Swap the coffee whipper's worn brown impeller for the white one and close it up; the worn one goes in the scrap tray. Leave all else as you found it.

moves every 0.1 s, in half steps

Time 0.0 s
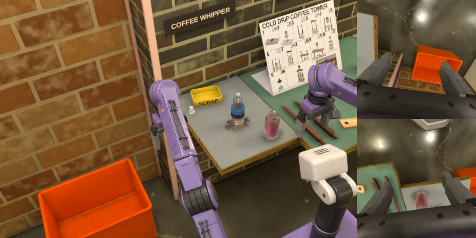C543 R594727468500600500410500456094e661715442 L475734470500600500410500456094e497720400

hold
R500496500 L500496500e500496500
R500486500e500486500 L500486500e500486500
R500470500e500470500 L500470500e500470500
R501454498e499454497 L500452500e502462505
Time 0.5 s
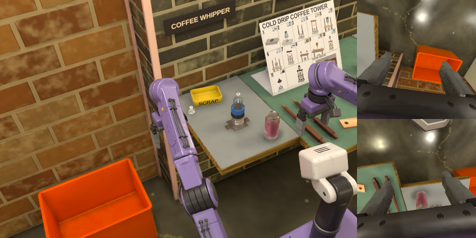C543 R594725468500600500410500456094e661713442 L475732470500600500410500456094e497718401

R501440498e497444494 L500438500e503464515
R501436498e495440493 L500436500e504462518
R500438500e496442495 L499440502e503456511
R500442500e496444498 L500442500e503450504
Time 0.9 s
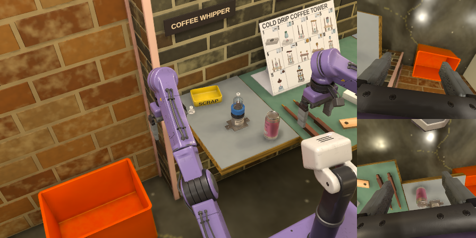C543 R594714468500600500410500456094e661702441 L475720470500600500410500456094e498711403

R500446500e500446500 L500446500e499446497
R500448500e500448500 L500446500e499444497
R500446500e500446500 L500446500e500446500
R500446500e499448502 L500446500e500446500
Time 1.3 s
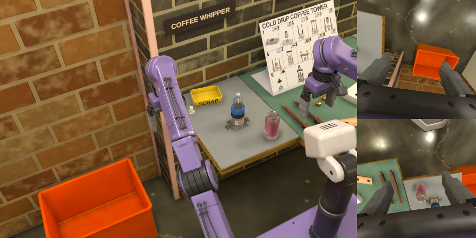C543 R594704468500600500410500456094e661692441 L475711470500600500410500456094e497701403

R500446500e500448500 L500446500e500446500
R500454500e502452505 L500452500e499438490
R500464500e505462507 L500464500e496436482
Re505478507 Le497456485
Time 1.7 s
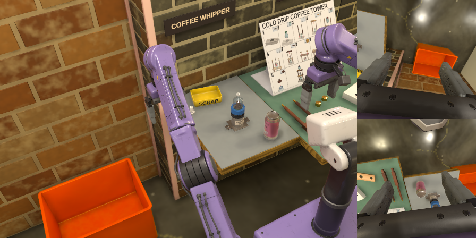C543 R594696468500600500410500456094e661684441 L475702470500600500410500456094e497690402

hold
hold
L498498499
L498498499
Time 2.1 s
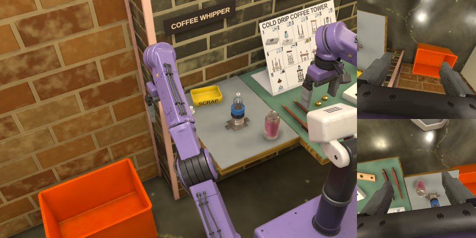C543 R594695468500600500410500456094e661683442 L475702470500600500410500456094e497688400

hold
hold
B506500496
B516500488
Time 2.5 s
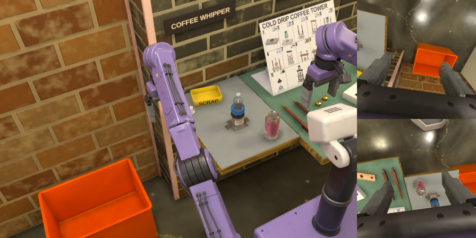C543 R594695468500600500410500456094e661683442 L475701470500600500410500456094e497688401

B528499478
L499504511 B540499469
L501504510 B550498463
B558498458
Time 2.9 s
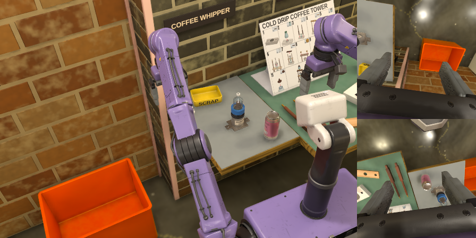C543 R596695481500600501407500464094e661683450 L478701494500600501407500464094e494688423

R501500503 B562497454
B565497452
R503500499 B565497452
B563497455
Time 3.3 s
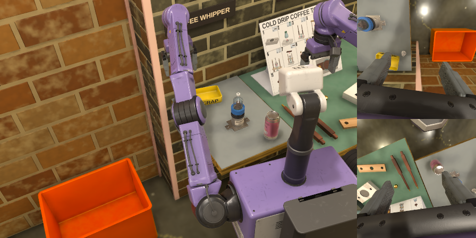C543 R603695504500600500403500478094e663683463 L488701533500600500402500478094e494688461

B558498458
B551498463
B541499469
B530499477
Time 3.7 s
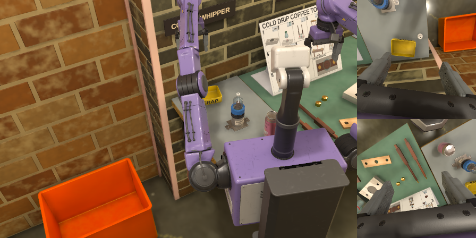C543 R610695522500600500401500489094e665683473 L499702564500600500401500489094e497688491

B518499487
R497496494 L498496492
hold
hold
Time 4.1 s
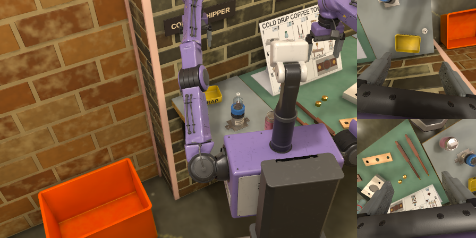C543 R612695525500600500400500491094e665682476 L502702570500600500400500492094e498688496

hold
hold
hold
hold
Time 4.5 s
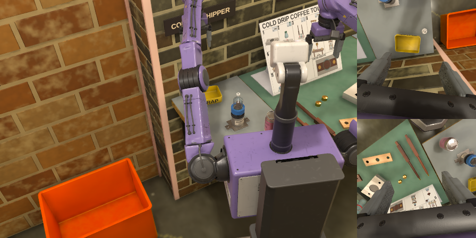C543 R612695525500600500400500491094e665682476 L502701569500600500400500492094e498688496

hold
R480508503500502500483 L496508482500504500460 B500500500
R459522509500506500500 L494520465500508500460
R429538514500510500500 L486532438500514500460
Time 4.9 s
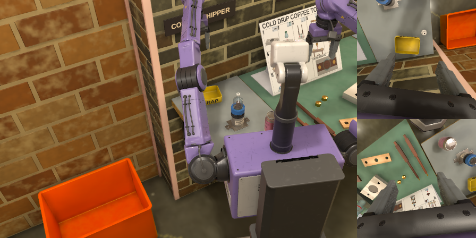C543 R610696525500600500400500492077e665682477 L502702568500600500400500493079e495683490

R406546515500512500500e465504556 L481544417500518500470
R392554519500512500500e454504564 L480552403500522500500
R386558522500514500500e445502563 L481558396500524500500
R385560524501514503500e437500557 L482558395498524499500
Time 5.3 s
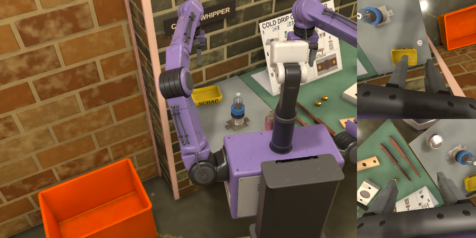C543 R591706528501600500400501500077e657683488 L498711551499600501400499506034e483672469

R386558522501514503500e430500553 L482558395498524499500e395512413
R386558522501514503500e425502550 L483556397498524499500e363546437
R385558524502514501500e418504546 L483552406498522499500e355572457
R382560525500514500500e413506544 L484542425498516499500e387570473
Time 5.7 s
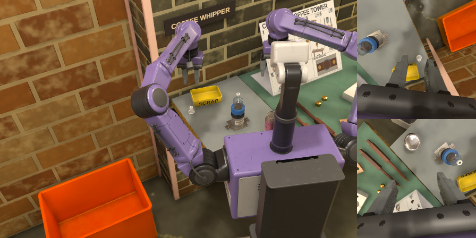C543 R571716533501600500400501509077e644683497 L495721533500600501402500521034e461677456

R385560524500514500500e407510541 L488530446497512501500e424556484
R390558522501514503500e407514536 L497516469
R395554521501514503500e410518528 L499508486
R414546517501512503500e423516520 L500502496498500499500
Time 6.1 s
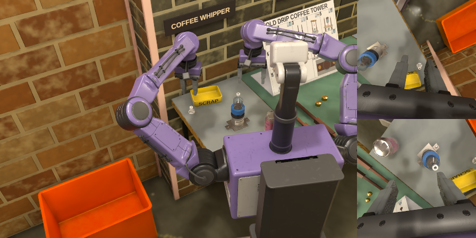C543 R551726537501600500402501517077e627685504 L493725526499600501403499526034e452684454

R436534513e442514514
R464518508502506501500 L500500500
R485506503
hold
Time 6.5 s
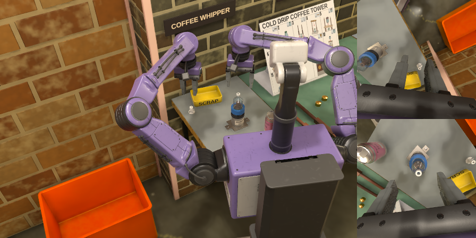C543 R543731538501600500402501521077e619686505 L493725525500600500403500526034e451684454

hold
hold
R497516501
R497536501
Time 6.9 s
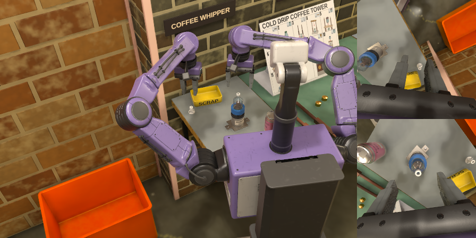C543 R542731539500600500402500522077e619687505 L493725525500600500403500526034e451684454

R496564503e507522520
R495582502e509530525
R495596502e509534530
R497600501e508532527
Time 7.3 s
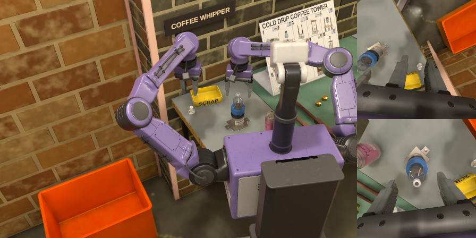C543 R541745539500600500402500522077e620691509 L493725526500600500403500526034e451684454

R500588500e508528523
R501572498e507524517
R501552498
R500538500
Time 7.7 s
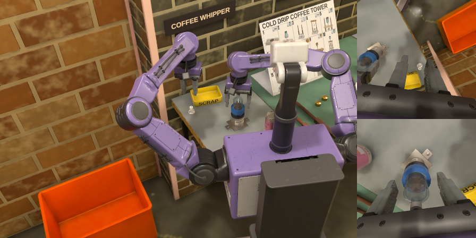C543 R541759539500600500402500522077e621696513 L493725526500600500403500526034e451684454

R500522500
R500510500
hold
R500500500500500500469
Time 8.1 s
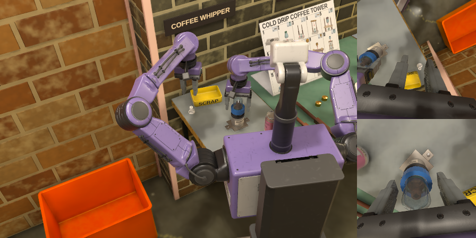C543 R541762539500600500402500522077e621697513 L493725526500600500403500526034e451684454

hold
hold
hold
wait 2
R500500500500454500500e508522514
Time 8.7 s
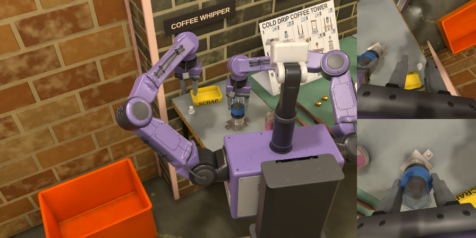C543 R541762539500600500402500522056e621697513 L493725525500600500403500526034e451684454

R500500500500406500500
R500500500499374502500e513552530
R500500500499366502500e512556529
R500500500499366502500e509560530
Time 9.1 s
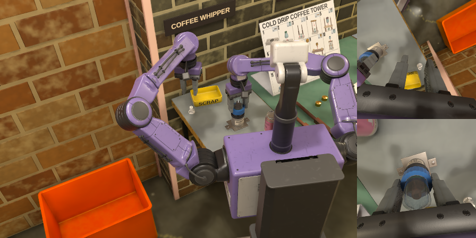C543 R541762539500600500409500458056e623704518 L493725526500600500403500526034e451684454

R498500499500366500500
R498500499500366500500e501558523
R498500499499364502500
R498500499500364500500e498564520
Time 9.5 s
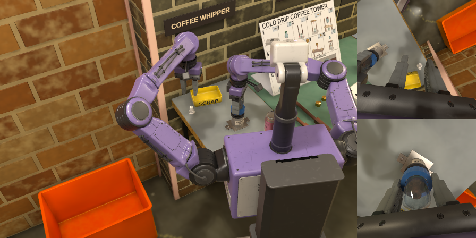C543 R542762539500600500470500405056e623714522 L493725526500600500403500526034e451684454

R498500499500364500500
R498500499500366500500e492562514
R498500499500366500500
R498500499500366500500e488564509
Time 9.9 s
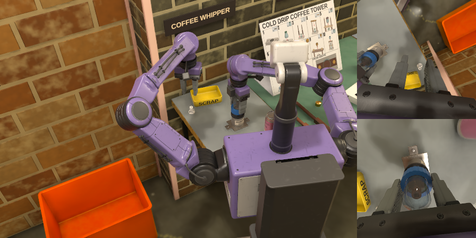C543 R541761539500600500551500414056e622724525 L493725526500600500403500526034e451684454

R499500497500366500500
R499500497500366500500
R499500497500364500500e487528502
R499500497500364500500e493514501
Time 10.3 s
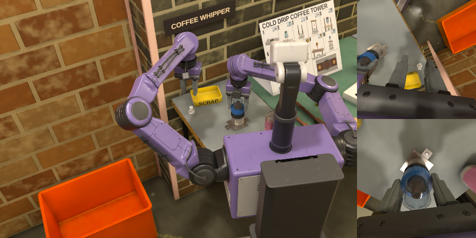C543 R541761539500600500598500479056e620733526 L493725526500600500403500526034e451684454

R499500497500366500500e500502500
R499500497500366500500e500498500
R501500498500366500500e500500500
R501500498500364500500e500500500
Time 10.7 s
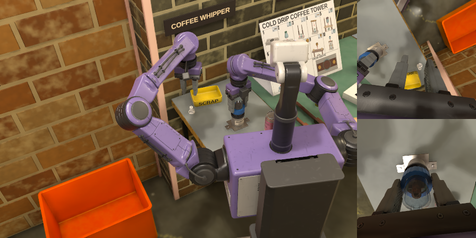C543 R541761539500600500581500558056e620733526 L493725526500600500403500526034e451684454

R501500498500364500500e500500500
R501500498500364500500e500502500
R501500498500374500500
R501500498500412500500e500510500
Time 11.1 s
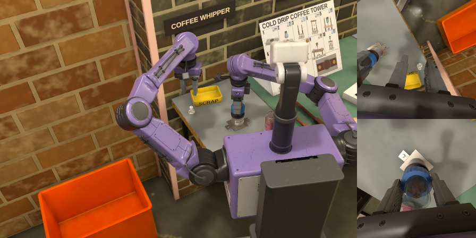C543 R541761539500600500521500598056e620734526 L493725526500600500403500526034e451684454

R501500498500456500500
hold
hold
hold
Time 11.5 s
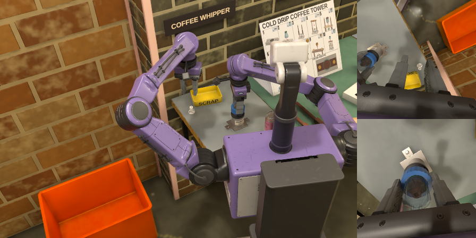C543 R541761539500600500492500600056e619734526 L493725526500600500403500526034e451684454

R501500498500512500511
R501500498500530500500
R502500501500566500500
R501500503500600500500e515460497
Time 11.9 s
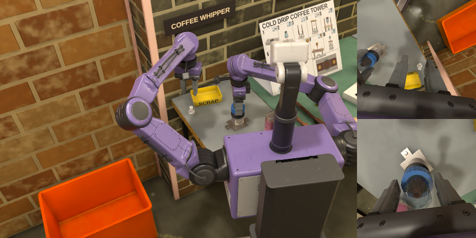C543 R541761539500600500509500600067e620732525 L493725525500600500403500526034e451684454

R501500503500624500500
R500500500500632500500e511446492
R500498500500632500500
R500498500500632500500e508448489
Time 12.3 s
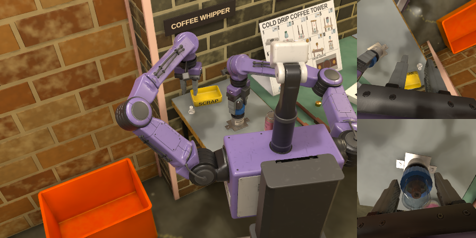C543 R541761539500600500577500564067e622722524 L493725525500600500403500526034e451684454

R502498501500632500500
R500500500500634500500e504448484
R500500500500634500500
R500500500500632500500e500446479
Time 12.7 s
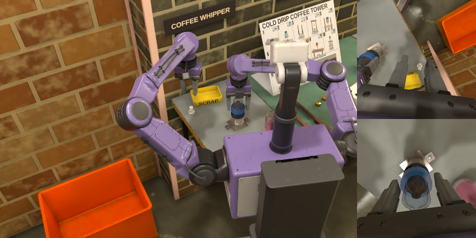C543 R541761539500600500599500486067e623712521 L493725526500600500403500526034e451684454

R500498500500632500500
R500498500500632500500e495448477
R500498500500632500500
R500498500500632500500
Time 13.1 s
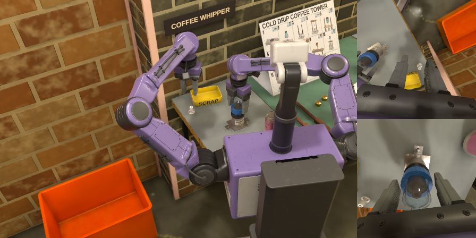C543 R541761539500600500557500418067e622702517 L493725525500600500403500526034e451684454

R500500500500632500500e488448468
R500500500500632500500
R500500500499632502500e484456466
R500498500500632500500
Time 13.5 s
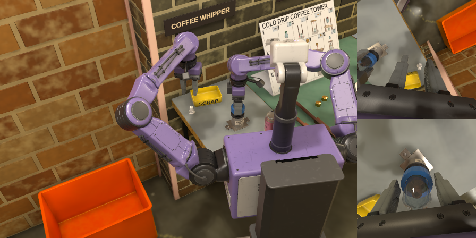C543 R541761539500600500479500402067e619693511 L493725525500600500403500526034e451684454

R501498498500632500500e476456460
R500498500500632500500
R500500500500634500500
R500500500500634500500e468464455
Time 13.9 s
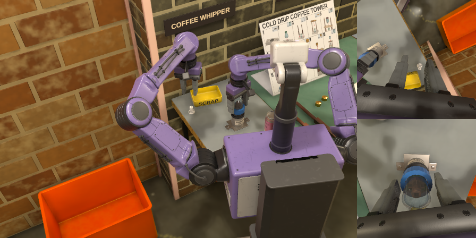C543 R541761539500600500414500449067e614685503 L493725525500600500403500526034e451684454

R500500500500632500500
R500500500499624502500
R500498500499592502500
R500498500500552500479
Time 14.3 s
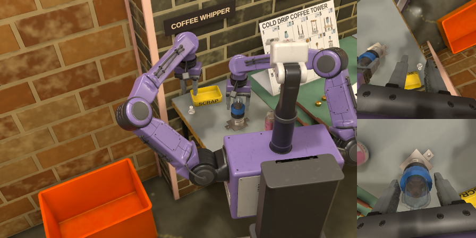C543 R541761539500600500403500522067e608680495 L493725525500600500403500526034e451684454

R500500500500510500500
R500500500500478500500
R500500500500436500500e523514529
R500500500500398500500
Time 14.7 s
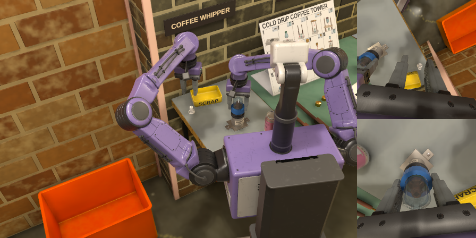C543 R542761539500600500401500515056e609680496 L493725525500600500403500526034e451684454

R500500500500374500500
R500500500500366500500e539538551
R500500500500366500500
R500500500500366500500
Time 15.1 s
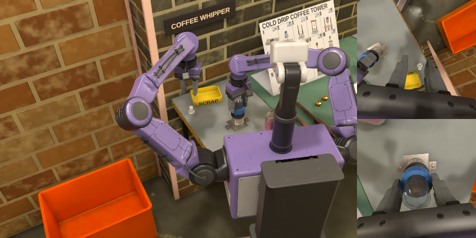C543 R541761539500600500420500440056e615686505 L493725526500600500403500526034e451684454

R500500500500366500500e531548544
R500500500500366500500
R500500500499366502500
R500500500499366502500e521552537
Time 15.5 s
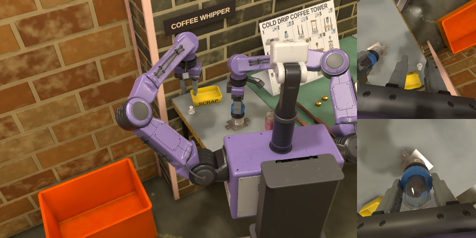C543 R541761539500600500491500400056e620694512 L493725526500600500403500526034e451684454

R502500501500366500500
R502500501500366500500e516558534
R502500501499366502500
R502500501499366502500
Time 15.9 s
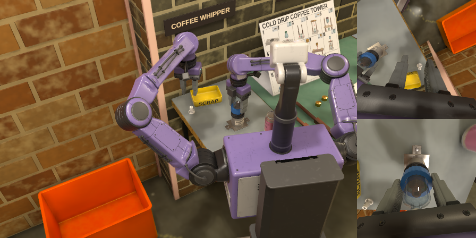C543 R541761539500600500568500426056e623704518 L493725525500600500403500526034e451684454

R502500501500366500500e506558526
R502500501500366500500
R502500501500366500500
R502500501500366500500e497558519
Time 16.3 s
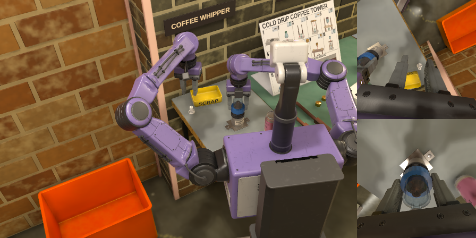C543 R541761539500600500600500501056e623714522 L493725525500600500403500526034e451684454

R502500501500366500500
R502500501499366502500e494564515
R502500501500366500500
R500500500500366500500e484560509
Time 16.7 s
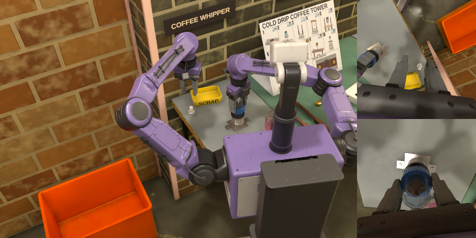C543 R541760539500600500567500574056e622724525 L493725525500600500403500526034e451684454

R500502500500366500500
R500502500500374500500
R500502500500412500500
R500502500500456500500
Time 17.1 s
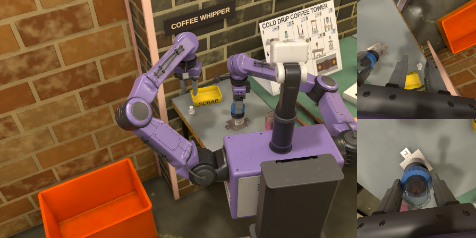C543 R541760539500600500499500600056e620733526 L493725525500600500403500526034e451684454

R500502500500486500500
hold
hold
R502502501500512500510
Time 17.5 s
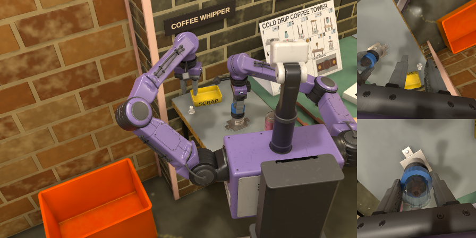C543 R541760539500600500492500600056e620733526 L493725525500600500403500526034e451684454

R502502501500530500500e504492500
R500502500500566500500
R498498499500600500500e511462497
R499498497500622500500
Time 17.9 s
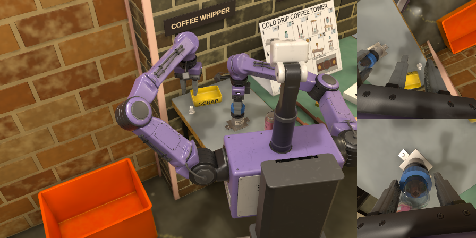C543 R542761539500600500526500596066e621730525 L493725526500600500403500526034e451684454

R500498500500630500500e511448492
R500500500500632500500
R500500500499632502500
R500498500499632502500e508444486
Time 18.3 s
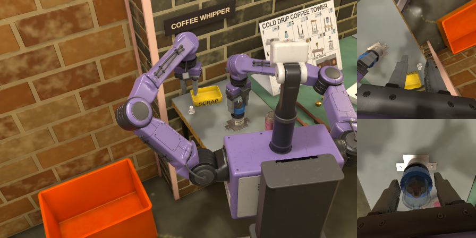C543 R541761539500600500588500547066e623719524 L493725526500600500403500526034e451684454

R500498500500632500500
R500498500500632500500e501448482
R500500500500632500500
R500500500500632500500e498448478
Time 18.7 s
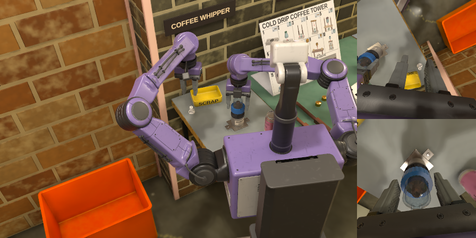C543 R541761539500600500594500467066e623710520 L493725526500600500403500526034e451684454

R500500500500632500500
R500498500500632500500e492448473
R500498500500632500500
R501498498499632502500e488450468
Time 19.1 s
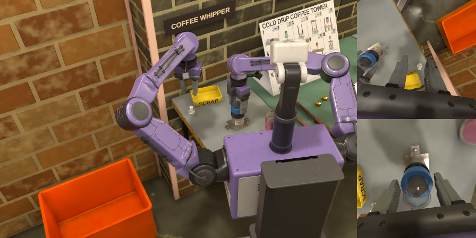C543 R541761539500600500549500413066e622700515 L493725525500600500403500526034e451684454

R500498500500632500500
R500500500500632500500e482454465
R500500500500632500500
R500500500499632502500
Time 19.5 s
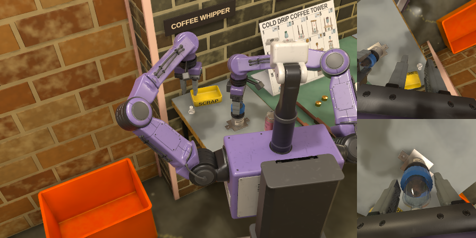C543 R541761539500600501460501408066e618691509 L493725525500600500403500526034e451684454

R500498500499632502500e475458459
R500498500500632500500
R501498498498632499500
R500500500500632500500e466466454
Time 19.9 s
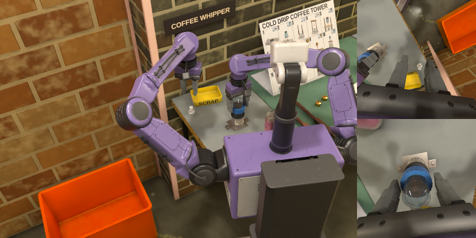C543 R541761539500600500406500467066e613683501 L493725526500600500403500526034e451684454

R500500500500626500500
R500500500500592500500
R500500500500550500480
R500500500500510500500
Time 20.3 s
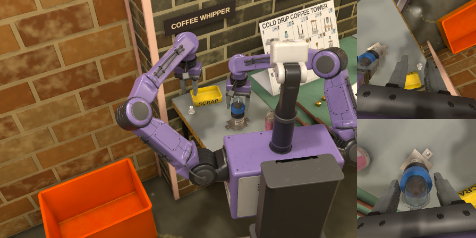C543 R541761539500600500404500527066e608679495 L493725525500600500403500526034e451684454

R500498500500478500500
R500498500499436502500
R500498500499398502500e535524540
R500498500499374502500
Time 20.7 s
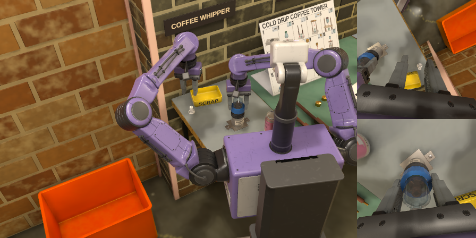C543 R542761539501600500400501505055e610681498 L493725526500600500403500526034e451684454

R500498500499368502500
R500500500499366502500e537542550
R500500500502366501500
R500500500502366501500e530548546
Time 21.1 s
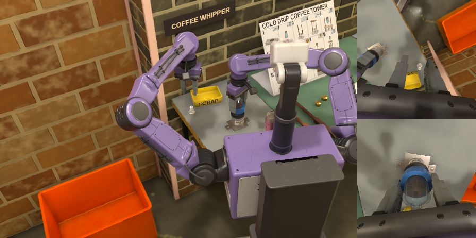C543 R541760539500600500436500423055e617688506 L493725525500600500403500526034e451684454

R500500500500368500500
R502500501500368500500e521552541
R502500501500368500500
R500500500502366501500e517552536
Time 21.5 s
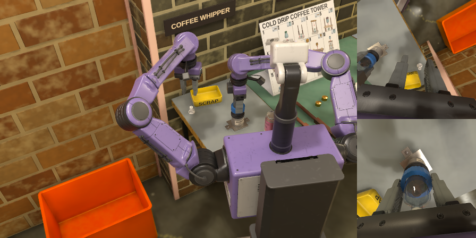C543 R541760539500600500502500400055e621697513 L493725525500600500403500526034e451684454

R500500500502366501500
R500500500500366500500e509556530
R502500501500368500500
R502500501500368500500e505558525
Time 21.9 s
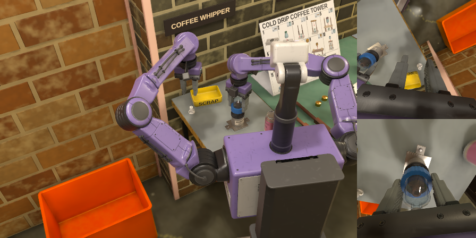C543 R541760539500600499582500443055e623706519 L493725525500600500403500526034e451684454

R500500500502366501500
R500500500502366501500e500556521
R500500500502366501500
R500498500500368500500e493560517
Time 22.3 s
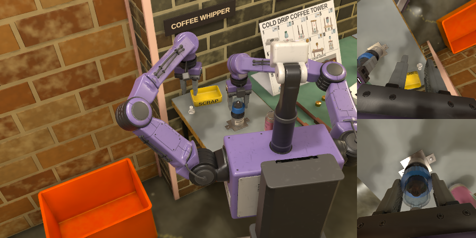C543 R541760539500600500598500522055e623716523 L493725525500600500403500526034e451684454

R500498500500366500500
R500498500500366500500
R500498500500366500500e486556508
R500496500502368501500
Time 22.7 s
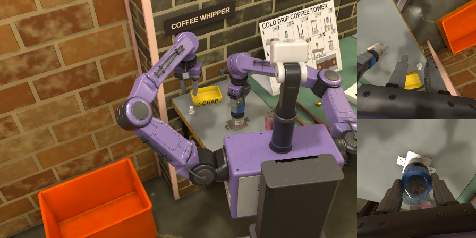C543 R541760539500600500549500587055e622726525 L493725526500600500403500526034e451684454

R500496500500374500500e489536503
R500498500500412500500
hold
hold
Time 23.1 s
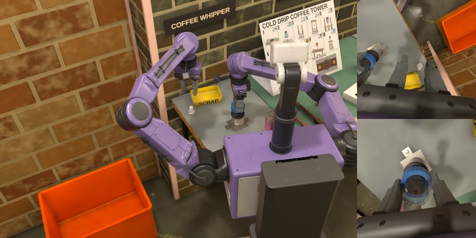C543 R541759539500600500493500600055e620731525 L493725526500600500403500526034e451684454

hold
hold
R500502500500500500506
R500506500500500500510
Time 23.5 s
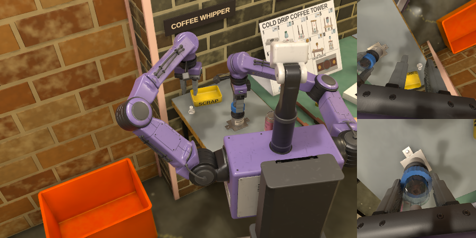C543 R541759539500600500493500600055e620731525 L493725526500600500403500526034e452684454

R500506500500500500508
R500502500
R502490501
R501480498
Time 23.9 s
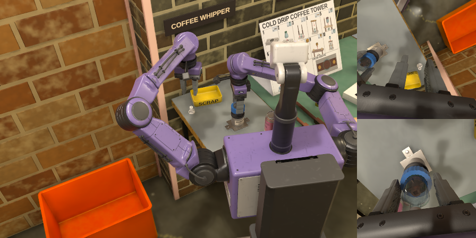C543 R541760539500600500492500600063e620731525 L493725526500600500403500526034e452684454

R501474498
R500478500
R500486500
hold
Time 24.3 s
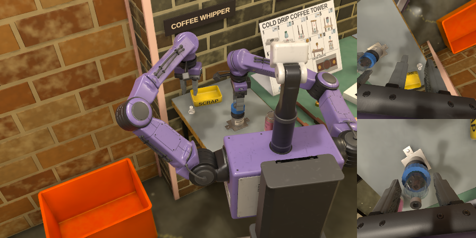C543 R541756539500600500492500600063e620728525 L493725525500600500403500526034e452684454

hold
R500500500500500500496
hold
R500500500500500500496
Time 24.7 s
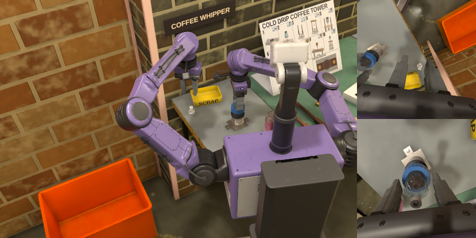C543 R541755539500600500492500600059e620728525 L493725526500600500403500526034e452684454

hold
R500500500500500500496
hold
R500500500500500500496
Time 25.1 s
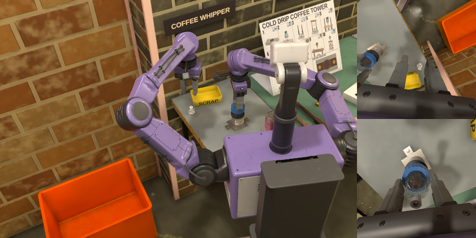C543 R541756539500600500492500600051e620728525 L493725526500600500403500526034e452684454

hold
R500500500500500500496
hold
R502500501500500500496
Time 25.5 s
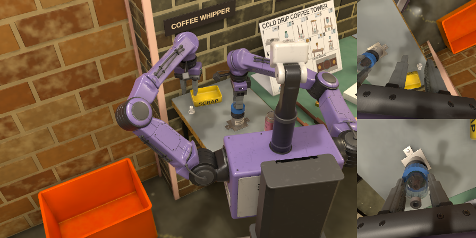C543 R541756539500600500492500600043e620728525 L493725526500600500403500526034e452684454

hold
R502500501500500500496
R500500500
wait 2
R500486500
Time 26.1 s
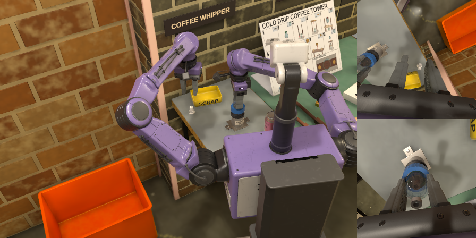C543 R541756539500600500492500600040e620728525 L493725525500600500403500526034e451684454

R500470500
R500446500
R504428500502500501500
R529400502
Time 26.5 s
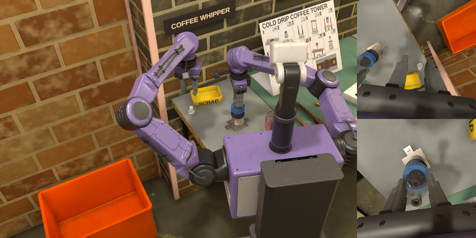C543 R541752539501600500492500600040e619724524 L493726526500600500403500526034e452685454

R559390505
R597412510
R621460509500500500496 L508500498
R593494509 L507504504
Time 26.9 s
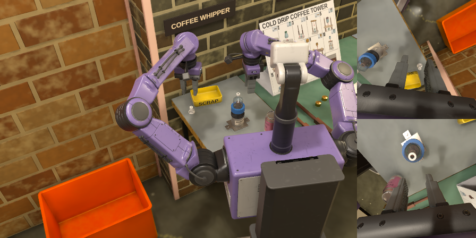C543 R556737540499600501493499600032e631714521 L493725525500600501403500526034e451684454

R549502506498500499497
hold
hold
hold
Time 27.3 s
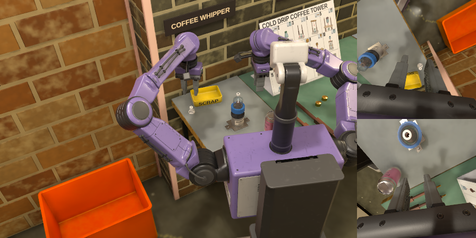C543 R562737541499600500493500600029e637714520 L493726526500600500403500526034e452684454

hold
R500500500500504500540
R494500499500520500540
R485500499500542500540
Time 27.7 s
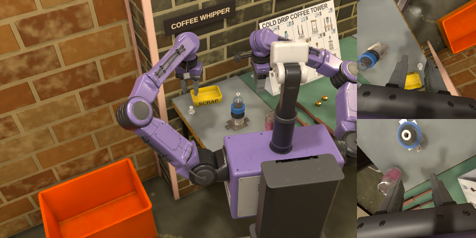C543 R561737541500600500496500600066e637714520 L494726526500600500403500526034e452684454

R474500497500572500512
R465502497500596500500
R459502496500612500500e473452483
R457500495500620500500e469452481
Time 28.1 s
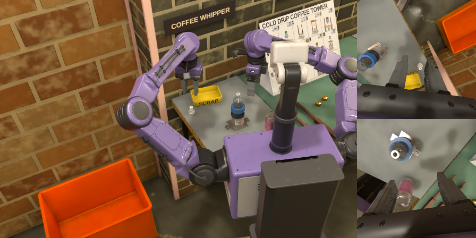C543 R556737540500600500547500588078e633706518 L494726526500600500403500526034e452684454

R457500495500622500500e467450477
R457500495500622500500e464448474
R456502497500622500500e461450472
R459502496500622500500e458452468
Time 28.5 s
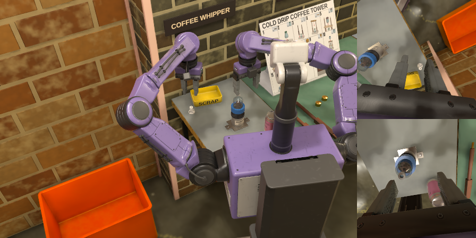C543 R548738540500600500595500531078e627697514 L494726526500600500403500526034e452684454

R462506495500622500500e461456467
R468510496500622500500e465460467
R478520499500622500500e473464470
R487530500500622500500e480466469
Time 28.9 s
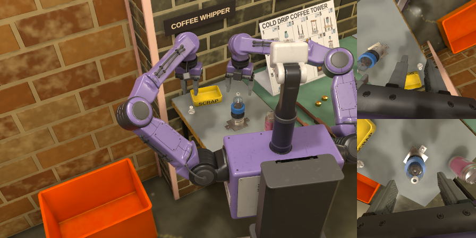C543 R542739539500600500594500466078e620690508 L494726526500600500403500526034e452684454

R496538500500622500500e485468469
R498540499500622500500e485470469
R500542500500622500500e482472470
R500542500500622500500e479474468
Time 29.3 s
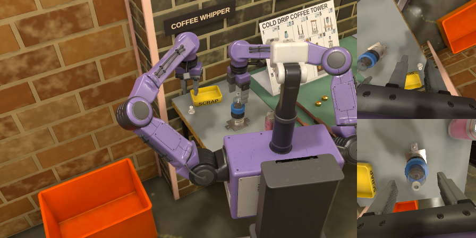C543 R541747539500600500535500406078e617684503 L494726526500600500403500526034e452684454

R500542500500622500500e473476465
R500542500500620500500e471478466
R500538500500608500500
R500534500500596500500
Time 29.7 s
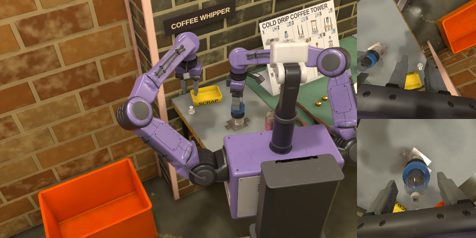C543 R541755539500600500463500407078e611680497 L494726526500600500403500526034e452684454

R500532500500592500500
R501530498500590500468
R501522498500566500500
hold
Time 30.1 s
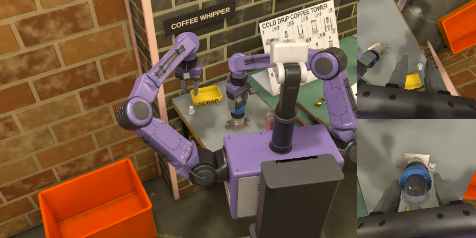C543 R541760539500600500421500439055e606678492 L494726526500600500403500526034e452684454

hold
hold
hold
R500504500500452500500
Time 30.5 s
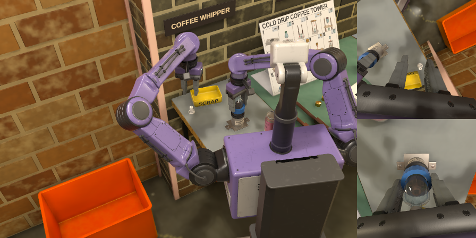C543 R541760539500600500418500443055e605678491 L494726526500600500403500526034e452684454

R500504500500406500500
R500504500500372500500e544528553
R501502498500350500500
R500502500500344500500
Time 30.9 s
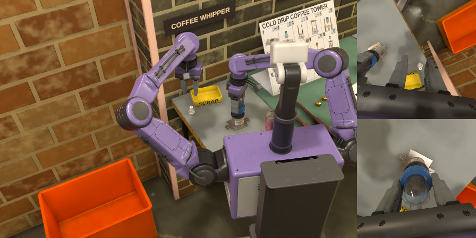C543 R541760539500600501452501412057e611681498 L494726526500600500403500526034e452684454

R501500498500346500500
R503500499500344500500e540548556
R503500499500346500500
R502498501500346500500
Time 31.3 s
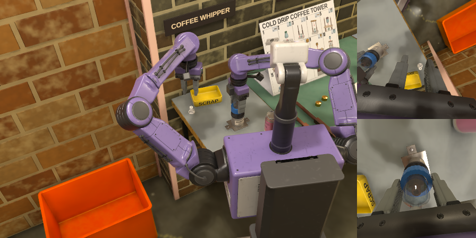C543 R541760539500600500533500406057e617688506 L494726526500600500403500526034e452684454

R502498501500346500500e528556549
R500498500502352501500
R500498500502350501500
R500498500500350500500e517562539
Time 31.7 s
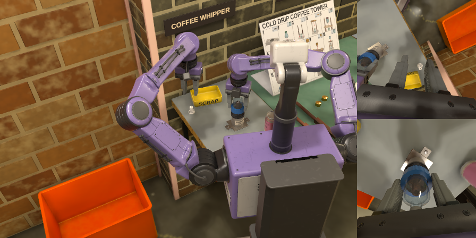C543 R541760539500600500596500472057e621696513 L494726526500600500403500526034e452684454

R499498502500348500500
R499496502499348502500
R498496504501354503500e509562530
R500494500500352500500
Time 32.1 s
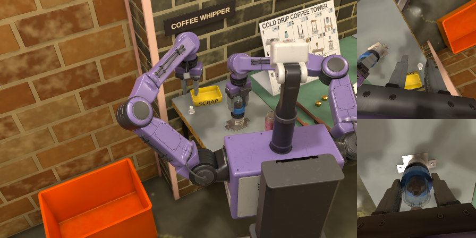C543 R541760539500600500590500544057e623706519 L494726526500600500403500526034e452684454

R500494500502350501500
R501494498500350500500e499564522
R503492499499356502500
R500494500499400502500
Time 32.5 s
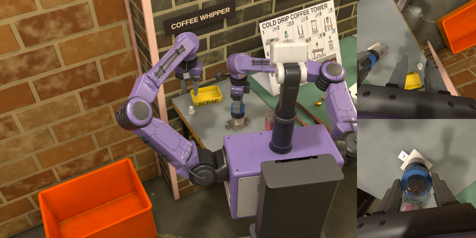C543 R542760539501600500519500598057e623716523 L494726526500600500403500526034e452684454

R497494501499440502500
R500494500
hold
hold
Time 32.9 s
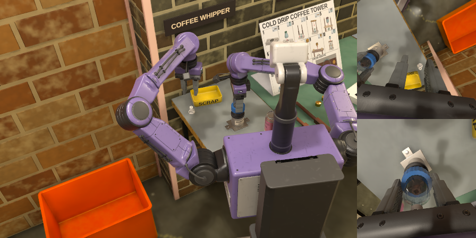C543 R541759539500600500493500600056e622719523 L494726526500600500403500526034e452684454

R502500501500470500500
R500498500500444500500
R500496500500434500500
R500494500500446500500e493524505
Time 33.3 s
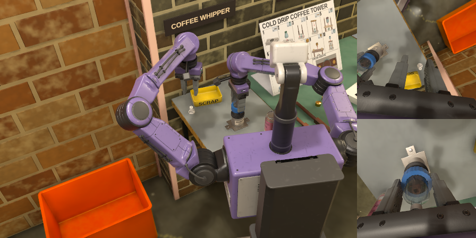C543 R541758539500600500472500596056e622722524 L493726526500600500403500526034e452684454

R500496500500468500500
hold
hold
R501500498
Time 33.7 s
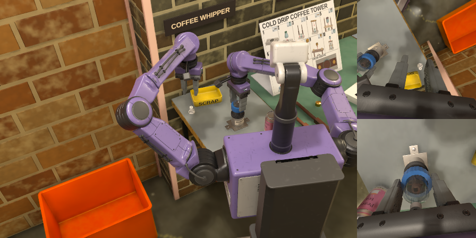C543 R541758539500600500454500589056e621724524 L494726526500600500403500526034e452684454

hold
R501500498500500500506
R500502500
R500504500500500500510
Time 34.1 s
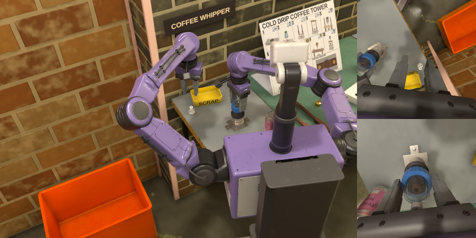C543 R541758539500600500454500589066e621724524 L494726526500600500403500526034e452684454

R500504500500500500508
hold
R500494500
R500486500500502500500
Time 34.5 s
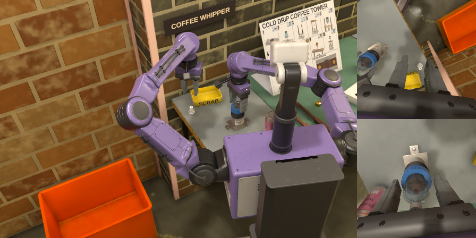C543 R541758539500600500454500589064e621724525 L494726526500600500403500526034e452684454

R500482500500516500500
R500484500500530500496
R500488500500542500500
R500494500500542500496
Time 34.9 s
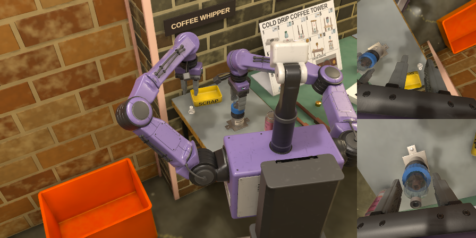C543 R541755539500600500471500596056e622720524 L494726526500600500403500526034e452684454

R502498501500530500500
R502500501500514500496
hold
R500500500500500500496
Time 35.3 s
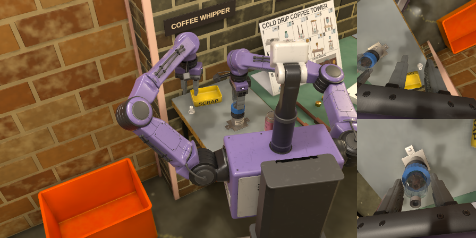C543 R541755539500600500480500598048e622718523 L494726526500600500403500526034e452684454

hold
R500500500500500500496
hold
R500500500500500500496
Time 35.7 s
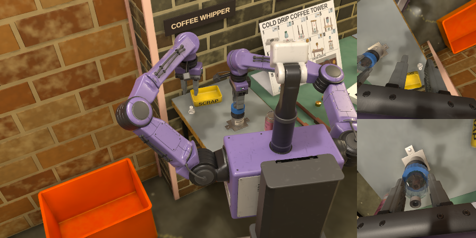C543 R541755539500600500480500598040e622718523 L494726526500600500403500526034e452684454

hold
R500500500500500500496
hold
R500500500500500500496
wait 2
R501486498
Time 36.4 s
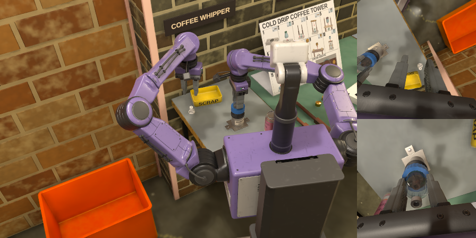C543 R541755539500600500480500598039e622718523 L494726526500600500403500526034e452684454

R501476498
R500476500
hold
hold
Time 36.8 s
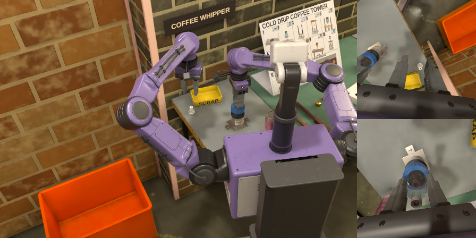C543 R541754539500600500480500598039e622717523 L494726526500600500403500526034e452684454

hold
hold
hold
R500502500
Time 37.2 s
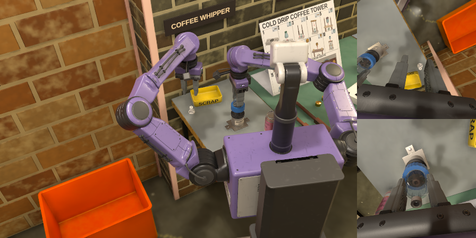C543 R541752539500600500480500598040e622716522 L494726526500600500403500526034e452684454

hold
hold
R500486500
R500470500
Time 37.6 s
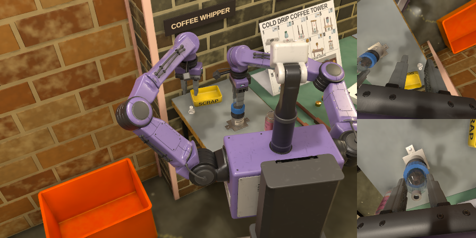C543 R541751539500600500480500598039e621715522 L494726526500600500403500526034e452684454

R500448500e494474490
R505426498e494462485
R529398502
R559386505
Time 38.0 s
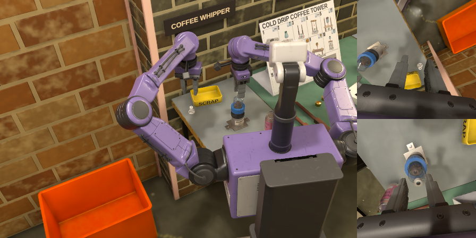C543 R544739540500600500480500598035e621710521 L493726526500600500403500526034e452684454

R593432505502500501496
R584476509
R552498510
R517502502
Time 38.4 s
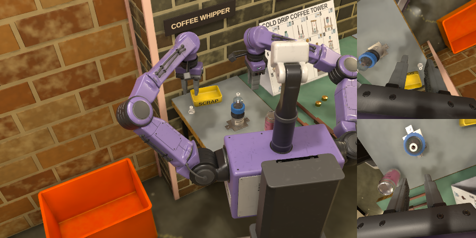C543 R556734541499600500480500598031e633706518 L494726526500600500403500526034e452684454

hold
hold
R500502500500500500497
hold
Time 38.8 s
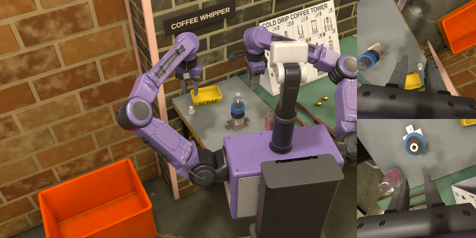C543 R556734540500600500480500598028e633706518 L494726526500600500403500526034e452684454

hold
hold
R483504498500500500534
R465510497
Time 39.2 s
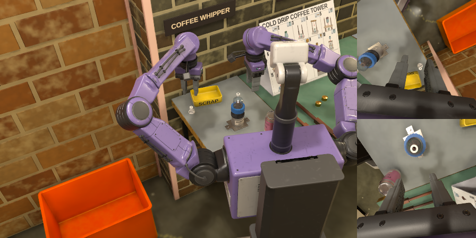C543 R555734540499600500480500598062e632706518 L494726526500600500403500526034e452684454

R438518493
R422528492
R433554493
R457578495500500500500
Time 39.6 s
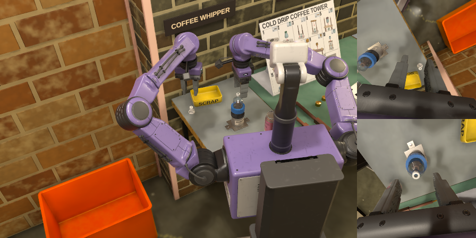C543 R543741539500600500480500598062e622708519 L493726526500600500403500526034e452684454

R483584498e493556521
R496572500
R500554500
R500540500
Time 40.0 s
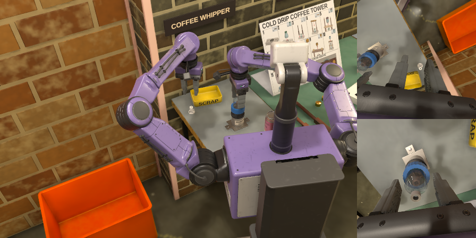C543 R541754539500600500480500598062e622716523 L494726526500600500403500526034e452684454

R500524500
R500510500
hold
R501500498500500500496
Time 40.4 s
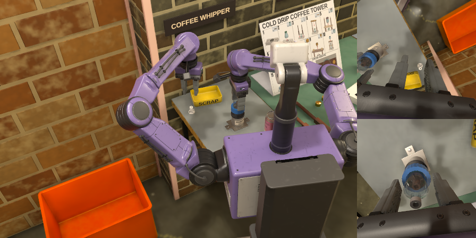C543 R541756539500600500480500598060e622718523 L494726526500600500403500526034e452684454

hold
R500500500500500500496
hold
R500500500500500500496
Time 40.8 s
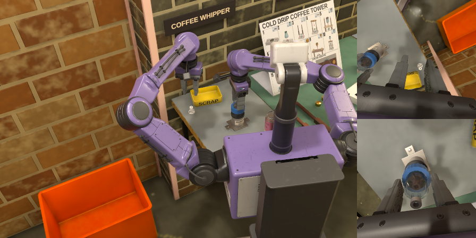C543 R541756539500600500480500598050e622718523 L494726526500600500403500526034e452684454

hold
R500500500500500500496
hold
R500500500500500500496
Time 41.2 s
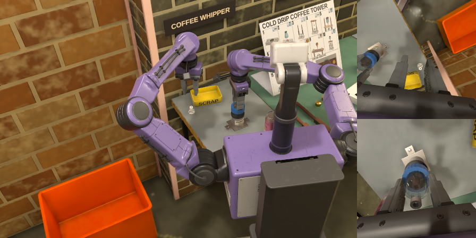C543 R541756539500600500480500598042e622718523 L494726526500600500403500526034e452684454

hold
R501500498500500500496
hold
R500498500500500500496
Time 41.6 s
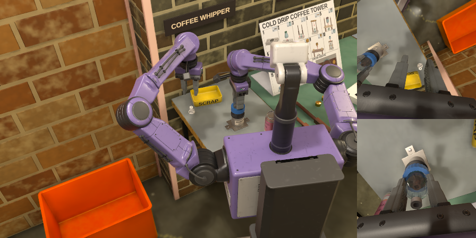C543 R541756539500600500480500598039e622718523 L494726526500600500403500526034e452684454

hold
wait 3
R502496501
R502490501
R500486500
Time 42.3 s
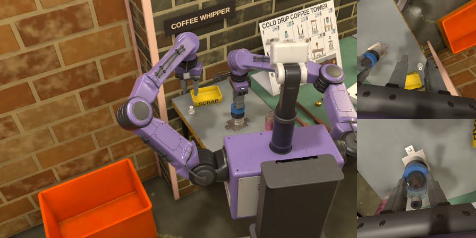C543 R541755539500600500480500598039e622718523 L494726526500600500403500526034e452684454

R500486500
R500486500
R500500500
hold
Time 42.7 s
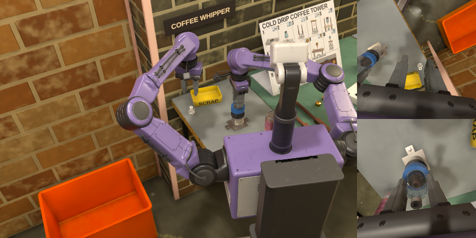C543 R541754539500600500480500598039e622717523 L494726526500600500403500526034e452684454

hold
hold
hold
hold
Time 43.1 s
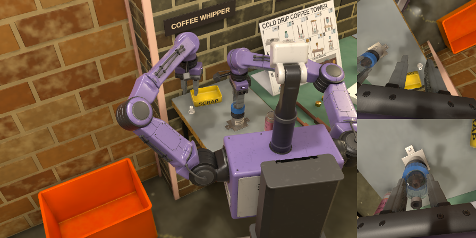C543 R541755539500600500480500598039e622717523 L494726526500600500403500526034e452684454

R501496498500494500500
R501494498500486500500
R500494500500474500500
R500494500500464500500
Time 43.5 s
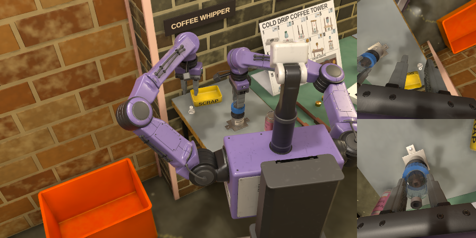C543 R542754539500600500473500596039e622717523 L494726526500600500403500526034e452684454

R500496500500458500500
R500496500500458500500
R500494500500464500500e493520505
R500492500500472500500
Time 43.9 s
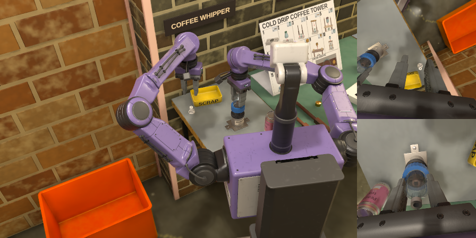C543 R541753539500600500450500586039e621720524 L494726526500600500403500526034e452684454

R501494498500484500500
hold
hold
hold
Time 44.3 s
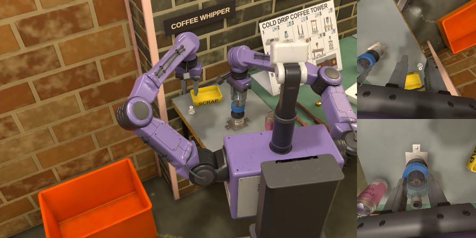C543 R542752539500600500444500583039e621721524 L494726526500600500403500526034e452684454

hold
R500494500500502500500
R500490500500506500500
R498486499500508500500
R498486499500508500500
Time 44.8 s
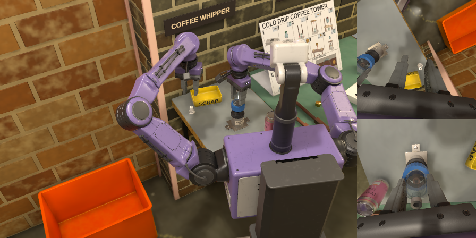C543 R541751539500600500447500585039e621720524 L494726526500600500403500526034e452684454

R500486500500508500500
R500488500500508500500
R500488500500508500500
R500486500500508500500
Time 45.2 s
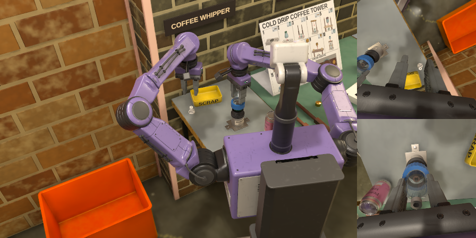C543 R541748539500600500451500587039e620717523 L494726526500600500403500526034e452684454

R500486500500508500500
R500486500500510500500
R500486500500510500500
R500486500500508500500
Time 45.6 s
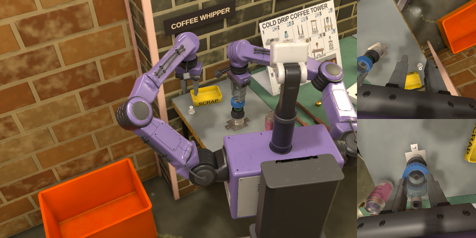C543 R541746539500600500456500590039e620715522 L494726526500600500403500526034e452684454

R500486500500508500500
R500486500500508500500
R500486500501508498500e497494496
R501488498501508498500
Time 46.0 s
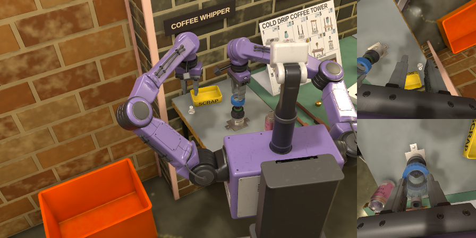C543 R541743539500600500460500592039e620713521 L494726526500600500403500526034e452684454

R501492498
hold
hold
hold
R502484501500502500500
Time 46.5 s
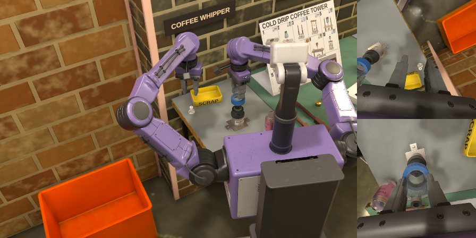C543 R541743539501600500462500593039e619712521 L494726526500600500403500526034e452684454

R508470502500504500500
R535466503502508501500
R563476505500510500500
R589488508499510502500
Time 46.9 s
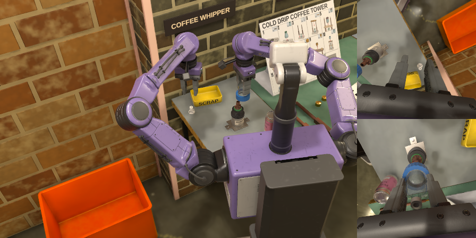C543 R548738540500600501467499594039e624709520 L493726526500600500403500526034e452684454

R600496509497510501500 L506500501
R603498511500510500500 L519506506e501502514
R604498509499510497500 L540514510e503506531
R604498509499510497500 L567524518e508510557
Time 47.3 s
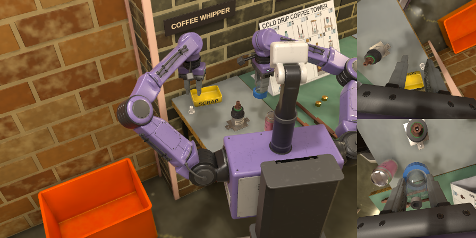C543 R567737541500600501472499596039e641709518 L498727527500600500403500526034e452685456

R603500511498512499500 L590532526e516510575
R599500511500510500500 L606536530e534500580
R591502508500510500500 L614538533e553490574
R572500505 L614540533e567486569
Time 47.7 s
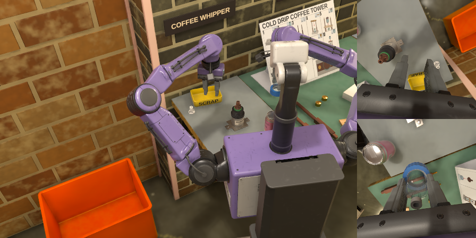C543 R582737543500600501478499598039e655711513 L514733531499600500403500526034e458685470

R551500503498506499500 L614542533e573488567
R528498504 L608546531e573492562
L600546529e570498559
L581542523
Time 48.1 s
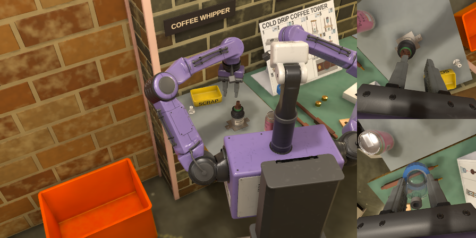C543 R589737543500600500481500598039e660712510 L536742537499600500403500526034e471683481

L559532516
L532518508
hold
L502500501
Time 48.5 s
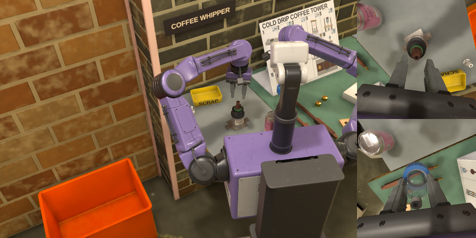C543 R589737543500600500481500598039e660712510 L541745539500600500403500526034e477683485

hold
hold
L500514500
L500530500
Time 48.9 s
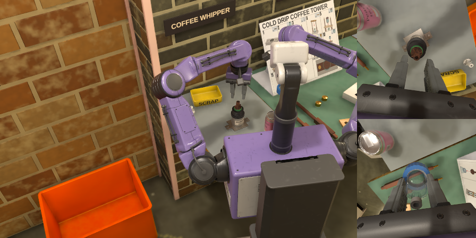C543 R589737543500600500481500598039e660712510 L541746539500600500403500526034e477683485

L500544500
L500546500
L500540500e494514515
L500532500
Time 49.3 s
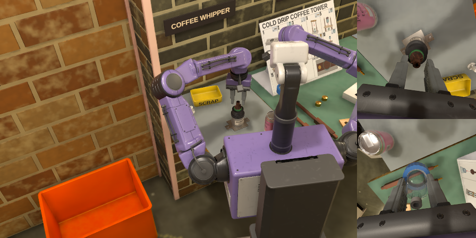C543 R589737543500600500480500598039e660712510 L541754539500600500403500526034e477685487

L500520500
hold
hold
L500498500500500500466
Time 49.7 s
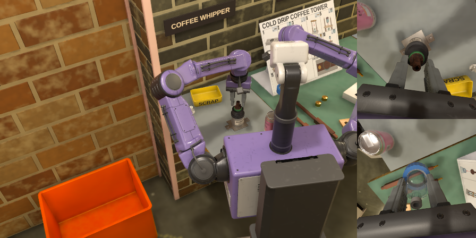C543 R589737543500600500480500598039e660712510 L541756539500600500403500526034e476686488

hold
hold
L501500498
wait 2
L501488498
R501500498 L501478498
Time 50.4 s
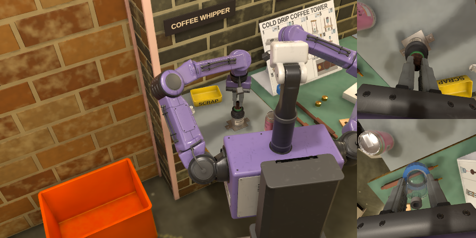C543 R589737543500600500480500598039e660712510 L541755539500600500403500526014e476686488

L500466500
L499460502
L492452511
L480452528
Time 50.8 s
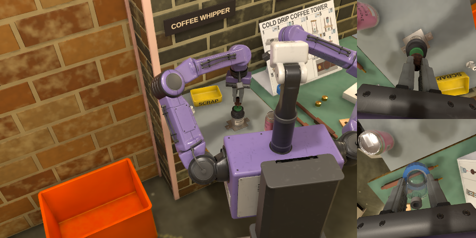C543 R589737543500600500481500598039e660712510 L541749539500600500403500526014e477684486

L460470556e497514514
L443498583e494530531
L431514601e497540539
L427520606e500542541
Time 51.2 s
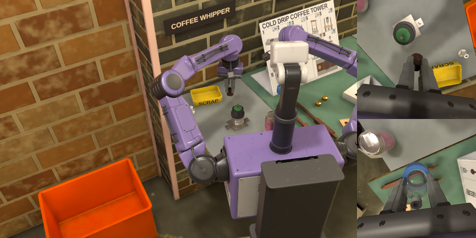C543 R589737543500600500481500598039e660712510 L533746552501600499403501526014e476688490

L428522604e507544542
L428528602e510546544
L431544597e514552546
L437562591e514558546
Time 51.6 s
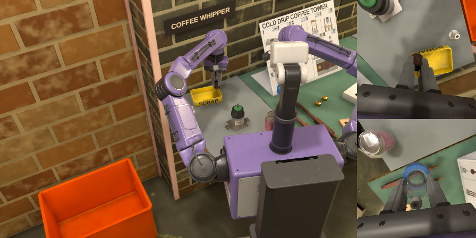C543 R589737543500600500480500598039e660712510 L520751571501600499403501526014e478697498

L447580576e511560542
L458590561e507560538
L469580545
L479562530
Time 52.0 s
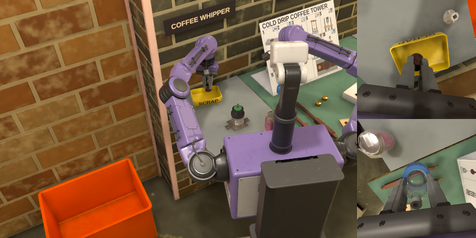C543 R589737543500600500480500598039e660712510 L512765583500600499403500526014e480707505

L490536518
hold
hold
hold
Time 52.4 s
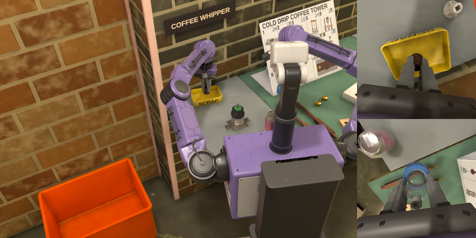C543 R589737543500600500480500598039e660712510 L511770585500600500403500526014e480710507

L501512498
L500526500
L500538500
L500542500
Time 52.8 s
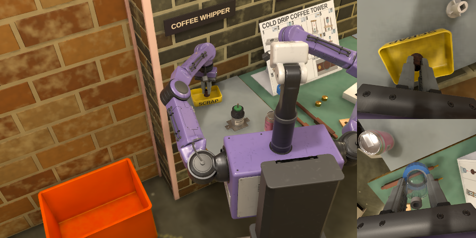C543 R589737543500600500480500598039e660712510 L511775585500600500403500526014e480711507

L498536499
L498526499
L500514500
L500506500500500500514
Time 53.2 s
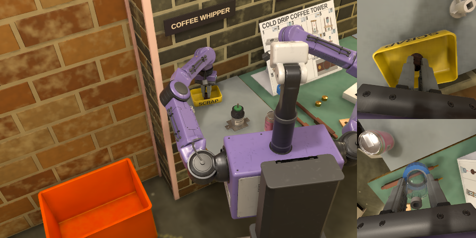C543 R589737543500600500481500598039e660712510 L510779585500600500403500526014e480712507

hold
hold
hold
hold
L501500498
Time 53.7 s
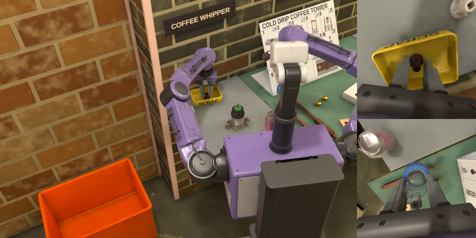C543 R589737543500600500481500598039e660712510 L510779585500600500403500526028e480713508

hold
hold
hold
L500482500
L497464496
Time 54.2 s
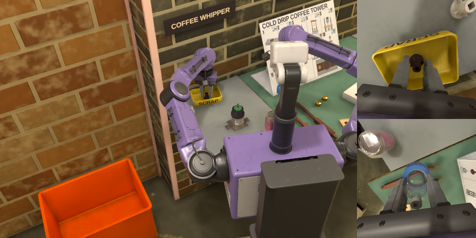C543 R589737543500600500481500598039e660712510 L511779585500600500403500526028e480712508

L486444483
L472438467500500500506e460464469
L451454444e432464454
L437478427e414470440
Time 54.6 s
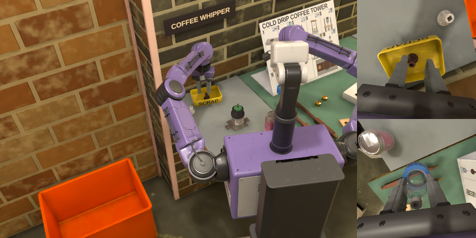C543 R589737543500600500481500598039e660712510 L506769580500600501403500526034e474706503

L430498419e411478433
L436504422e417486435
L449504436
L463502455
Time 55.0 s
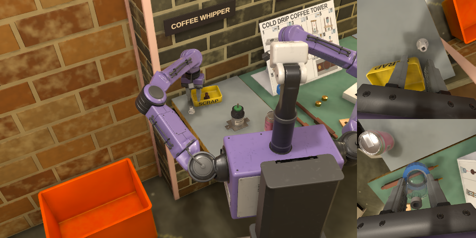C543 R589737543500600500481500598039e660712510 L495769567500600501403500526034e458703491

L479502475
hold
L497502496
hold
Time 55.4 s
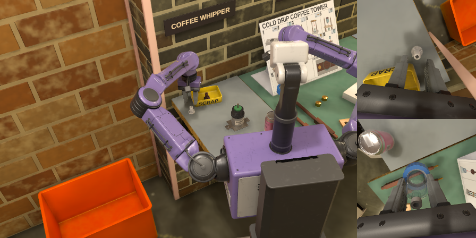C543 R589737543500600500481500598039e660712510 L492769564500600500403500526034e456703489

hold
L500514500
L500528500
L498542499
L498546499
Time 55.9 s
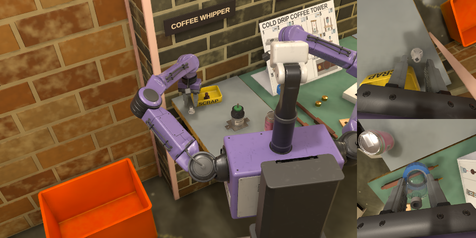C543 R589737543500600500481500598039e660712510 L492773563500600500403500526034e455704489

L499542497
L501534498
L501522498
L500510500
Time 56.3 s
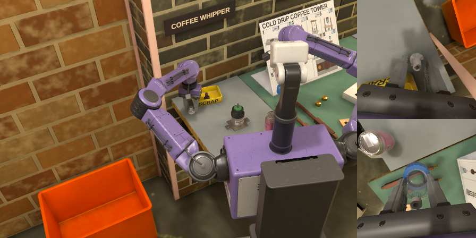C543 R589737543500600500481500598039e660712510 L492780563500600500403500526034e455706490

hold
hold
L500498500500500500466
hold
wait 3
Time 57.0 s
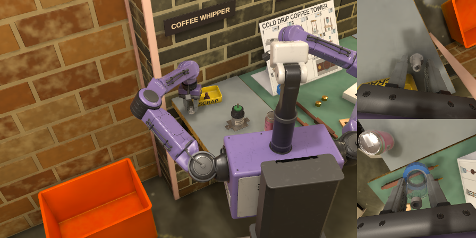C543 R589737543500600500480500598039e660712510 L492780563500600500403500526034e455706490

hold
hold
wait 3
L500482500e497500496
L503460499500502500500
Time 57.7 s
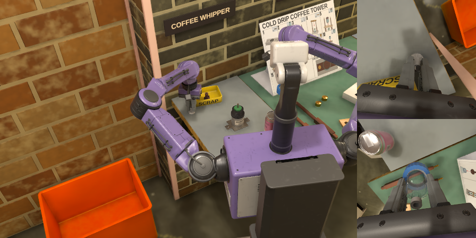C543 R589737543500600500481500598039e660712510 L492779563500600500403500526014e455706490

L515432492500504500500
L532416483500506500500
L556414472500506500500
L576422464500506500500e525458488
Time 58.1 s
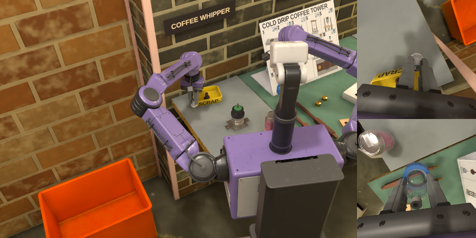C543 R589737543500600500480500598039e660712510 L495768562500600500404500528014e457701488

L588430459e529460493
L590434456498506499500e533460493
L593436455498506499500e538458493
L594440453500506500500e542460493
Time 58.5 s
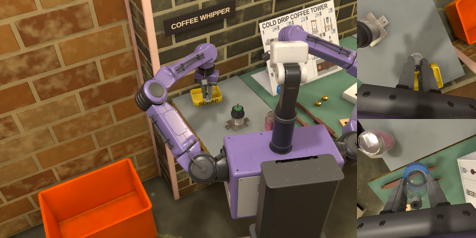C543 R589737543500600500481500598039e660712510 L513754553500600500405500532014e462693486

L597446452500506500500e545462497
L599458451e547466498
L601476452498506499500e549470502
L597494455e547478505
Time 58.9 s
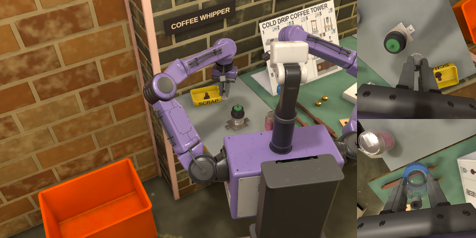C543 R589737543500600500481500598039e660712510 L530746544500600500406500535014e471686485

L576508464500504500500
L553516474
L526514487501502498500
L510508494
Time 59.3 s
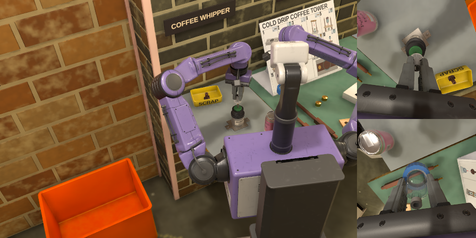C543 R589737543500600500480500598039e660712510 L541748539499600500407499537014e477684486

hold
hold
hold
L498506499
L498514499
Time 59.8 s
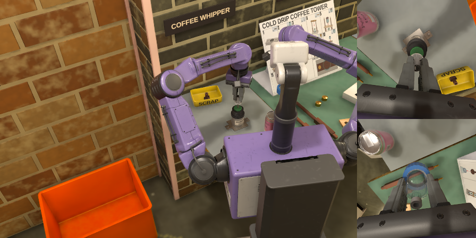C543 R589737543500600500480500598039e660712510 L541749539500600500407500537014e476685486

L498522499
L499522502
L499522502
L500522500
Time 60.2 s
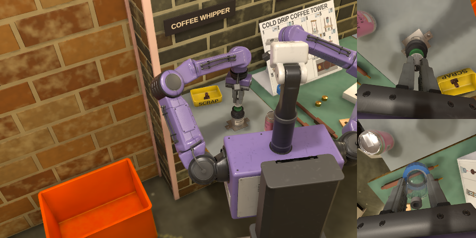C543 R589737543500600500481500598039e660712510 L541752539500600500407500537014e476685487

L501524498
L500524500
L500524500e496512511
L500524500
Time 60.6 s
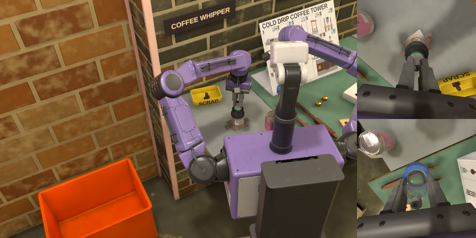C543 R589737543500600500481500598039e660712510 L541756539500600500407500537014e476687488

hold
hold
hold
L500510500
L500504500499500502520
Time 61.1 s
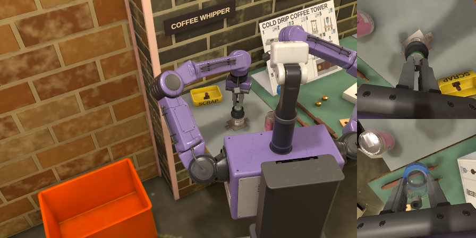C543 R589737543500600500480500598039e660712510 L541756539500600501407500537014e475687489

hold
L500502500500500500500
hold
hold
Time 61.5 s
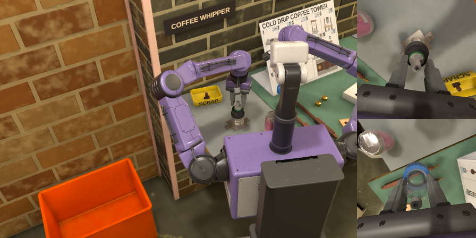C543 R589737543500600500481500598039e660712510 L541756539500600500407500537034e476687489

hold
L500500500
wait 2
L498480499
L495460497
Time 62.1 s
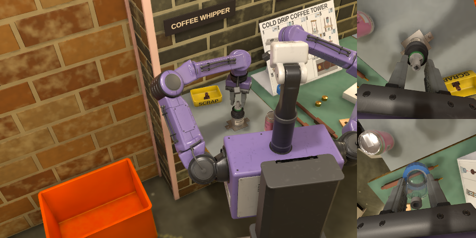C543 R589737543500600500480500598039e660712510 L541754539500600500407500537034e476687488

L476438494
R496500498 L451432485e464488462
R479500497 L419444477e438498450
R455498496 L396464469e421508444
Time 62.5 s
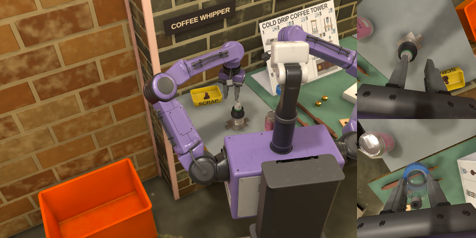C543 R587737543500600500480500598039e659712510 L532744536500600501407500537034e470684482

R424498493 L384478466e415516438
R398498490 L380484465e416524436
R383500489 L380484465e420530434
R377502488502500501500 L382484466e427536433
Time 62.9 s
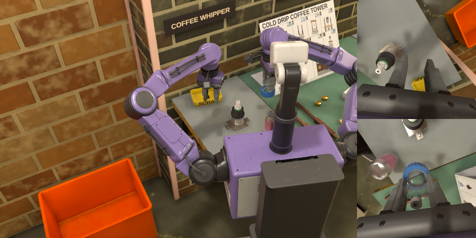C543 R569737541501600499481501598039e647709515 L511740530501600501407500537034e454688471

R375502487 L384484466e432542436
R377504488 L392486469e436554447
R383514489 L412488473e448552462
R398530490 L435494481e462544477
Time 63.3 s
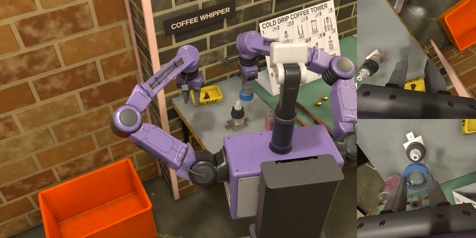C543 R548739539501600500481500598039e628707519 L493738525501600501407501537034e442697461

R433548493 L465496490
R470558497e477542517
R493560501
R502554501
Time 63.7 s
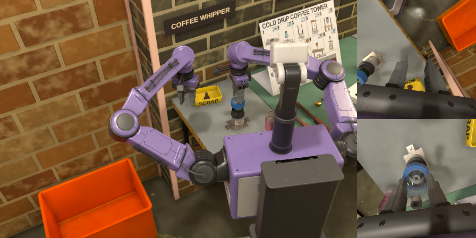C543 R541749539500600500481500598039e621713521 L490737525500600500407500537034e440700459

R500540500 L500500500
R498526499
R500516500
R502514501
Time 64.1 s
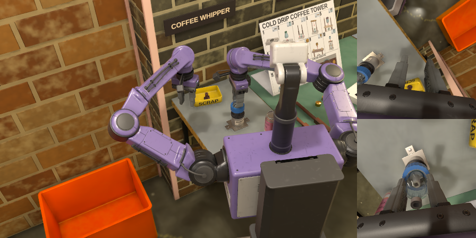C543 R541754539500600500480500598039e622717523 L490738524500600500407500537034e440700459

R502514501
R500512500
R500508500
hold
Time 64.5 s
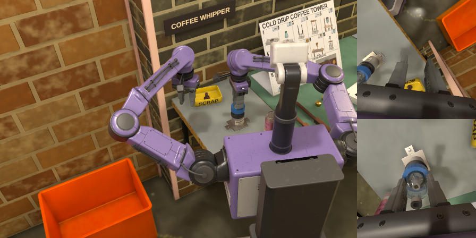C543 R541756539500600500480500598039e622718523 L490738524500600500407500537034e440700459

hold
hold
R500500500500500500530
hold
hold
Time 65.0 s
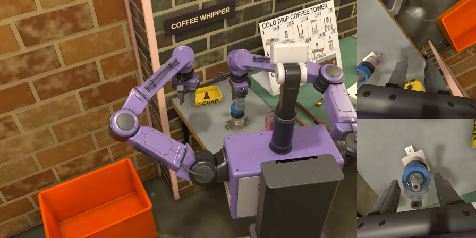C543 R541756539500600500480500598069e622718523 L490738524500600500407500537034e440700459

hold
R501502498
R501508498
R500518500
R500522500
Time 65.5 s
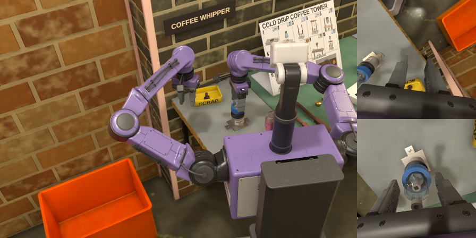C543 R541757539500600500480500598069e622719523 L490738524500600500407500537034e440700459

R500522500
R500514500
hold
hold
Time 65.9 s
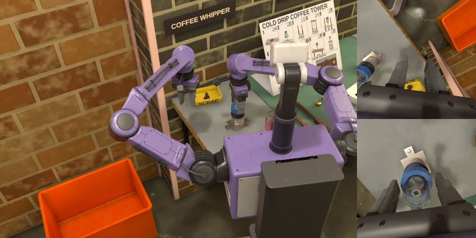C543 R541760539500600500480500598069e623721524 L490738525500600500407500537034e440700459

R500500500500500500477
hold
hold
hold
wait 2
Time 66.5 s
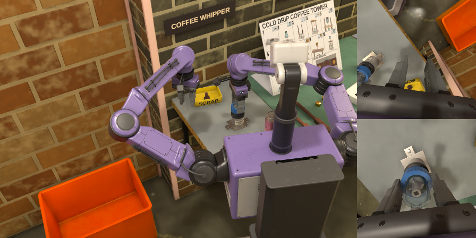C543 R541760539500600500481500598056e623721524 L490738524500600500407500537034e440700459

R502500501500544500500e502486496
R500500500500588500500
R500500500500622500500
R500500500500628500500e502446483
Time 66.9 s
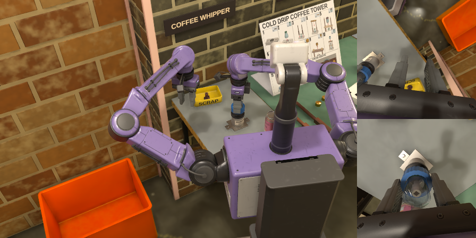C543 R541760539500600500532500595056e623716522 L490738524500600500407500537034e440700459

R500500500500630500500
R500500500500630500500
R500500500500630500500e495448477
R500500500500630500500
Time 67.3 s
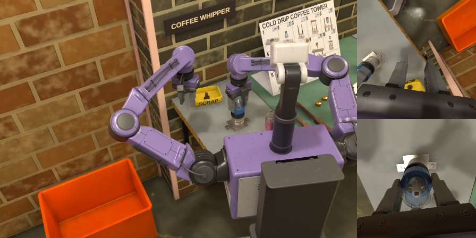C543 R541760539500600500591500542056e623706518 L490738524500600500407500537034e440700459

R500500500500630500500
R500500500500630500500e489450469
R500500500500628500500
R498500499500628500500
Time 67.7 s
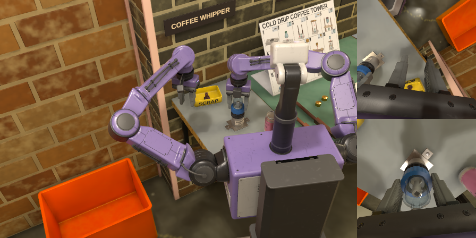C543 R542760539500600500593500464056e621697513 L490738525500600500407500537034e440700459

R498500499500630500500
R498500499500630500500e479456463
R498500499500630500500
R498500499500628500500
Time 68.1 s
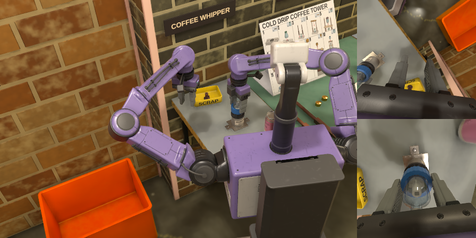C543 R542761539500600500538500408056e617688506 L490737525500600500407500537034e440700459

R498500499500628500500
R498500499500630500500
R498500499500630500500e468470455
R497500501500630500500
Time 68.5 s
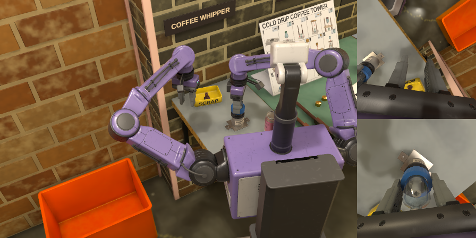C543 R542761539500600500469500405056e610682498 L490738524500600500407500537034e440700459

R497500501500628500500
R497500501502628501500
R497500501502628501500e468484462
R497500501500630500500e482492479
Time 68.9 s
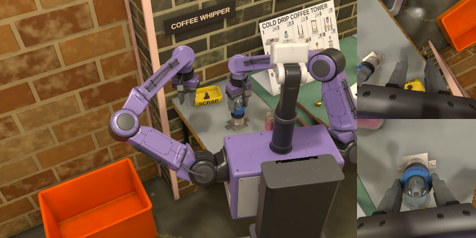C543 R542761539500600500406500465056e604678490 L490737524500600500407500537034e440700459

R499500502500630500500e494498494
R499500502500622500500e498500499
R499500502500584500500
R499500502500542500500
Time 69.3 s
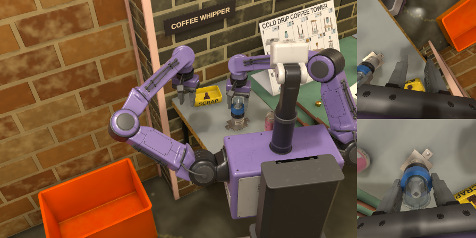C543 R541761539500600500404500530056e602678489 L490737524500600500407500537034e440700459

hold
hold
hold
R499500502500486500511e510502510
R499500502500470500500
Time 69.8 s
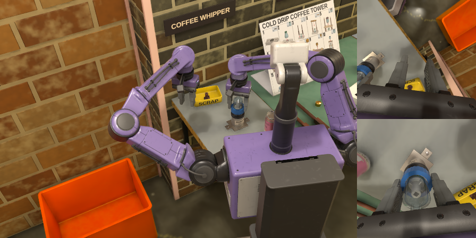C543 R541761539500600500405500531058e602678489 L490737524500600500407500537034e440700459

R499500502500432500500
R500500500500398500500
R501498498500374500500e543522546
R501500498500368500500
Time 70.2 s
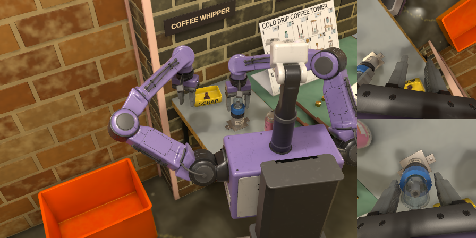C543 R541761539500600500403500478067e608680495 L490738524500600500407500537034e440700459

R500500500500366500500
R502500501500366500500e539536551
R502500501500366500500
R502500501500366500500
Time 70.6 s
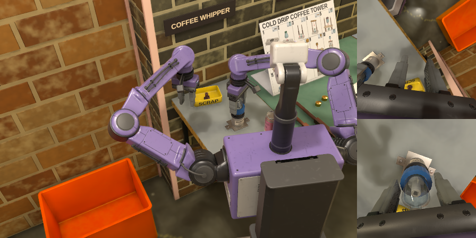C543 R541761539500600500451500413067e615686504 L490738525500600500407500537034e440700459

R500500500500368500500e529546543
R500500500500368500500
R500500500500368500500
R500500500500366500500e520550538
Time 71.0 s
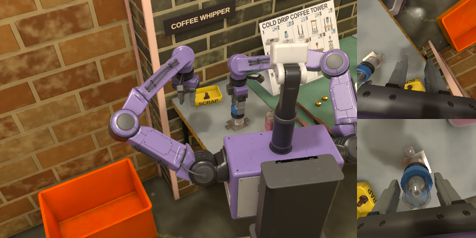C543 R541761539500600500521500402067e619694511 L490738525500600500407500537034e440700459

R500500500500366500500
R500502500500366500500
R500502500500368500500e512556532
R501500498500368500500
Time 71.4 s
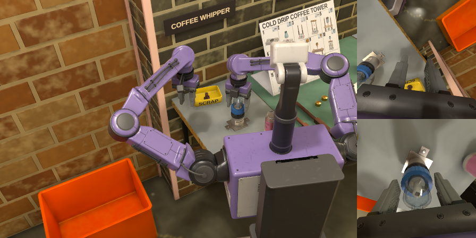C543 R541761539501600500591499459067e622703517 L490738525500600500407500537034e440700459

R500500500500366500500
R502500501500366500500e505558523
R500500500500366500500
R500500500500368500500e498562520
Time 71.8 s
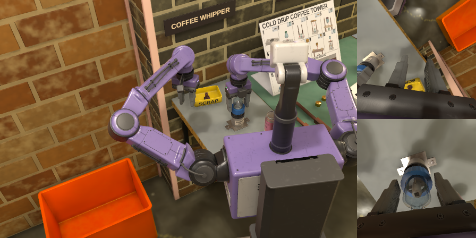C543 R541761539501600500592499540067e623713522 L490738524500600500407500537034e440700459

R500500500500366500500
R501502498500366500500
R500500500500366500500e489558512
R500500500500374500500
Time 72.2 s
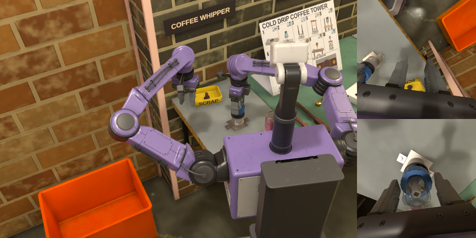C543 R541761539500600501532499595067e622723524 L490738525500600500407500537034e440700459

R500500500500408500500
R500500500500448500479
R501500498500490500500
R500500500500522500500
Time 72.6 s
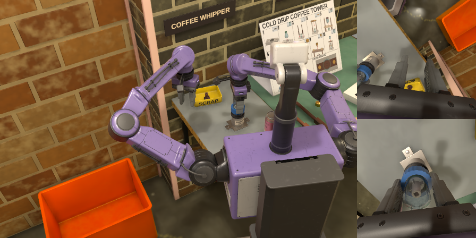C543 R541761539500600500491500600055e621729525 L490738524500600500407500537034e440700459

R500500500500564500500e506476497
R500502500500602500500
R500502500500626500500e509452491
R500502500500634500500
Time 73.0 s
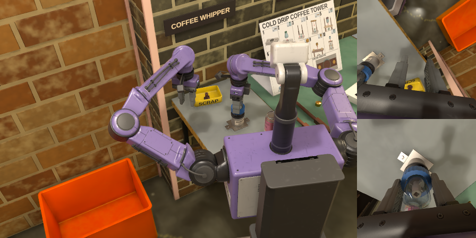C543 R541761539500600500543500590055e622722524 L490737524500600500407500537034e440700459

R500502500500634500500
R500500500500634500500e505444482
R500500500500634500500
R500500500500634500500
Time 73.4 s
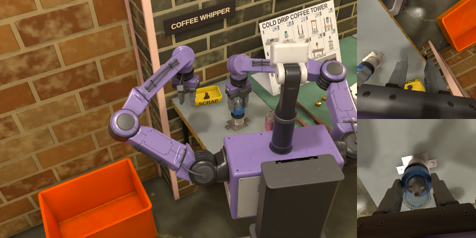C543 R541761539500600500596500529055e623712521 L490738524500600500407500537034e440700459

R500500500500634500500e496446477
R500500500500634500500
R500500500500634500500
R500500500500634500500e488448471
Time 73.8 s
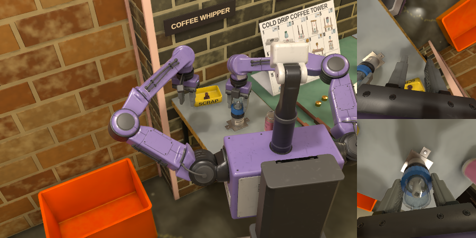C543 R541761539500600500586500449055e622702516 L490738524500600500407500537034e440700459

R500500500500634500500
R500500500500634500500
R500500500500634500500e480452462
R500500500500634500500
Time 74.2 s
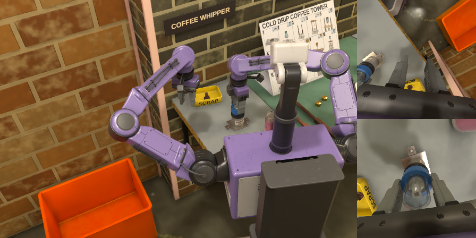C543 R542761539500600500520500402055e619693510 L490738524500600500407500537034e440700459

R500500500500634500500
R500500500500630500500e472458460
R500500500500608500500
R500500500500584500500
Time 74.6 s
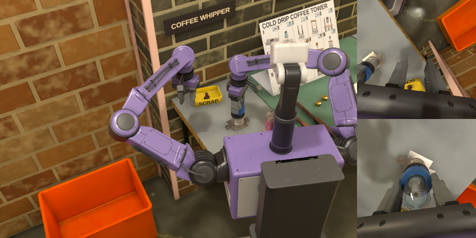C543 R542761539500600500445500417055e614685503 L490737524500600500407500537034e440700459

R500500500500568500500
R500500500500562500500
R500500500500560500500
R500500500500560500500e485490481
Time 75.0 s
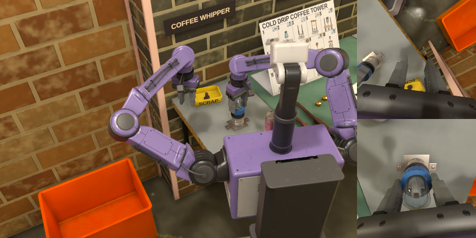C543 R542761539500600500416500446055e611682499 L490738524500600500407500537034e440700459

R500500500500560500500
R500500500500558500500
R500500500500558500500
R500500500500560500500
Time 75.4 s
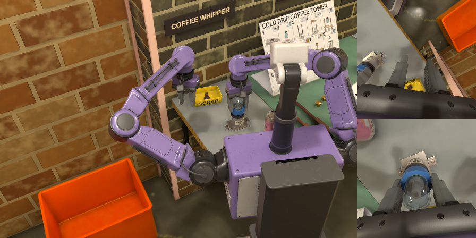C543 R542761539500600500402500480055e608680495 L490738524500600500407500537034e440700459

R500500500500560500500
R500500500500560500500
R500500500500560500500e483492482
R500500500500560500500
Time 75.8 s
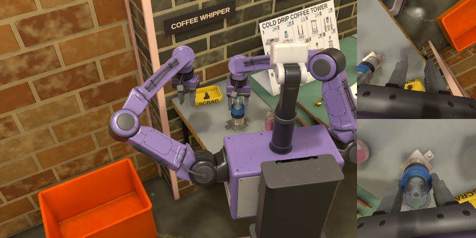C543 R542761539500600500402500518055e604678491 L490738524500600500407500537034e440700459

R500500500500560500500e494498494
R500500500500560500500
R500500500500560500500e497500496
R500500500500560500500e498500499
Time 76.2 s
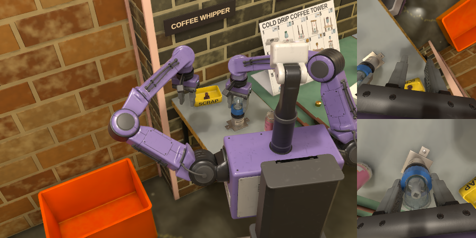C543 R542761539500600500415500553055e602678489 L490738524500600500407500537034e440700459

R500500500500560500500e501500503
R500500500500560500500e503500504
R500500500500494500500e500500500
Re497500496
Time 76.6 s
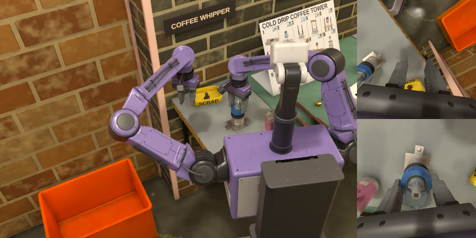C543 R542761539500600500430500572055e603678490 L490738525500600500407500537034e440700459

hold
hold
hold
R500500500500488500525
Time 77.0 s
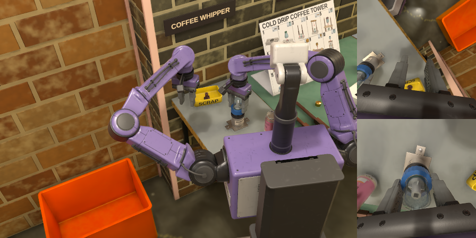C543 R542761539500600500426500567055e602678489 L490738525500600500407500537034e440700459

R500500500500490500500
hold
hold
hold
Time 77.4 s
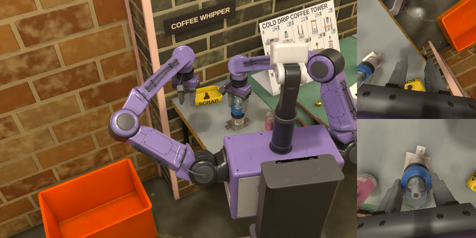C543 R542761539500600500425500566064e602678489 L490738524500600500407500537034e440700459

hold
hold
hold
R500496500
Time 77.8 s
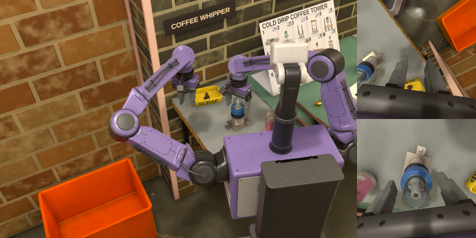C543 R541762539500600500423500564080e603678489 L490738524500600500407500537034e440700459

R500480500
R500456500
R500424500
R501398498
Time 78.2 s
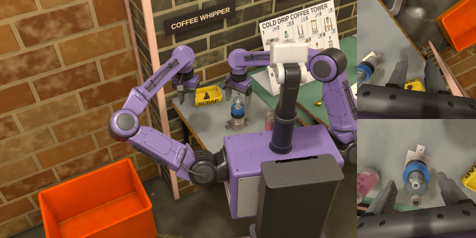C543 R541752539500600500423500563080e604677488 L490738525500600500407500537034e440700459

R501386498
R500386500
R500406500
R500430500
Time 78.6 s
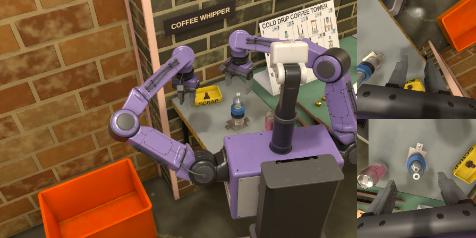C543 R541735539500600500423500564080e605674484 L490738524500600500407500537034e440700459

R502462501
hold
hold
hold
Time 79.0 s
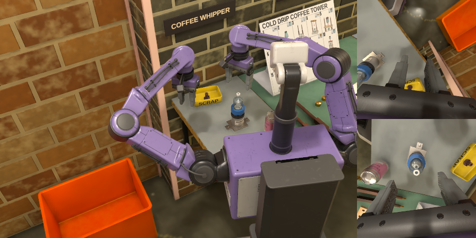C543 R542730539500600500423500563080e605674484 L490738525500600500407500537034e440700459

hold
hold
hold
hold
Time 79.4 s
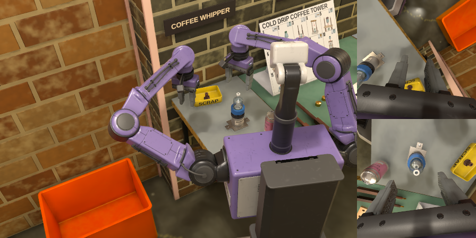C543 R542730539500600500423500563080e605674484 L490738524500600500407500537034e440700459

hold
hold
hold
hold
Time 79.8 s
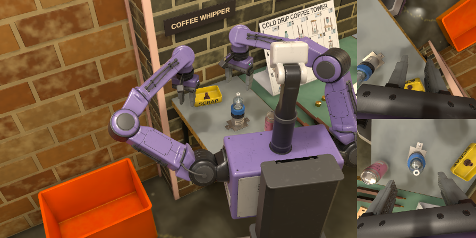C543 R542730539500600500423500563080e605674484 L490738525500600500407500537034e440700459

done
